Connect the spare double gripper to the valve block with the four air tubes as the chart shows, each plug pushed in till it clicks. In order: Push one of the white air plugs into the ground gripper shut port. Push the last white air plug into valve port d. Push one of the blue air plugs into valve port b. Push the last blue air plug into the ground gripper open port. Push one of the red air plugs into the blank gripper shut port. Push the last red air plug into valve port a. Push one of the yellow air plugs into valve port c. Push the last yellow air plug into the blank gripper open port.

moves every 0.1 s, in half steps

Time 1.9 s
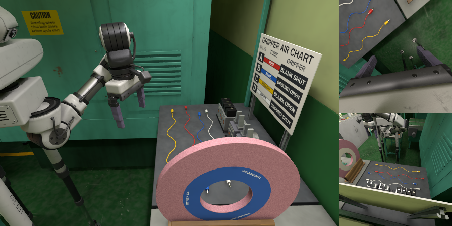C531 R469576378505600502460504408110e437556453

hold
B501502500
B504508500
B508516500
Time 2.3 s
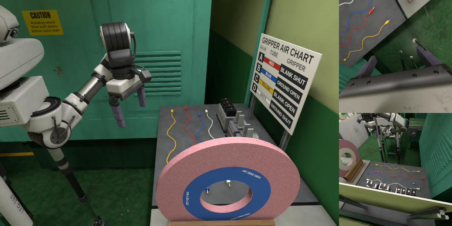C531 R469576380505600502460504408110e438556455

B512523500
B516530500
B518535500
B520538500
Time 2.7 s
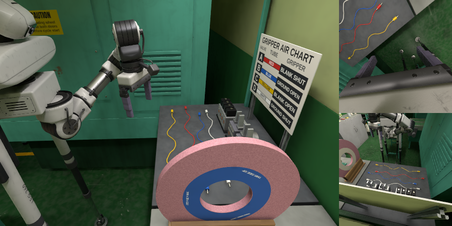C531 R474576395505600502460504408110e442556468

B520539500
B520538500
B519536500
B517533500
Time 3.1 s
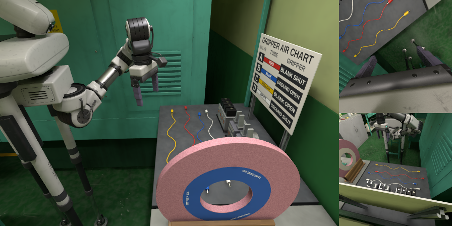C531 R479576413505600502460504408110e447556486

B515528500
B511522500
B507515500
B503507500
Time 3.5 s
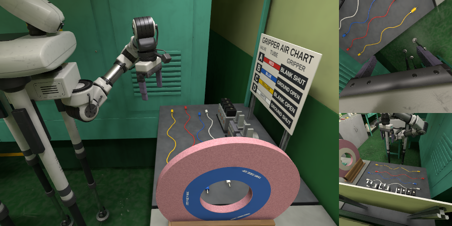C531 R481576422505600502460503408110e450556496

hold
hold
hold
hold
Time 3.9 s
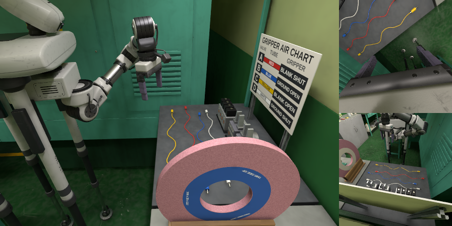C531 R481576421505600502460504408110e450556497

R527520488497512497460
R557542476496524492460e524518493
R584560466493534489460e529522489
R596568462491540488500e544544488
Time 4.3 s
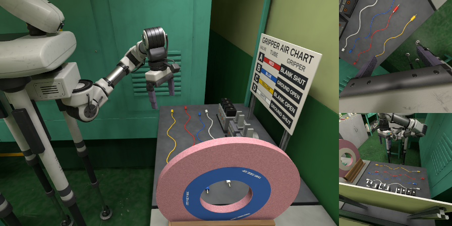C531 R495586416510599497443503418105e455559495

R602572458489544488500e557562484
R603574456488544487460
R603572456487544489460
R601574455487544489464
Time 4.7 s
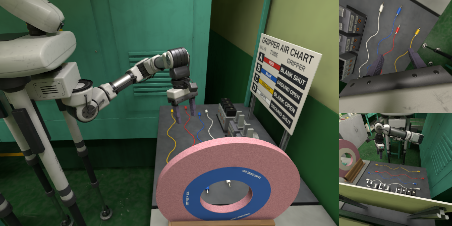C531 R516601406514598484420501440060e467573491

R601574455486542491500
R601574455486542493500
R601572455484544492500
R599574454484544492500
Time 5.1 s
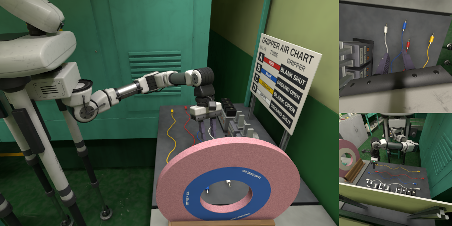C531 R535615398511595471407500464034e476588483

R594578455485542495500
R584580453484542497500
R554580455486538497500
R525570460488530498500
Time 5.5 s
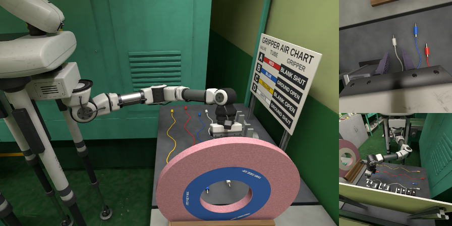C531 R551634387501591458400500497034e484600470

R508542477494516500500
R503514492
hold
hold
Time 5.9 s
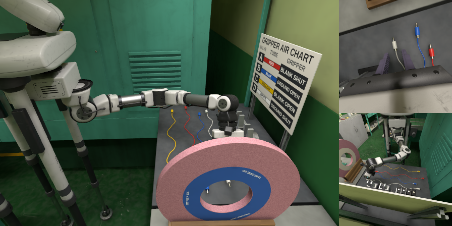C531 R552637385499590456400500501034e485603467

R501518492
R502536482
R502544477
R504542478
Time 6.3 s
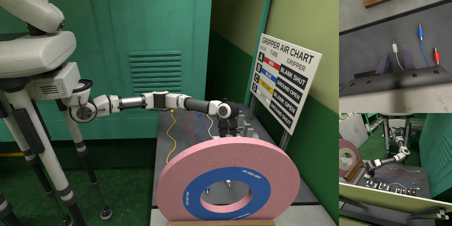C531 R552645381499590456400500501034e486606465

R503542480
R501540479
R499530485
R501520492
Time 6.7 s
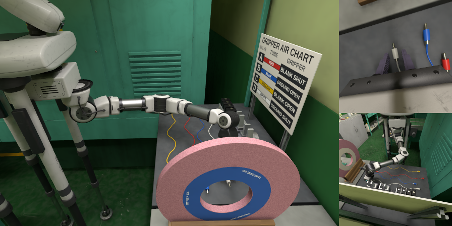C531 R552652378499590456400500501034e486610463

R501510496
hold
hold
hold
R500500500498500499466
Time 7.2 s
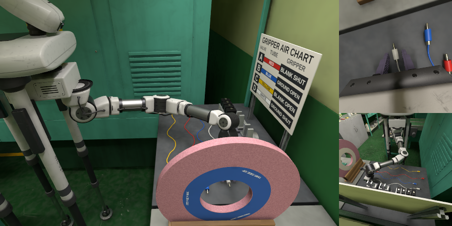C531 R553653377499590456400500501034e486610462

hold
hold
hold
hold
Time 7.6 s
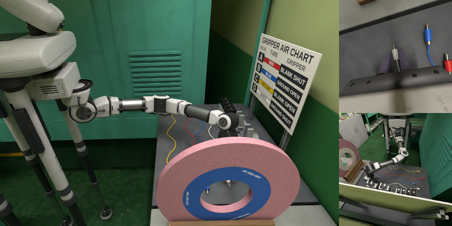C531 R553653377500590456400500501015e486611463

hold
hold
hold
R499486502500496500500
R499466508500488500500
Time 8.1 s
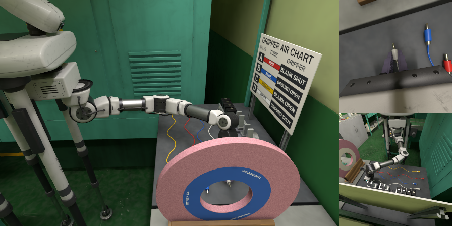C531 R553653377500590456400500501014e486610463

R502454511500472500500e495484520
R506460513500452500500e491486526
R505468515500440500500
R506472519500436500500
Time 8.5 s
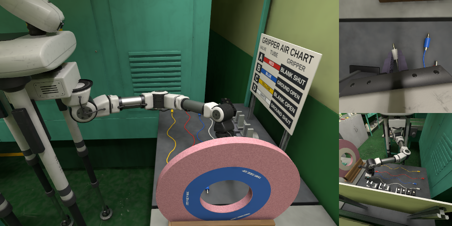C531 R553644380514590458405500469014e484607469

R504478525500434500500
R505482529500434500500
R505486534500436500500
R504490536500436500500
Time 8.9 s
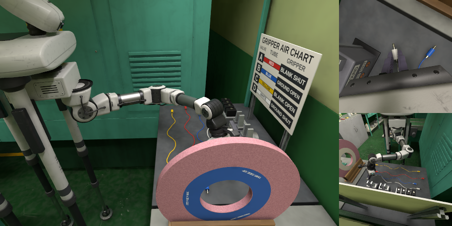C531 R554639386532590469430500428014e482602474

R501496539500434500500e493490513
R501498539500434500500
R501498539500434500500
R501500540500434500500
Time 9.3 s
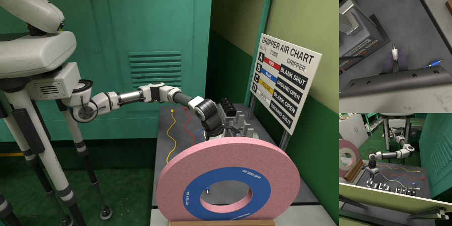C531 R555639394543590488472500404014e481599476

R498508542500446500500
R498520542499468502500
R499522534499486502500
R498512516500494500500
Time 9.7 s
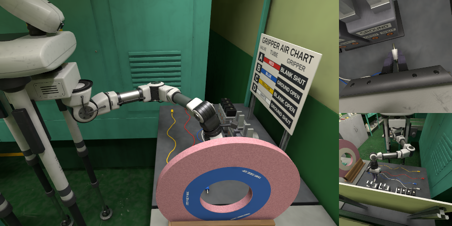C531 R555642403544590499499500400014e480600478

R499502504
hold
hold
R503500499
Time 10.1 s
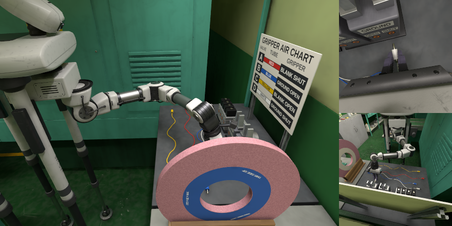C531 R555642403544590500500500400014e480600478

R507500498
R511500500500498500500
R511500500
R511500500
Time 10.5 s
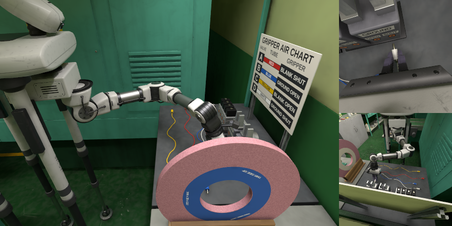C531 R557642403544590500501500400014e481600477

R511500500
R511500500
R511498500
R510498501
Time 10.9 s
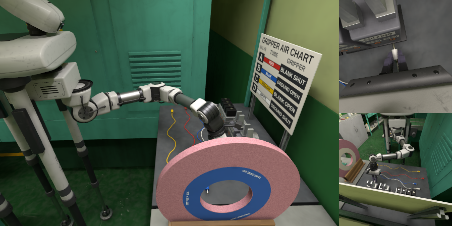C531 R559642403544590500501500400014e481599476

R510500501
R511500500
R511500500
R511500500
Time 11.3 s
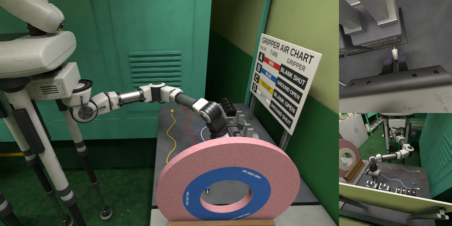C531 R561642403544590500501500400014e482599475

R511500500
R511498500
R512498502
R512498502
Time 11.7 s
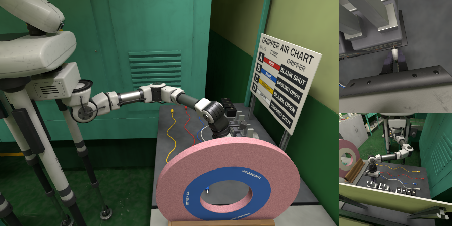C531 R563642403543590500501500400014e483599473

R515498501
R515498501
R515498501
R518498502
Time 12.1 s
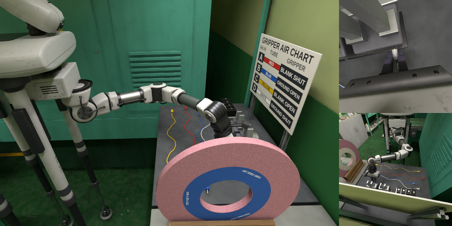C531 R565642403543591500501500400014e483599472

R520498503
R516498502
hold
R514498503
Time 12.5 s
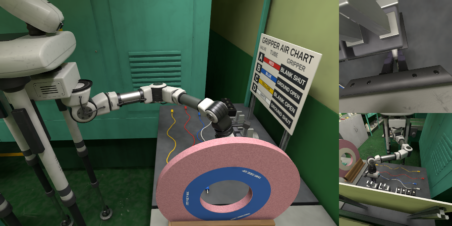C531 R565642403542591501501500400014e484599471

R508498503
R504498501
R499498502
R497498501
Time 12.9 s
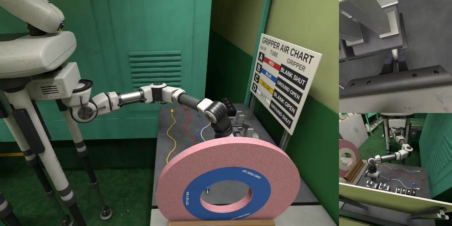C531 R565642403543590500501500400014e483599472

hold
hold
R497496501500498500517
hold
hold
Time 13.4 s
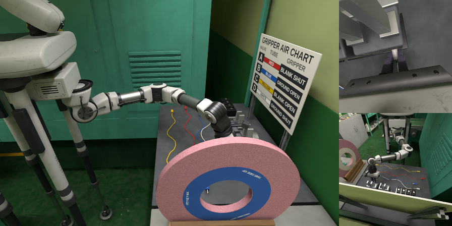C531 R565642403544590500501500400014e483599472

hold
hold
hold
hold
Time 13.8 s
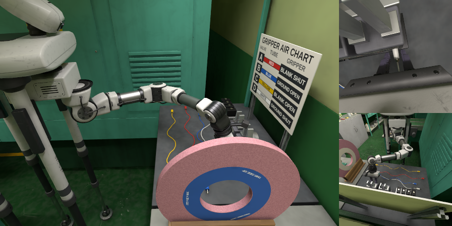C531 R565642403544590501502500400031e483599473

hold
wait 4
R499502497
hold
R500500500
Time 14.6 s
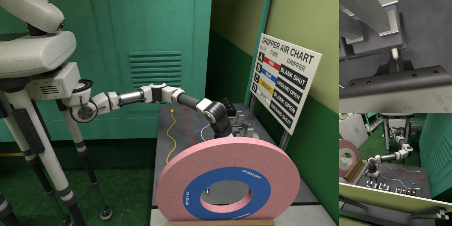C531 R565642403544590501502500400031e483599472

hold
R497492501
R483466500500498500500
R469442508500492500500
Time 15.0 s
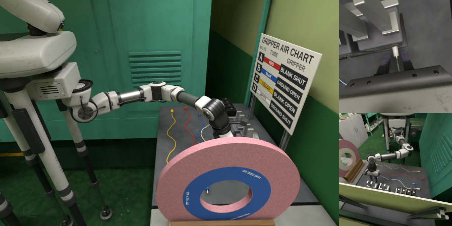C531 R564639403544590501502500400031e483597473

R467434546500474500500
R471444587500456500500
R481470614500446500500
R491492628500446500500e466502549
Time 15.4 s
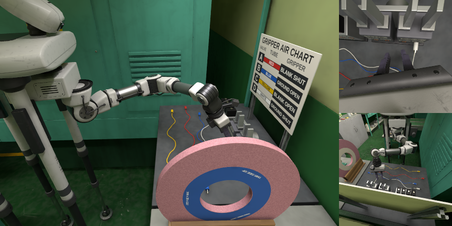C531 R558628422542590515534500406031e478591481

R495502634500446500500
R495504634500446500500
R496502632502446501500
R494502631502446501500
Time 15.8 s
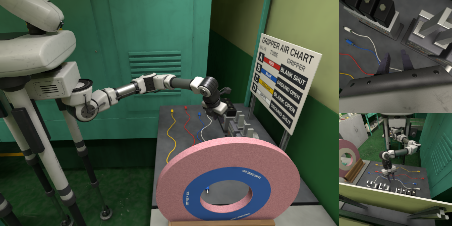C531 R557628447534590528564500423031e471592490

R494502631500446500500
R494502631500448500500
R493504629502448501500e479478518
R491506628503446499500e482476515
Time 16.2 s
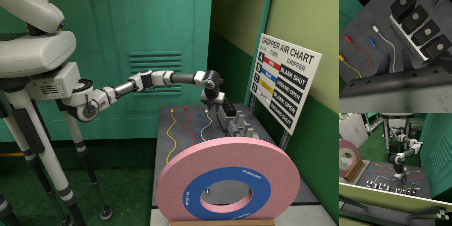C531 R556629479518590541591500459031e466590495

R493508627501446498500e488488509
R494520619500450500500e499504502
R494540589502456501500
R495550556503466499500
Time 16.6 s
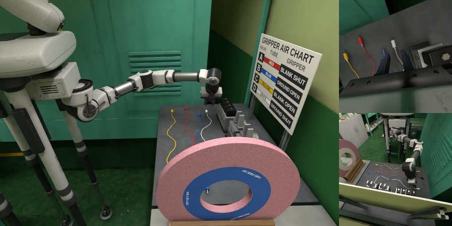C531 R554635501503589545600500493031e465590496

R498536525501482498500
R500512506500494500500
hold
R501500498
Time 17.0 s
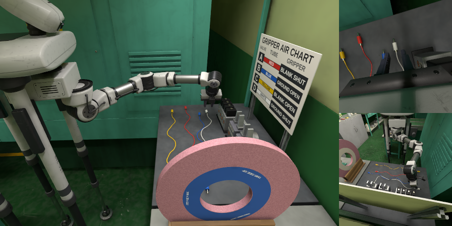C531 R554638503501589545600500499031e466592495

R499506502501502498495
R495526513500506494500
R492548523500508489500
R496558530500508489500
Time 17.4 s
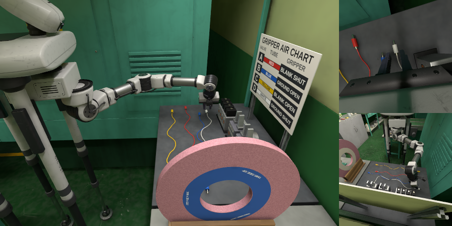C531 R553644506506589545600496495026e462595499

R501554528499506491500
R503538520
R503522510
R502510505
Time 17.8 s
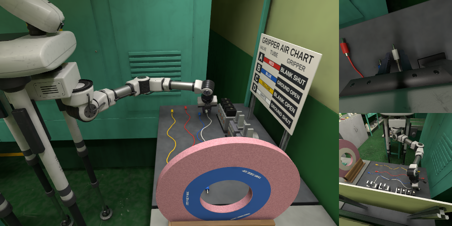C531 R554652510511589544599492493026e459600501

hold
hold
R498498499500500500475
hold
R500500500
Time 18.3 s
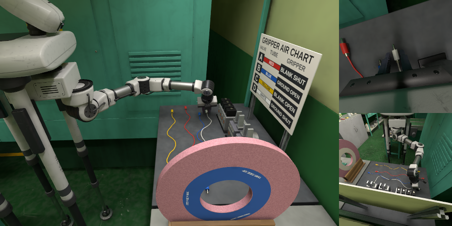C531 R554653510511589544599492493026e459600501

hold
hold
hold
hold
hold
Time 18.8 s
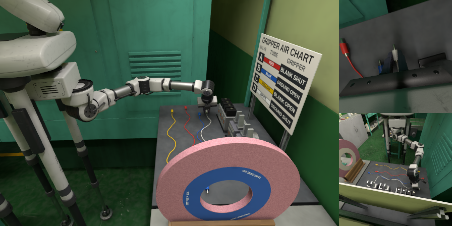C531 R554653510511589544599492493013e459600501

hold
R500484494502504501500
R501460485502512501500
R504444478499528502500
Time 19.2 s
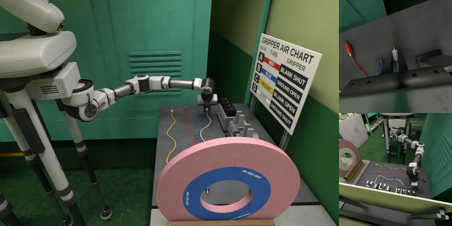C531 R554647508513589544599492486013e459598502

R504444472499546504500
R505454462501558504500
R503468448501562503500
R505478438501562503500
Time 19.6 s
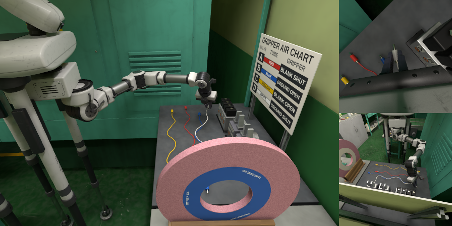C531 R555638499529589536584495446013e454593506

R504486436501562503500
R504494434501562503500
R502500433501562503500
R503500431501562503500
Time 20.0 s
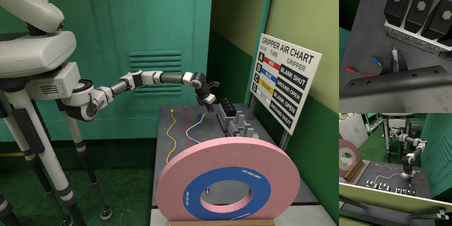C531 R555637484540589521551497414013e450593508

R503500431501562503500
R502502433503562503500
R500502434504562501500
R500514439502550501500
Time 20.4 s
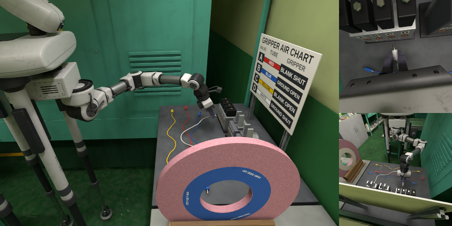C531 R556637470545589504508500400013e450595508

R500530453500528500500
R498532470500512500500
hold
R501502498
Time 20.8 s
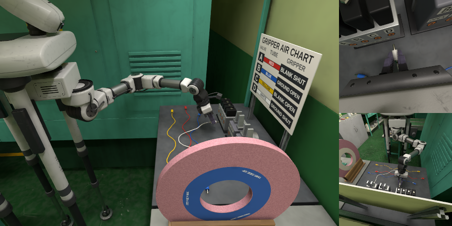C531 R555642464545589500499500400013e450598508

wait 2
R500500500
hold
R504500499
R511498500
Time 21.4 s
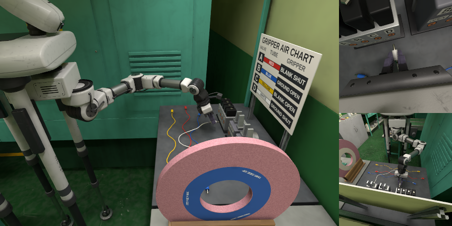C531 R556642464545589500500500400013e451598507

R513498498
R511498500
R511500500
R511500500
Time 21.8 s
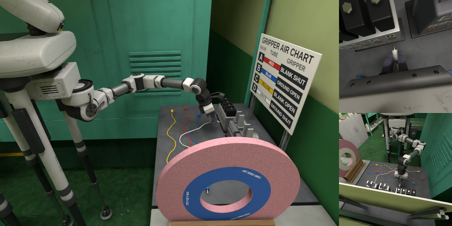C531 R558642464545590500500500400013e453597506

R511500500
R513498500
R513498500
R511500500
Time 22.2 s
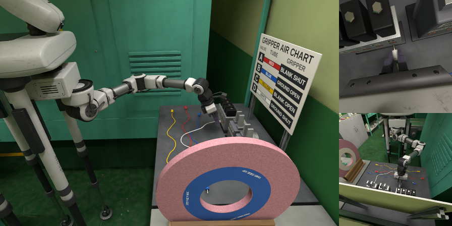C531 R561642464545590500500500400013e455597505

R511500500
R511500500
R511500500
R513500500
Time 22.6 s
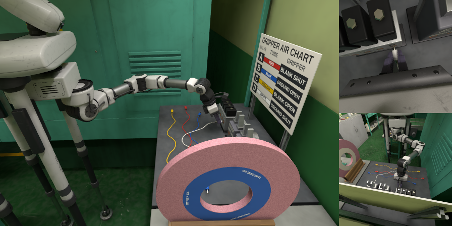C531 R563642464544590500500500400013e456597504

R513500500
R515500499
R515500499
R517500500
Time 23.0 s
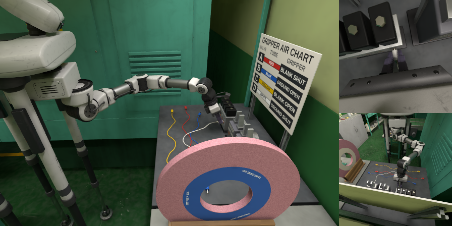C531 R565642464544590500500500400013e458597502

R519500500
R517500500
hold
hold
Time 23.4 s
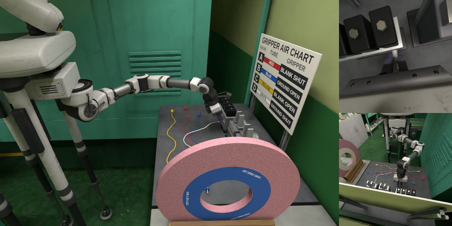C531 R566642464543590500500500400013e459597501

R511500500
R504500499
R500500500
R498500499
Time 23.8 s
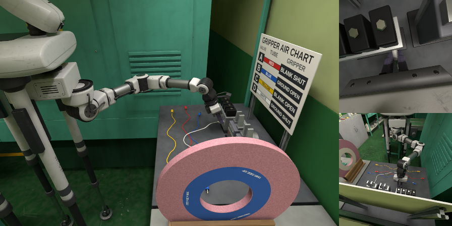C531 R566642464544590500500500400013e458597502

R496500499
hold
hold
R500500500500500500500
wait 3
R498500499500500500517
hold
hold
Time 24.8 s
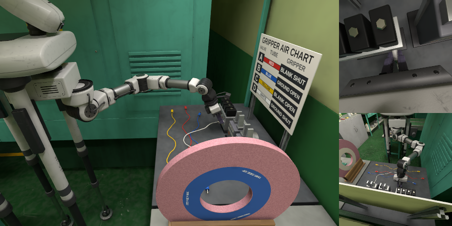C531 R566642464545589500500500400013e458597502

hold
hold
hold
hold
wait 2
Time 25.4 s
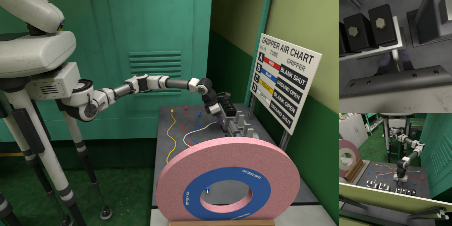C531 R565642464545589500500500400030e458597503

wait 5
R501498503
hold
hold
hold
R484472498499496502500
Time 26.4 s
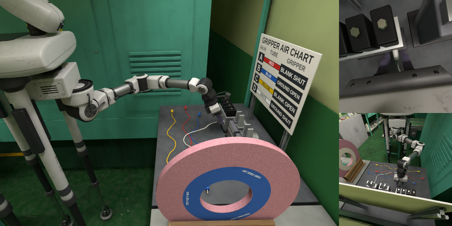C531 R566642465545589500500500400030e458597503

R466442501499488502500
R452436517500468500500
R447450536500446500500
R445470555500434500500
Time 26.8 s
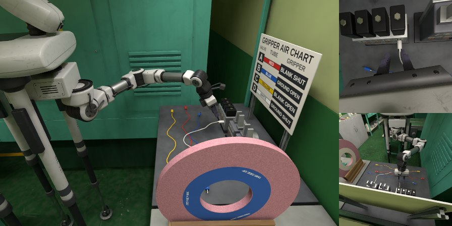C531 R558631467544589507517500401030e453589506

R442486567499432502500
R440500572499432502500
R444510574499432502500
R451522574500432500500
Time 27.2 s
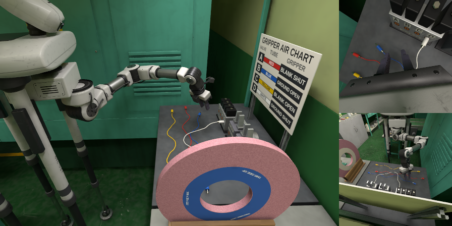C531 R544629483533590529567500426030e447586509

R458532570500434500500
R475542553499442502500
R495544532499454502500
R502530513500474500500
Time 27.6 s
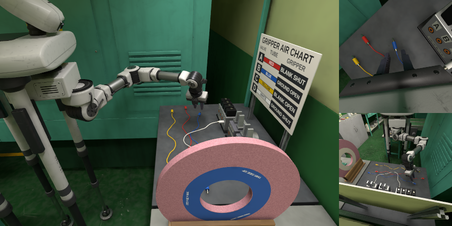C531 R539637495518590540592500460030e447588509

hold
hold
hold
R505524510
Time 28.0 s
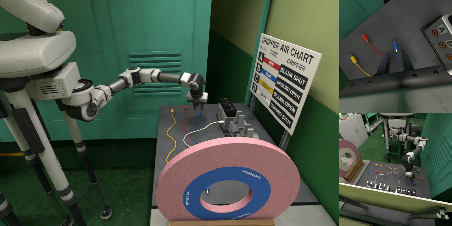C531 R539638495516590541593500464030e448589509

R509550522
R510562527
R510556527
R506540519500502500500
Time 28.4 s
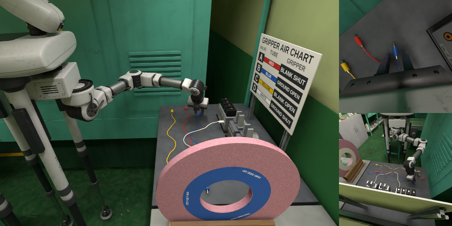C531 R541648500516590541593500464030e448594509

R502524511
R502510505
hold
hold
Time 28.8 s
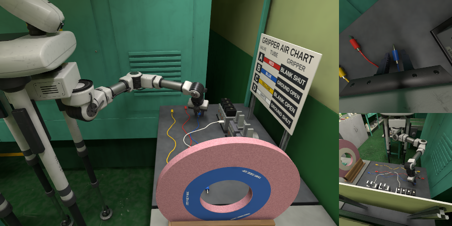C531 R541653502516590541593500463030e447596509

hold
R498500499500500500470
hold
R500500500
hold
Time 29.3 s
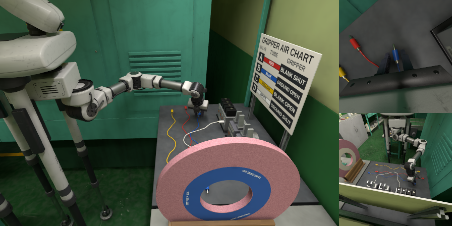C531 R541653502516590541593500463022e447596509

hold
hold
hold
hold
R503488497500502500500
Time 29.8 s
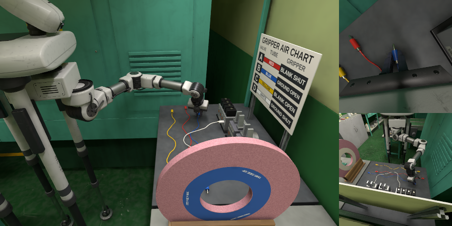C531 R541653502516590541593500463014e447596509

R505466493500508500500
R508454490500524500500
R510456489500542500500
R511466487500554500500
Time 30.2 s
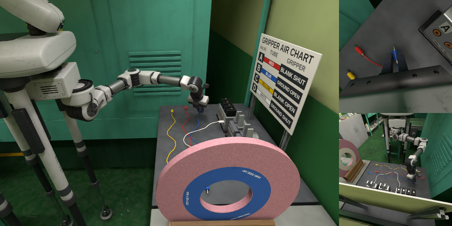C531 R543645500523590537585500448014e445592510

R512472479500560500500
R511476474500560500500
R512482466500560500500e480510510
R511490462500558500500e485516507
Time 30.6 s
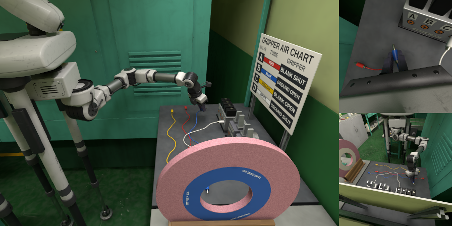C531 R546640493538590522549500413014e440591513

R511498462500558500500e490512505
R513502462500560500500
R515502463500560500500
R528508470500548500500
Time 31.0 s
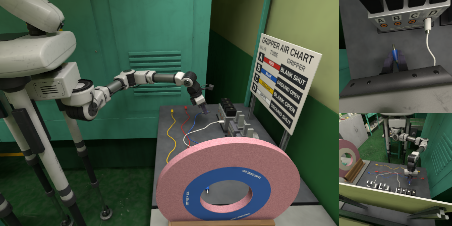C531 R549640485544590504509500400014e438594514

R543516481500528500500
R541516491500512500500
R520508497
R504500499
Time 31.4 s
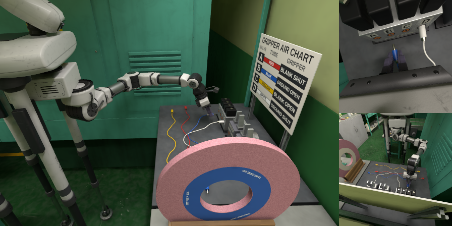C531 R555642483544590500500500400014e444596511

R500500500
hold
R502500501
R506498500
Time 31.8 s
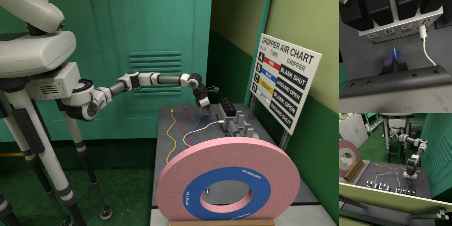C531 R556642483544590500500500400014e444596511

R511500500
R513500498
R513500500
R511498500
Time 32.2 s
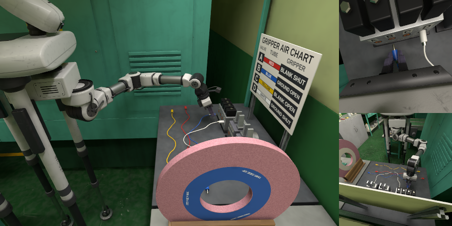C531 R558642483544590500500500400014e447596510

R511500500
R513500500
R513500500
R511500500
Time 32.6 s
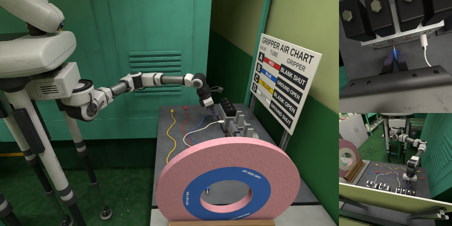C531 R560642483544590500500500400014e449596509

R510500501
R510500501
R511500500
R513498500
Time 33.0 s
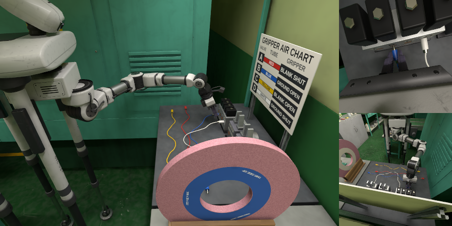C531 R563642483544590500500500400014e451596508

R513498500
R515498501
R515498501
R515498501
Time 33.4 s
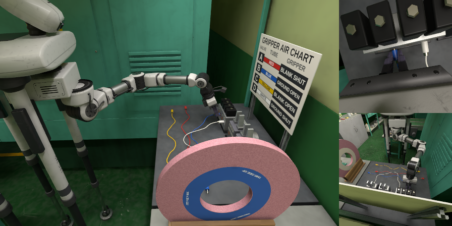C531 R565642483542591500500500400014e453596506

R517498500
R521500501
R516498502
hold
R513500500
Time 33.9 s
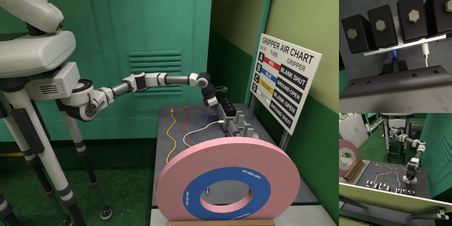C531 R566642483542591500500500400014e454596505

R508500501
R504500501
R500500500
R496498501
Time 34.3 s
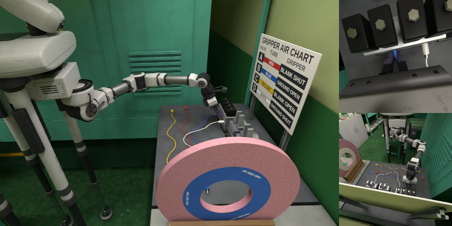C531 R566642483543590500500500400014e453596506

hold
hold
R500498500
hold
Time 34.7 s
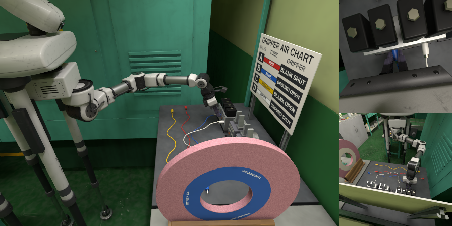C531 R566642483544590500500500400014e453596506

hold
hold
R497498501500500500517
hold
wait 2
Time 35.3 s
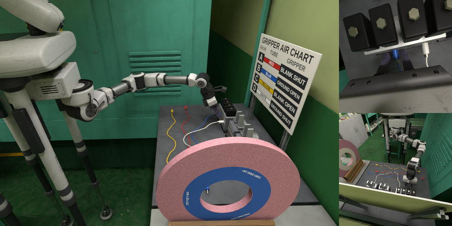C531 R565642483544590500500500400031e453596506

hold
hold
R484472498500502500500
R467442491500508500500
R458430462500524500500
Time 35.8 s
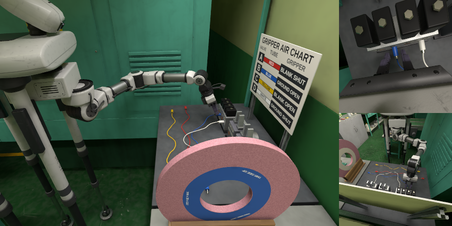C531 R562636483544590499497500400031e450593508

R456442427499540502500
R459468399499548502500
R465488382499552502500
R471500373499552502500
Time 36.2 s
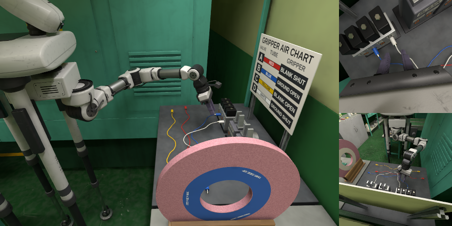C531 R553628463541590485465500406031e448591509

R473504374499552502500
R472504376500552500500
R470502375500550500500
R470502375499550502500
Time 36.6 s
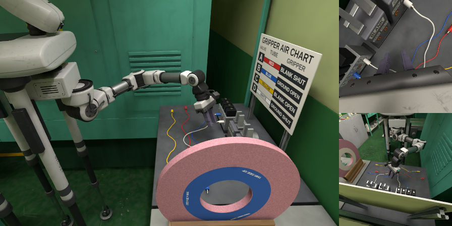C531 R547628436532590471433501426031e456592504

R469502377499550502500
R469502377500550500500
R469502377500550500500
R469502377500550500500
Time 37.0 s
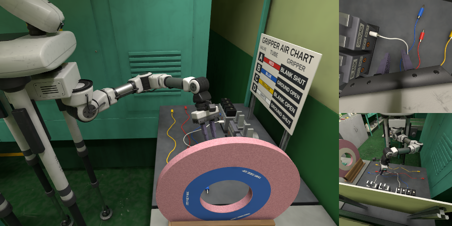C531 R541629413521590463412500452031e467593495

R469504379500550500500e558516438
R468510381500550500500e558516431
R470520387499550502500
R479540414499544502500
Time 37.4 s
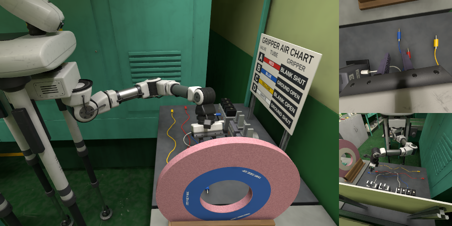C531 R534630387506591458401500487031e479596480

R488552445500534500500
R494536475500518500500
R498512493
hold
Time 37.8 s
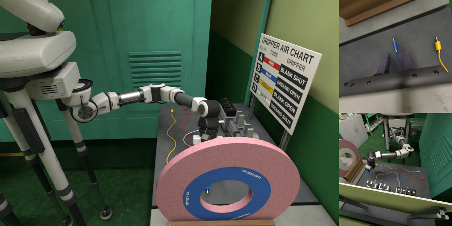C531 R531638377496591458400500508031e482600474

hold
R500524487
R500548477
R499560472
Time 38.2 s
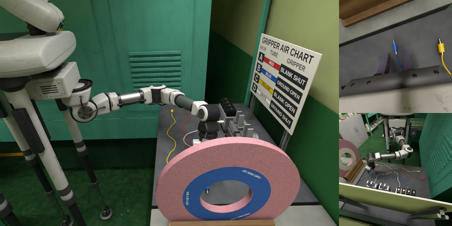C531 R531643374496591458400499508031e483602473

R500556475
R498542480
R500524489
R499510496
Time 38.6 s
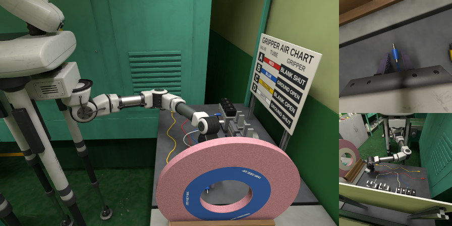C531 R531652370496591458400500508031e484606470

hold
hold
hold
R500500500498500499470
hold
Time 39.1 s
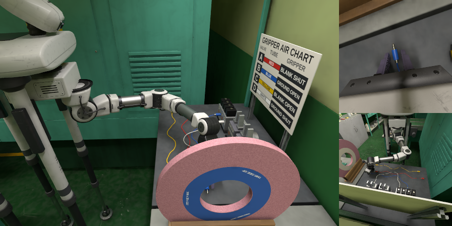C531 R531653370496590458400500508031e483607470

hold
hold
hold
hold
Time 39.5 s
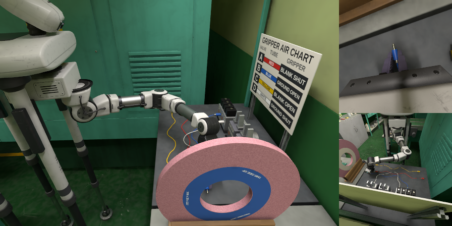C531 R531653370497590457400500508014e483607470

R503484503500496500500
R506458508500488500500
R509436516500472500500
R514428522500450500500
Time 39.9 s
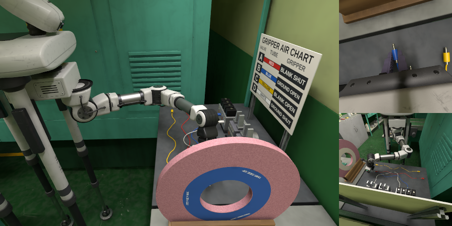C531 R532643373503590457400500492014e483602472

R520436535500436500500
R523448548500432500500
R527464562500432500500e477468536
R528478571500432500500
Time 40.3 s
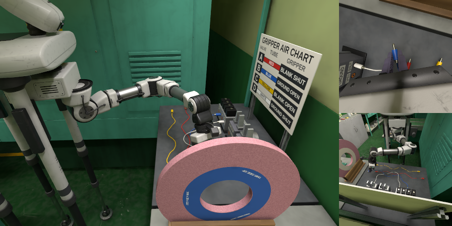C531 R537634382521590463413500451014e479593480

R528490578500432500500
R527496580500432500500
R527500580500432500500
R527500580500432500500
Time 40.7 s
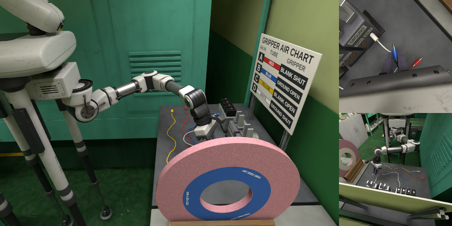C531 R544632401538590480454500411014e473588487

R528508576500432500500
R535520570500432500500
R540536550500444500500
R543550524502466501500
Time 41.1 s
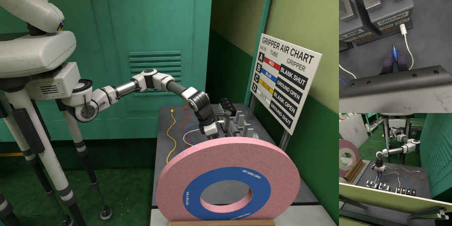C531 R550637413542591496493499400014e473586488

R533544508502484501500
R517522500
hold
hold
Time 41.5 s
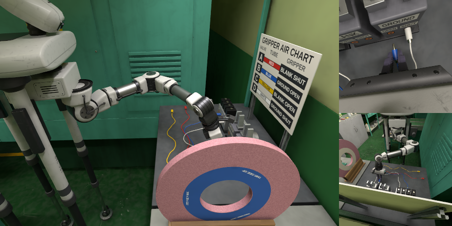C531 R555643414542591500500500400014e475589485

hold
R503500499
R506498500500498500500
R511498500
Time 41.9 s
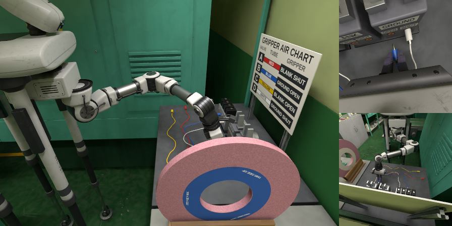C531 R555642413542591500501500400014e475589484

R513500500
R511500500
R511500500498498499500
R511498500
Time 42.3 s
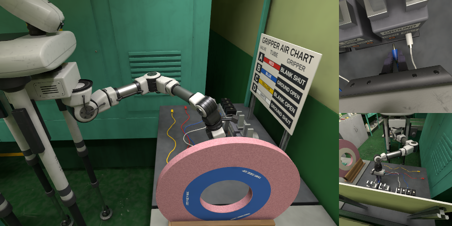C531 R558642413542591500502500400014e476589483

R511500500
R511500500
R510500501
R511498500
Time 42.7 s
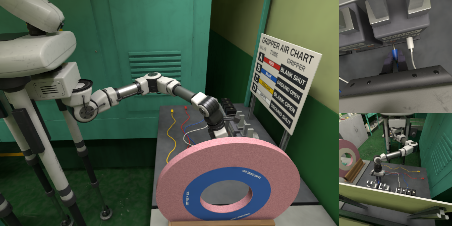C531 R560642414542591500502499400014e477589482

R511500500
R511500500
R510500501
R511500500
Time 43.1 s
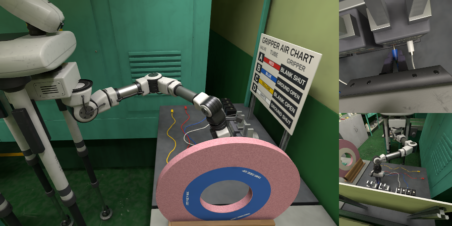C531 R562642413542591500502499400014e478589481

R513498500501500498500
R513498500
R513498500
R513498500
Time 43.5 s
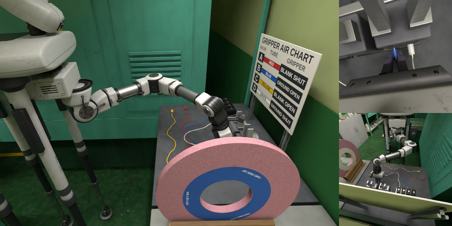C531 R564642413542591501502500400014e479589479

R515498499
R517498500
R519498500
R517498500
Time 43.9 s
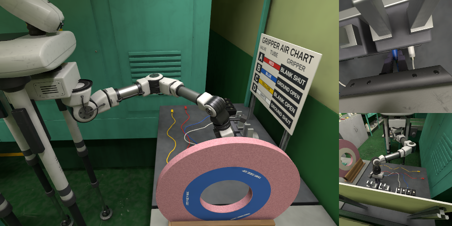C531 R566642413541591501502500400014e480589478

hold
R513498500
R508498501
R503498499
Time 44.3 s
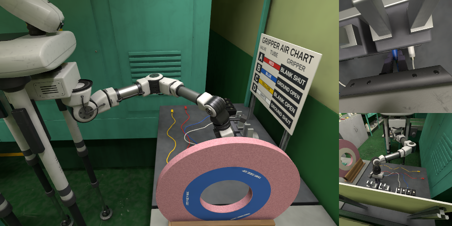C531 R566642413541591501502500400014e480589478

R498498499
R496498499
hold
R496496499
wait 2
R500498500
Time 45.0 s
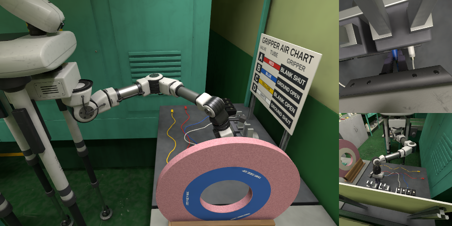C531 R566643413543590501502500400014e479589479

hold
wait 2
R498498499500500500517
hold
hold
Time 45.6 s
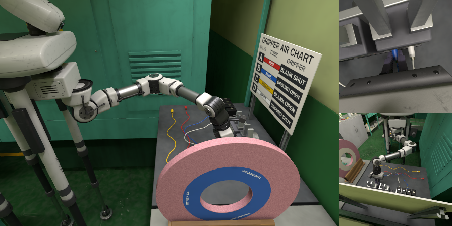C531 R566643413542591501502500400014e479590479

hold
hold
hold
hold
hold
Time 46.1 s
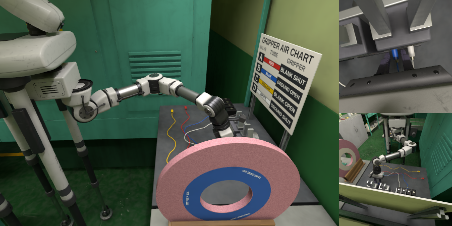C531 R565642413542591501502500400031e479589479

R485472499500502500500
R469444498500508500500
R460438494500528500500
R453452488502548501500
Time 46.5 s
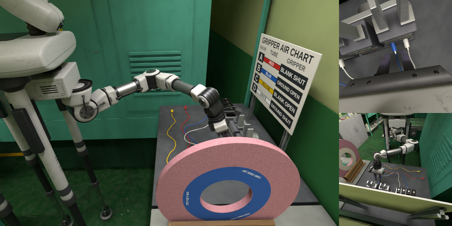C531 R559632412542591495488500401031e476585483

R447468483501560503500
R440480479499562502500
R434492477499562502500
R432498476500562500500
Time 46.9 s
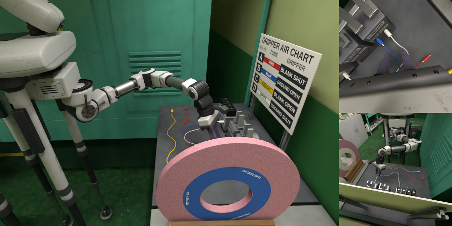C531 R545628408535591477445500416031e470586491

R432502476500562500500
R432504476501562503500
R432508476501560503500
R433514474501560503500
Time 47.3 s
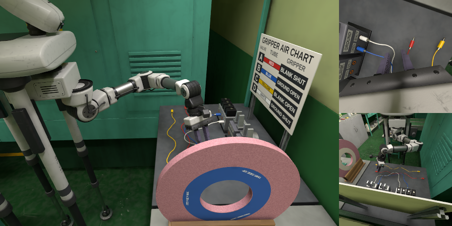C531 R531629403522591465414501449031e466591495

R442524473499562502500
R452534473500560500500
R471540475502552501500
R488536479502542501500
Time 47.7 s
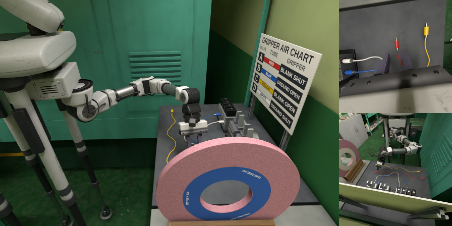C531 R522636398505591460401501488031e467598494

R498524489499524502500
hold
R500500500500500500500
hold
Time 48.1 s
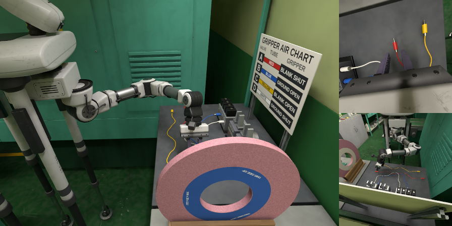C531 R522638397502591459400500495031e469600493

R503504499
R501524490e505520493
R501546479
R503558473
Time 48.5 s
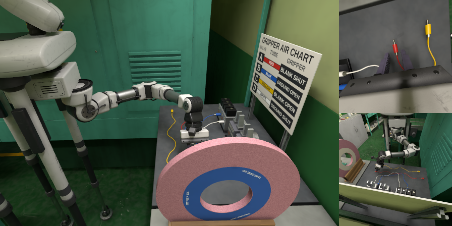C531 R522645394502591459400500495031e470603491

R502558475
R500542481
R501524490
R499510496
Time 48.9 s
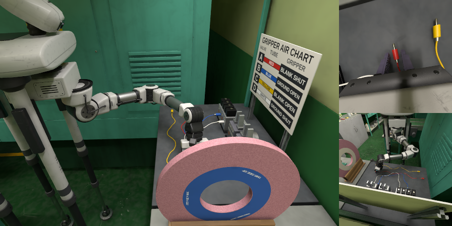C531 R522652390502591459400500495031e471607489

hold
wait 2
R502500501500500500470
hold
hold
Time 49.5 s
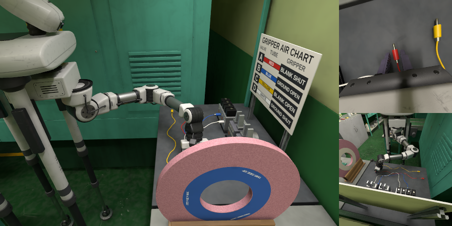C531 R522653390502591459400500495028e471608489

hold
hold
hold
R501484503500496500500
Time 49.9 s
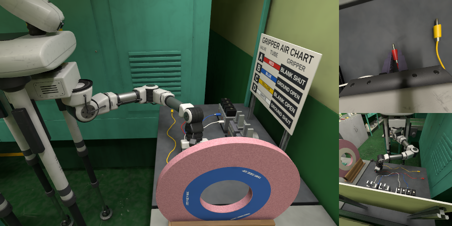C531 R522653390502591459400500495014e471608489

R506458506500490500500
R512438513500474500500
R519430519500454500500
R525436532500442500500
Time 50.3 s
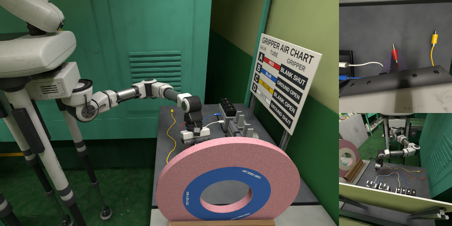C531 R526639394513591461405500470014e470600491

R533446546500438500500
R541462557500436500500
R542478566500436500500
R543490570498438499500
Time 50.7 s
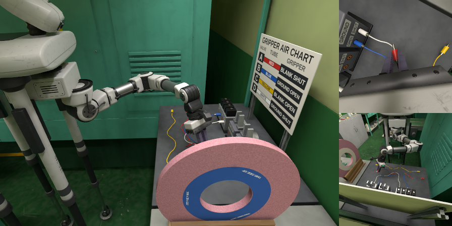C531 R534632406529591471429500430014e466592495

R544496573499438497500
R544500573501436498500e488486509
R542502572502436501500
R544510567500438500500
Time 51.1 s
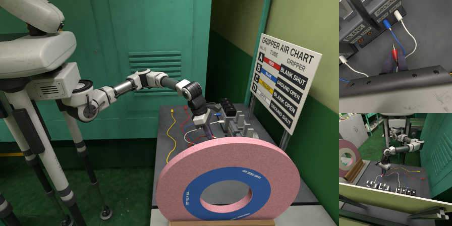C531 R544633422539591487468500405014e463589498

R549520560500438500500
R549536541500448500500
R546548520501468498500
R534542506501486498500
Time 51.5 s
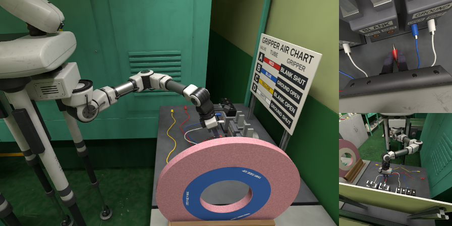C531 R554641429541591500500500400014e467589494

R515520499
R503504499
hold
R500500500
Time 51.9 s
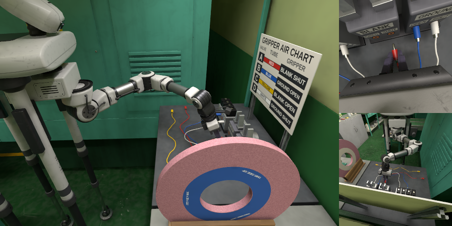C531 R555642429542591500500500400014e468591493

R503500499
R506500500
R511500500
R513498500
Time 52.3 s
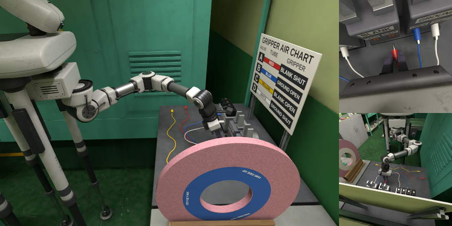C531 R556642429541591500500500400014e468591493

R511498500
R511498500
R513500500
R513500500
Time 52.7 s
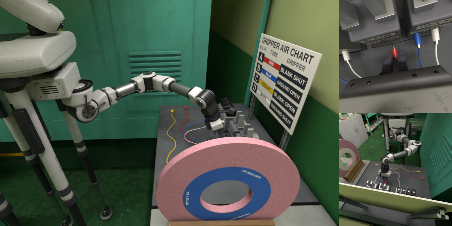C531 R559642429541591500500500400014e470591491

R511500500
R511500500
R511500500
R511500500
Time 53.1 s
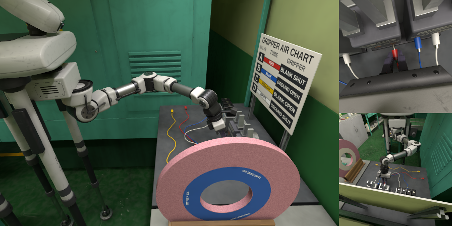C531 R561642429541591500500500400014e471591490

R512500502
R512500502
R513498500
R513496500
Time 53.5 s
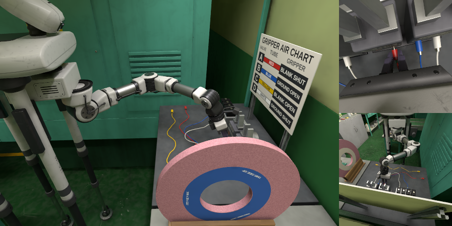C531 R564642429541591500500500400014e472591489

R515496499
R515496499
R517496500
R521496501
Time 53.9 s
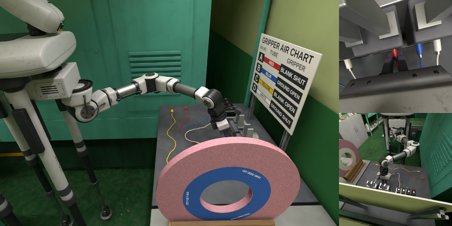C531 R565642429540592500500500400014e473591487

R519496500
hold
R513496500
R509498499
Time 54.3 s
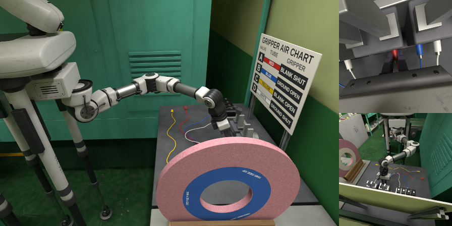C531 R565642429539592500500500400014e474591487

R504498499
R500496500
R496496499
R496496499
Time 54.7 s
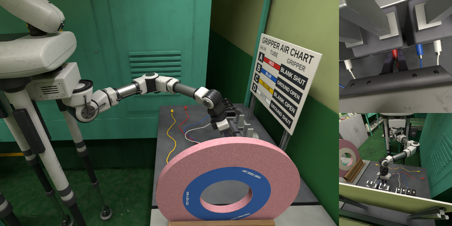C531 R565642429541591500500500400014e473591488

hold
hold
R500498500
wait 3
R498498499500500500517
hold
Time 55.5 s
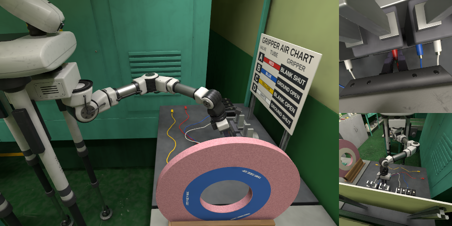C531 R565642429541591500500500400014e473591488

hold
hold
hold
hold
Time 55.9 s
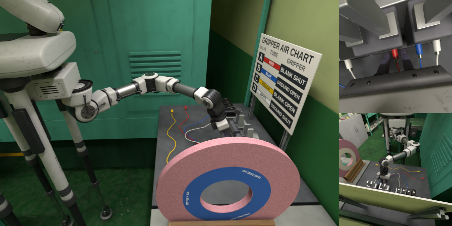C531 R565642429541591500500500400031e473591488

hold
hold
R485470501
R468440506500494500500
R452430534500474500500
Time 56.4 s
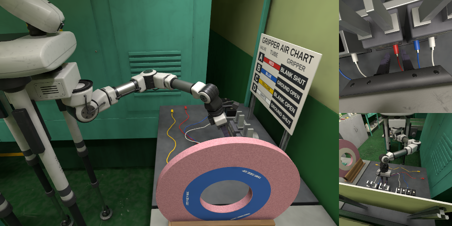C531 R562636429541591501502500400031e471588489

R445442565500456500500
R444464593500448500500
R447488608500446500500
R450500618500444500500
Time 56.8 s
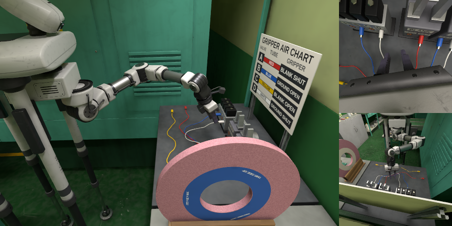C531 R549628451539591517541500409031e461581499

R450504618500444500500
R448504617502446501500
R448502617502446501500
R449502615500446500500
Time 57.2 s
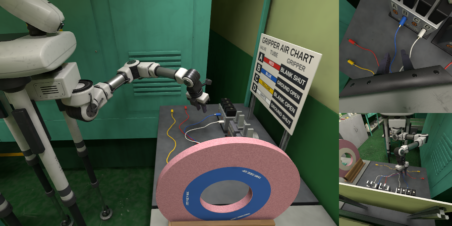C531 R540628473530591530571500429031e448579507

R449504615500446500500
R449504615502446501500
R447504615502446501500e457506521
R449510614502446501500
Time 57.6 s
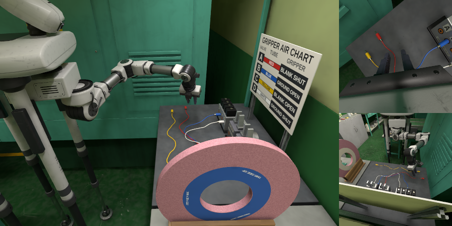C531 R528629501514590540595500467031e438579512

R454522607500446500500
R469538582500454500500
R483550553502464501500
R493536525502480501500
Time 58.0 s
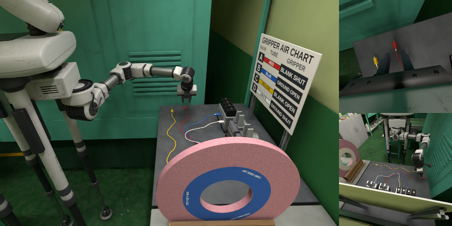C531 R522638516501590543600500498031e434583515

R499514508
hold
R501500498500500500500
hold
R500504500
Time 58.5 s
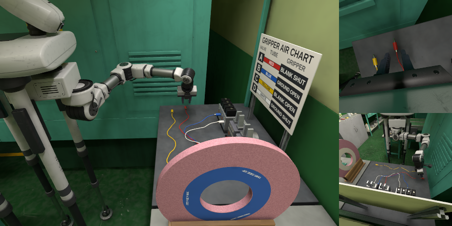C531 R522638517500590543600500499031e435584515

R500524511
R498548523
R498560529
R499556527
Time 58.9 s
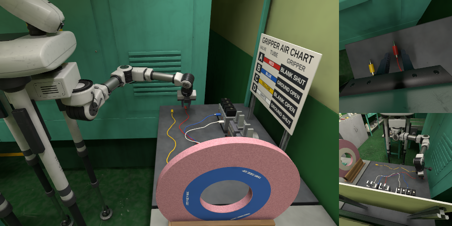C531 R522648521500590543600500499031e434588515

R500542519
R500524511
R500510506
hold
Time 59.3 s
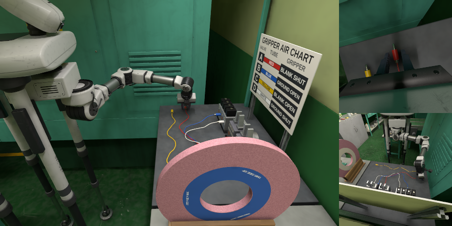C531 R522653524500590543600500499031e433591516

R500500500
hold
R500500500500500500470
R500500500
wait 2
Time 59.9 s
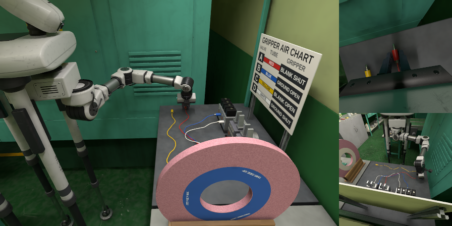C531 R522653524500590543600500499015e433592516

hold
hold
R501494498
R506472496500506500500
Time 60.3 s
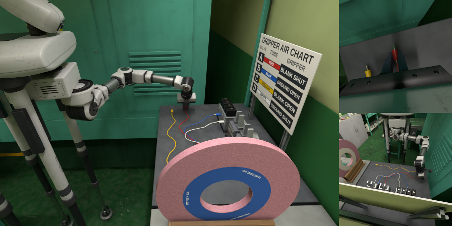C531 R522653523500590543600500499014e433591516

R512448491500518500500
R517436487500538500500
R521436482500554500500
R528444474500562500500
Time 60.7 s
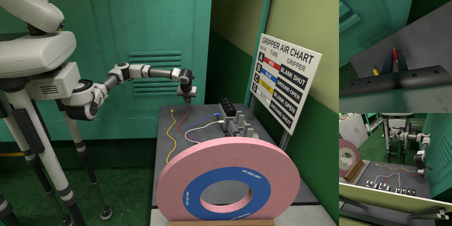C531 R525640521511590542597500474014e431585516

R536454464500566500500
R542468453500566500500
R547478446500564500500
R548488443500564500500
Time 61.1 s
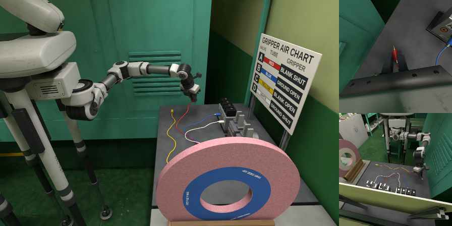C531 R535632510531590530569500428014e430583516

R549496441500564500500
R549502441500564500500
R548506443500564500500
R550516450500566500500
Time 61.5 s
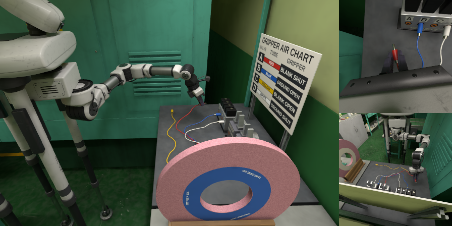C531 R544633498540590515533500406014e434586515

R548528460500562500500
R547542476500542500500
R541548491500522500500
R526532499
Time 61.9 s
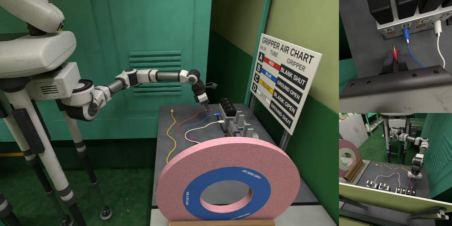C531 R555642493543590500501500400014e441593513

R508512501
hold
hold
hold
R504500499
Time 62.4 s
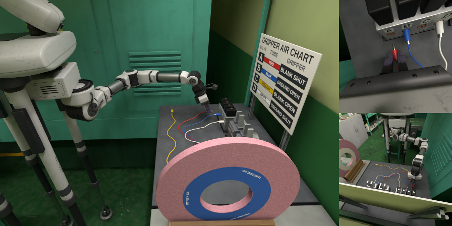C531 R555642493543590501501500400014e442594512

R509498499
R511498500
R513500500
R513500500
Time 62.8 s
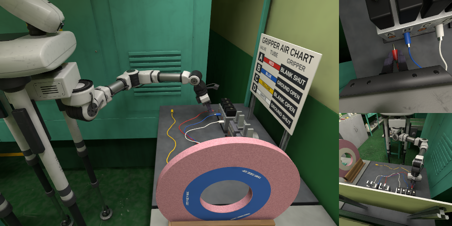C531 R557642493543590501501500400014e444594511

R511500500
R510500501
R513500500
R513500500
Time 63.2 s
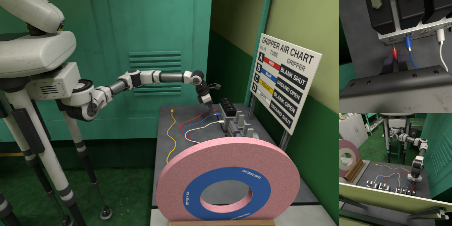C531 R560642493543590501501500400014e446594510

R511500500
R511498500
R511498500
R513500500
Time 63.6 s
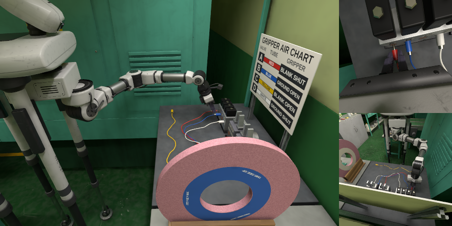C531 R562642493543590501501500400014e448594509

R513500500
R513498500
R515498501
R515498501
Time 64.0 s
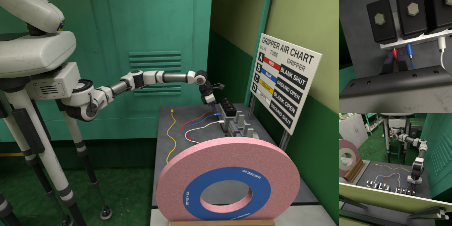C531 R564642493542591501501500400014e451594507

R515498499
R519498500499500496500
R519498500
R515498501
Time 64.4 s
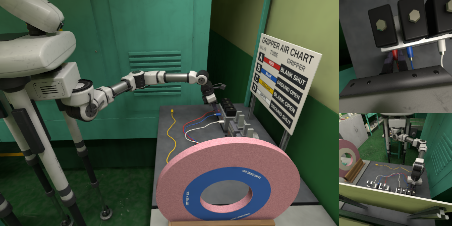C531 R565642493542591500501500400014e452594506

hold
R511498500
R504498499
R500498500
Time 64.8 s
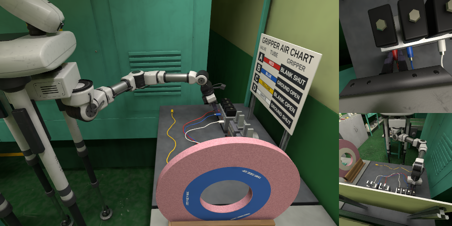C531 R565642493542591500501500400014e452594507

R498498499
R496498499
hold
R496496499500500500500
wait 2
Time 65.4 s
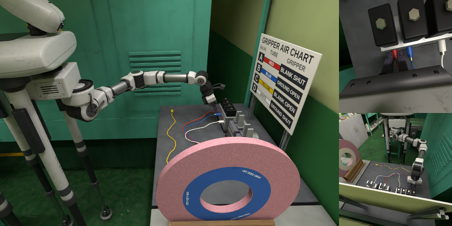C531 R565642493544590501501500400014e451594507

R500498500
R500498500500500500500
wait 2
R498498499500500500517
hold
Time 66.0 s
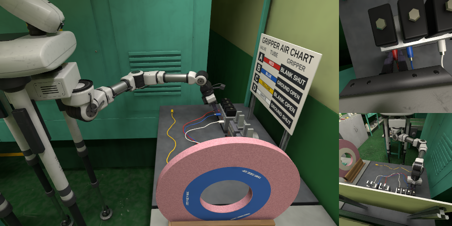C531 R565642493543590501501500400014e451594507

hold
hold
R499500502
hold
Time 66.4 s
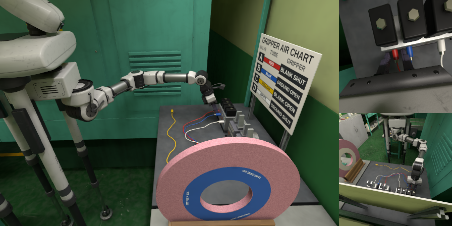C531 R565642493543590501501500400031e451594507

hold
hold
R484472498
R466444499500494500500
R446432504500472500500
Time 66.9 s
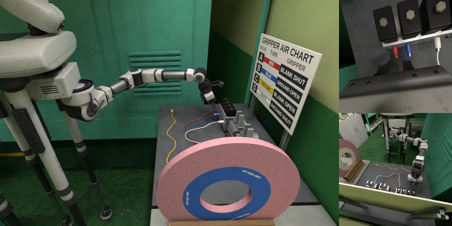C531 R563638493543590501502500400031e448591509

R429444509499450502500
R416466515499440502500
R407484516499438502500
R400498518497438501500
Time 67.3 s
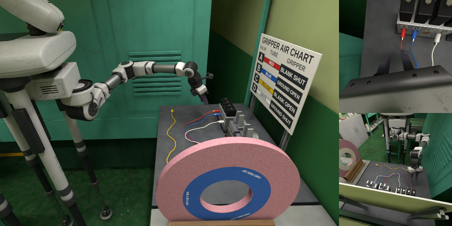C531 R545628496539590518542500409031e437581513

R398502517497438501500
R398504517499438502500
R398504517499438502500
R398506517499438502500
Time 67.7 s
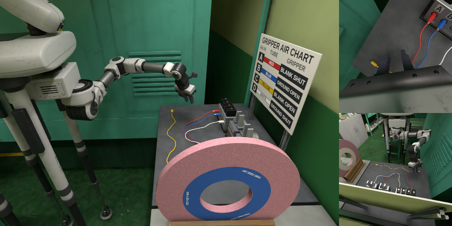C531 R526628499529590531574499433031e425576516

R398508517497438501500
R400516518497438501500
R409526523499440502500
R440542525499448502500
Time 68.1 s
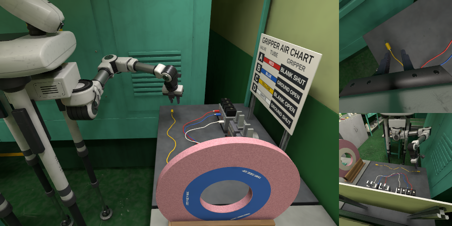C531 R502631504511591541597499477031e415574518

R474550525497458501500
R495534515499474502500
R498512506
hold
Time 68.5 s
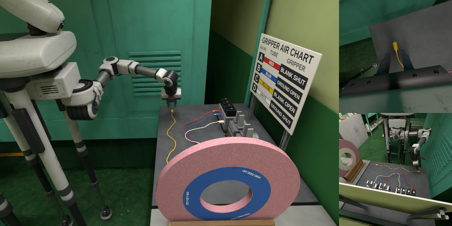C531 R499638507501591541600500497031e416577518

hold
R500526511
R501550522e495532507
R501560528
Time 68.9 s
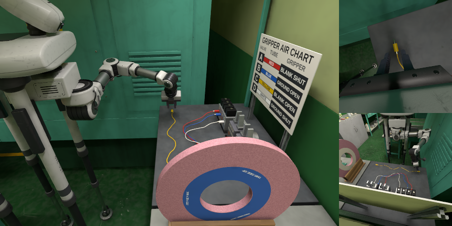C531 R499643509501591541600500497031e415580519

R500558525498500499500
R500542519
R500524511
R501510504
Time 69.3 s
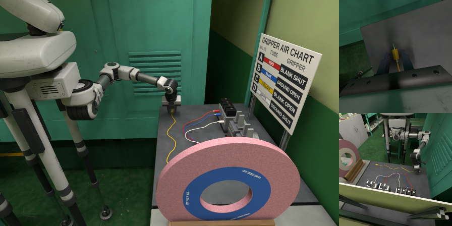C531 R499652513501591541600500497031e415585520

hold
hold
hold
R500500500500500500470
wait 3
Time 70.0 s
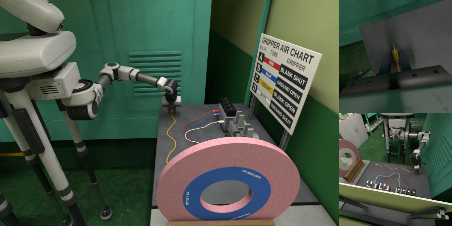C531 R499653514501591541600500497016e415585520

hold
hold
R503482497500504500500
R509454493500510500500
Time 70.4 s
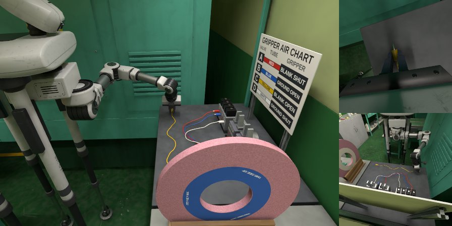C531 R500650513502591541600500495014e415585520

R522430486500526500500
R533418478500546500500
R551428465500560500500
R567450449500564500500
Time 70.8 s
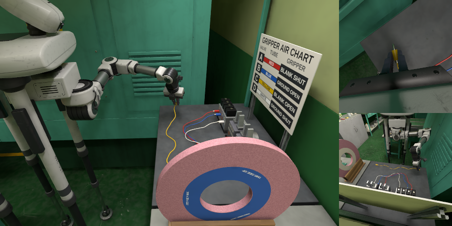C531 R508635507516591537592500461014e414577518

R580472437500564500500
R585488434500564500500
R585498433500564500500
R584500430500564500500
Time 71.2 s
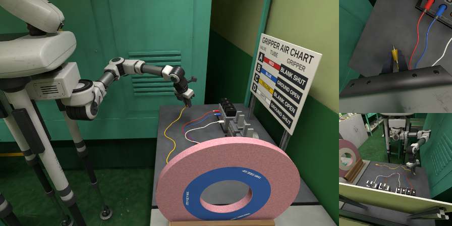C531 R526632493531592526564500423014e425578516

R582500429501564498500
R582500431499564497500
R582508436498564499500
R582520442500564500500
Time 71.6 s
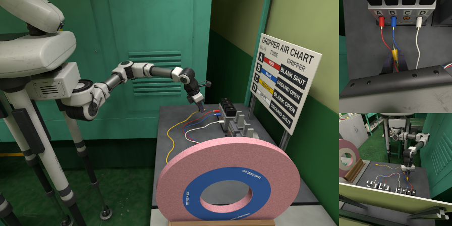C531 R544633478539592508521500402014e438582513

R573536456500552500500
R559550478500530500500
R540546495501514498500
R518524502
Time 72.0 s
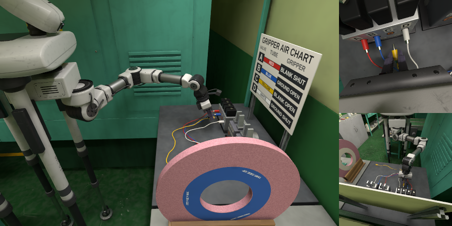C531 R555642474541591500500500400014e448589509

hold
R497500501
hold
R500502500
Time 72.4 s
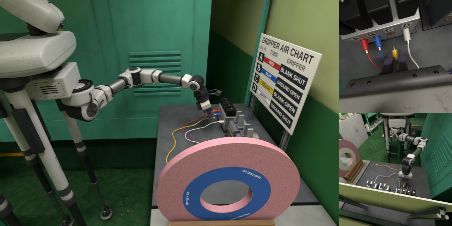C531 R555642474541591500500500400014e448590509

hold
R504500499
R509500499
R511500500
R511500500
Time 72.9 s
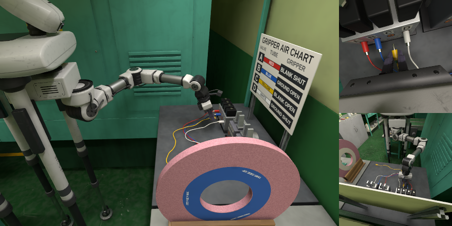C531 R556642474541591500500500400014e449590508

R510500501500502500500
R511500500
R511498500
R511498500
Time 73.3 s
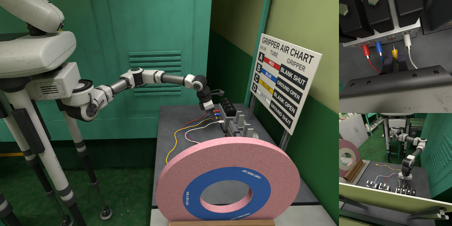C531 R559642474541591500499500400014e451590507

R510500501
R511500500
R511500500
R511500500
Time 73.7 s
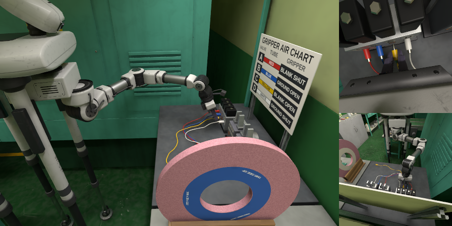C531 R561642474541591500499500400014e453590506

R510500501
R510500501
R510500501
R513500500
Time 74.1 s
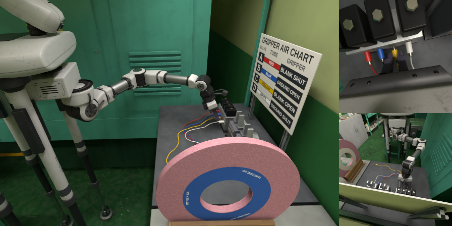C531 R563642474540592500499500400014e454590505

R513500500
R513500500
R515500501
R517500500
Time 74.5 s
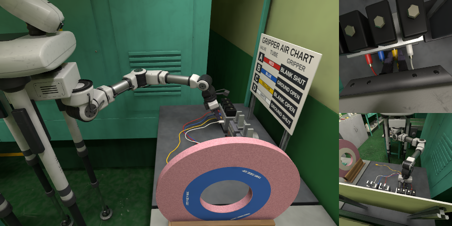C531 R564642474540592500499500400014e456590503

R519500500
R517500500
hold
hold
R511500500
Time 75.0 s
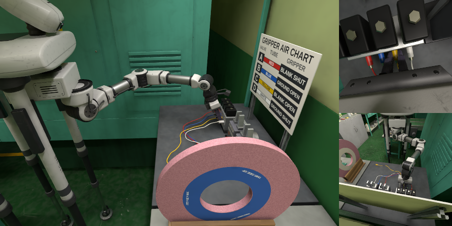C531 R565642474539592500499500400014e457590503

R506500500
R502500501
R498500499
R496500499
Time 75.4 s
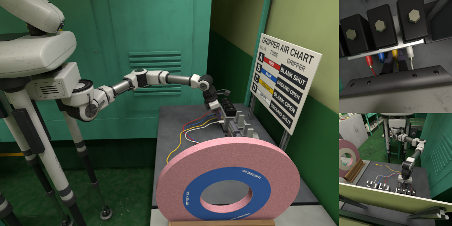C531 R565643474540592500499500400014e457590503

hold
hold
R500500500500500500500
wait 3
R498500499500500500517
hold
hold
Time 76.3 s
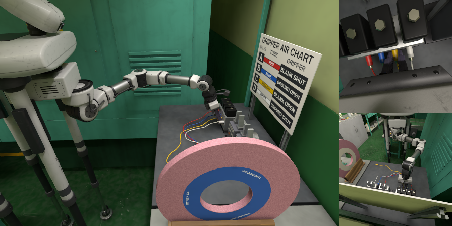C531 R565643474541591500499500400014e456590504

hold
hold
hold
hold
hold
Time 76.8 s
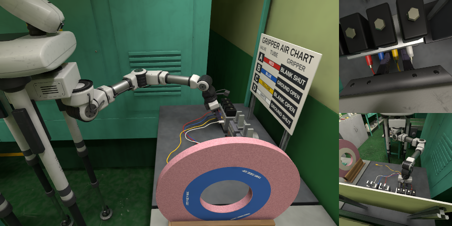C531 R565643474541591500499500400031e456590504

R484466498499504502500
R464434494499510502500
R441428464500526500500
R425444429500544500500
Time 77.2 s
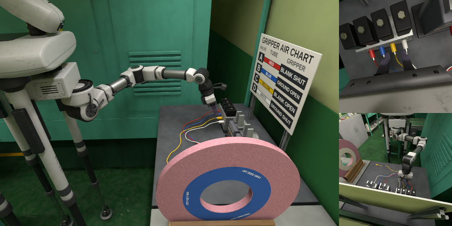C531 R558632471541591496490500400031e451585507

R420470404500554500500
R418490390499556502500
R418502384499556502500
R416502383499556502500
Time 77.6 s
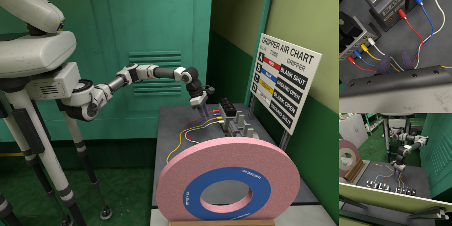C531 R543628452537591483457500410031e445585510

R416504383499556502500
R416504383499556502500
R416504383499556502500
R415504385499556502500
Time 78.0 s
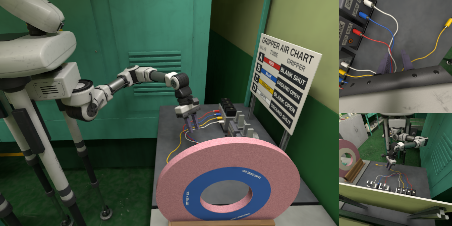C531 R524628428527591470424500435031e447587509

R415502385497556501500
R415504385498556499500
R415510387500554500500
R422520392499554502500e562518456
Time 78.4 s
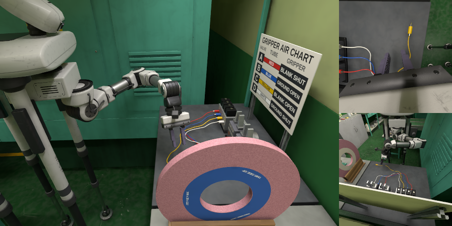C531 R506629403513591461405501470031e457589503

R445540415499548502500e558534455
R473554444499536502500
R489538471498520499500
R497514490
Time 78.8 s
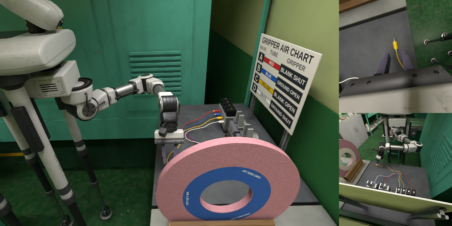C531 R496638387499591459400500502031e466595495

R500500500500502500500
hold
hold
R500524489
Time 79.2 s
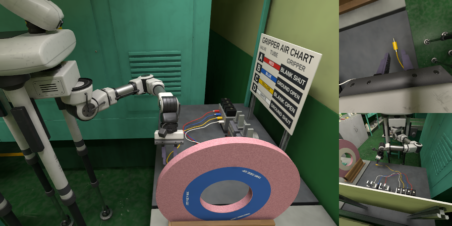C531 R496638387499591459400500503031e466595495

R500548477
R501560473
R502556475e517532483
R500540481
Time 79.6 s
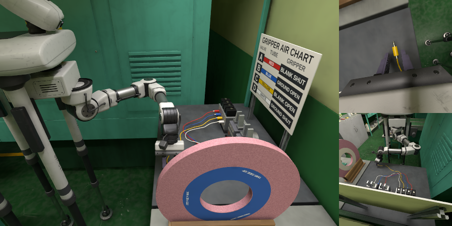C531 R496648383499591459400500503031e469601492

R500524489
R499508496
hold
hold
R500500500500500500470
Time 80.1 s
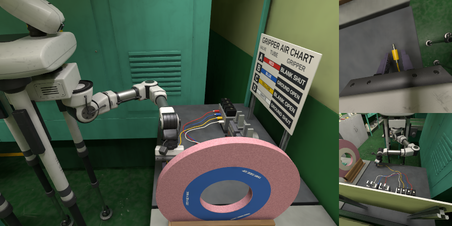C531 R496652380499591459400500503031e470603491

hold
hold
hold
hold
hold
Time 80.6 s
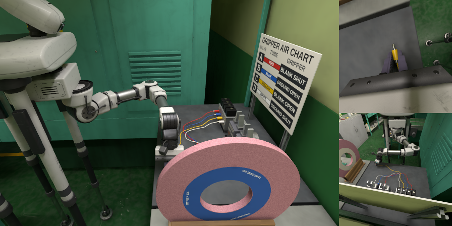C531 R496652380499591459400500503014e470603491

R500496500500498500500
R506468506500492500500
R514436514500482500500
R532414530500462500500
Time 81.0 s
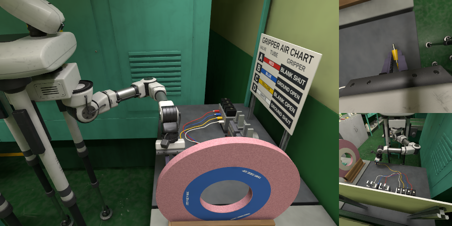C531 R498643383503591459400500493014e470599492

R548414549500444500500
R566438572500436500500
R578470587500434500500
R585490596500434500500
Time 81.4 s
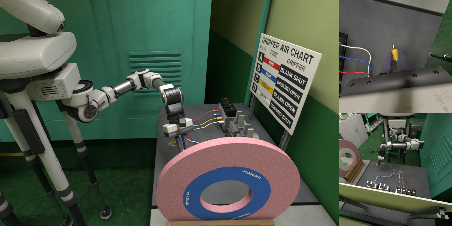C531 R513632398521591465415500448014e462589498

R586498598500434500500
R585498600501434498500e474492520
R583500601501434498500e480490514
R583502601501434498500e490484505
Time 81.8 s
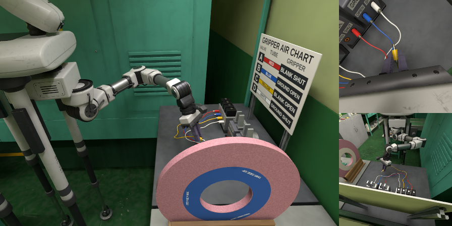C531 R531632420535591479450499414014e456586503

R584502600501434498500e498486499
R586510594500434500500
R583524582500438500500
R571544551503456499500
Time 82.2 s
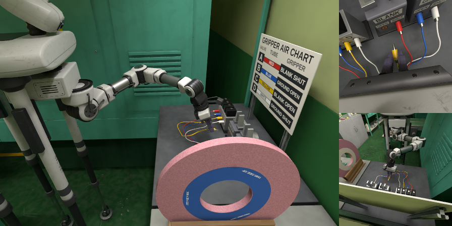C531 R549636439540592497494499400014e458585501

R555554519503476499500
R531538502
hold
hold
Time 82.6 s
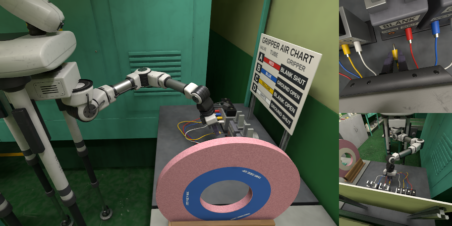C531 R555642440541591500500500400014e463587498

hold
R501502498
hold
hold
R501500498
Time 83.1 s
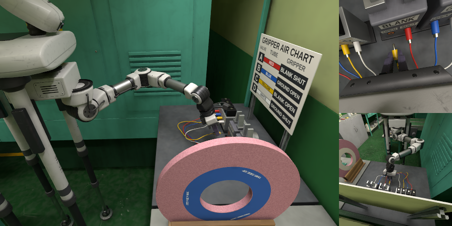C531 R555642439541591500500500400014e463588498

hold
hold
hold
R502500501
R506500500
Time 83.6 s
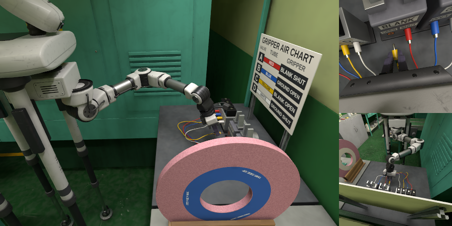C531 R555642439541591500500500400014e463588498

R511500500500498500500
R511500500
R511500500
R511498500
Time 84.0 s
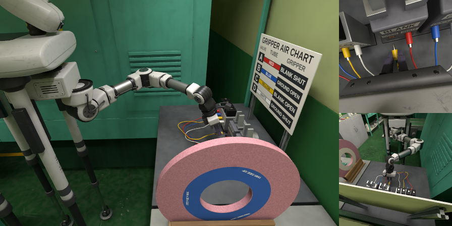C531 R558642439541591500501500400014e464588497

R510500501
R510500501
R511500500
R511498500
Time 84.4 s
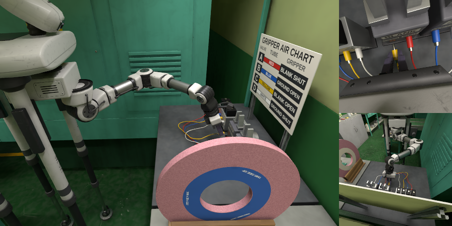C531 R560642439541591500501500400014e465588496

R511500500
R511500500
R511500500
R512500502
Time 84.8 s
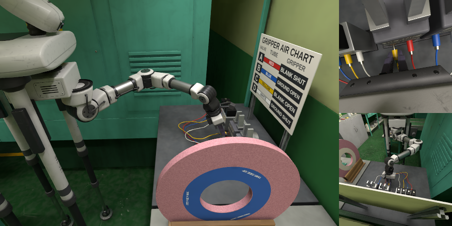C531 R562642439541591500501500400014e467588494

R510500501
R511500500
R513500500
R515500501
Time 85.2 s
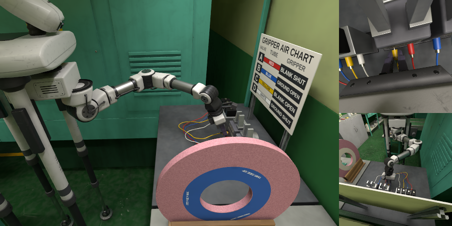C531 R564642439540592500501500400014e468588493

R513500500
R515500501
R519500500
R521500501
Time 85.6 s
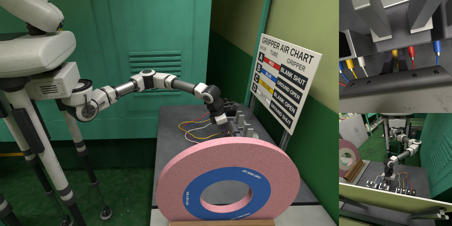C531 R566642439539592501501500400014e469588492

hold
R515500501
R513500500
R508500501
R504500501
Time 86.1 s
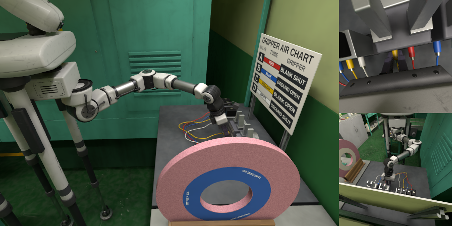C531 R566642439539592501501500400014e469588491

R500500500
R497500501
R496500499
hold
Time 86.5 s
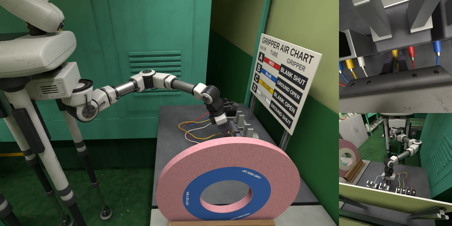C531 R566642439541591500501500400014e469588492

hold
R500500500500500500500
hold
hold
hold
R498500499500500500517
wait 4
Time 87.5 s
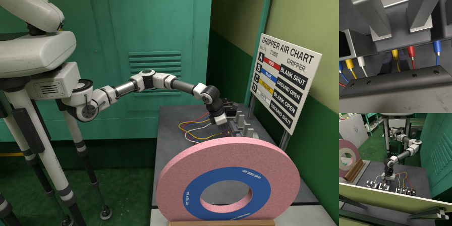C531 R565642439541591500501500400019e469588492

hold
R499496502
R487472500
R473444499
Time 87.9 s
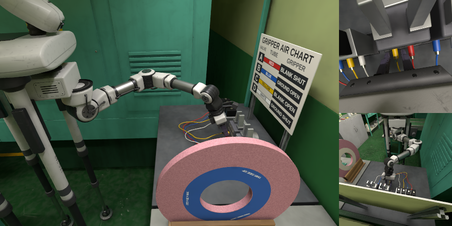C531 R565642439541591501501500400031e468587493

R454420499
R439410500
R422414498499500502500
R411428498
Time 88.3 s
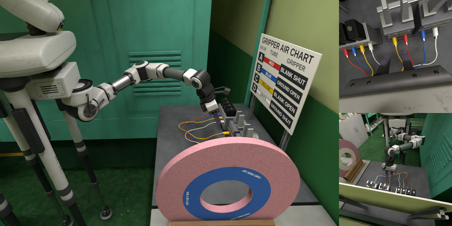C531 R552622439541591501501500400031e460577498

R416444498
R429458498
R456478499
R483492500
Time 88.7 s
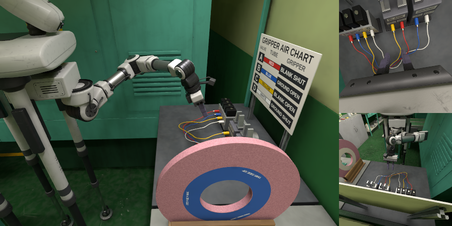C531 R537613439541591501501500400031e451572503

hold
hold
hold
hold
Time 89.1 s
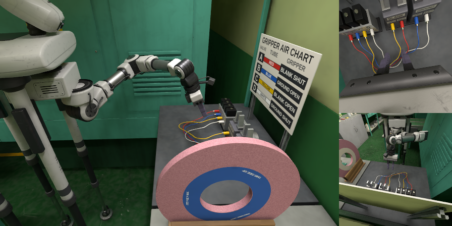C531 R537612439541591500501500400031e451571503

hold
R500500500
hold
hold
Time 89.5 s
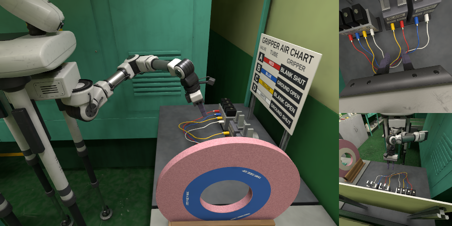C531 R537613439541591500501500400031e451572503

hold
hold
hold
hold
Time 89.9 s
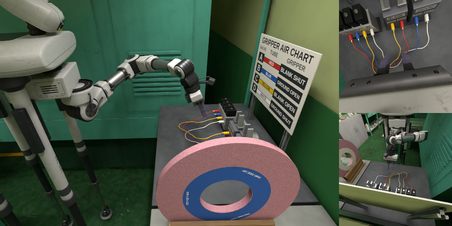C531 R537613439541591500501500400031e451572503

done
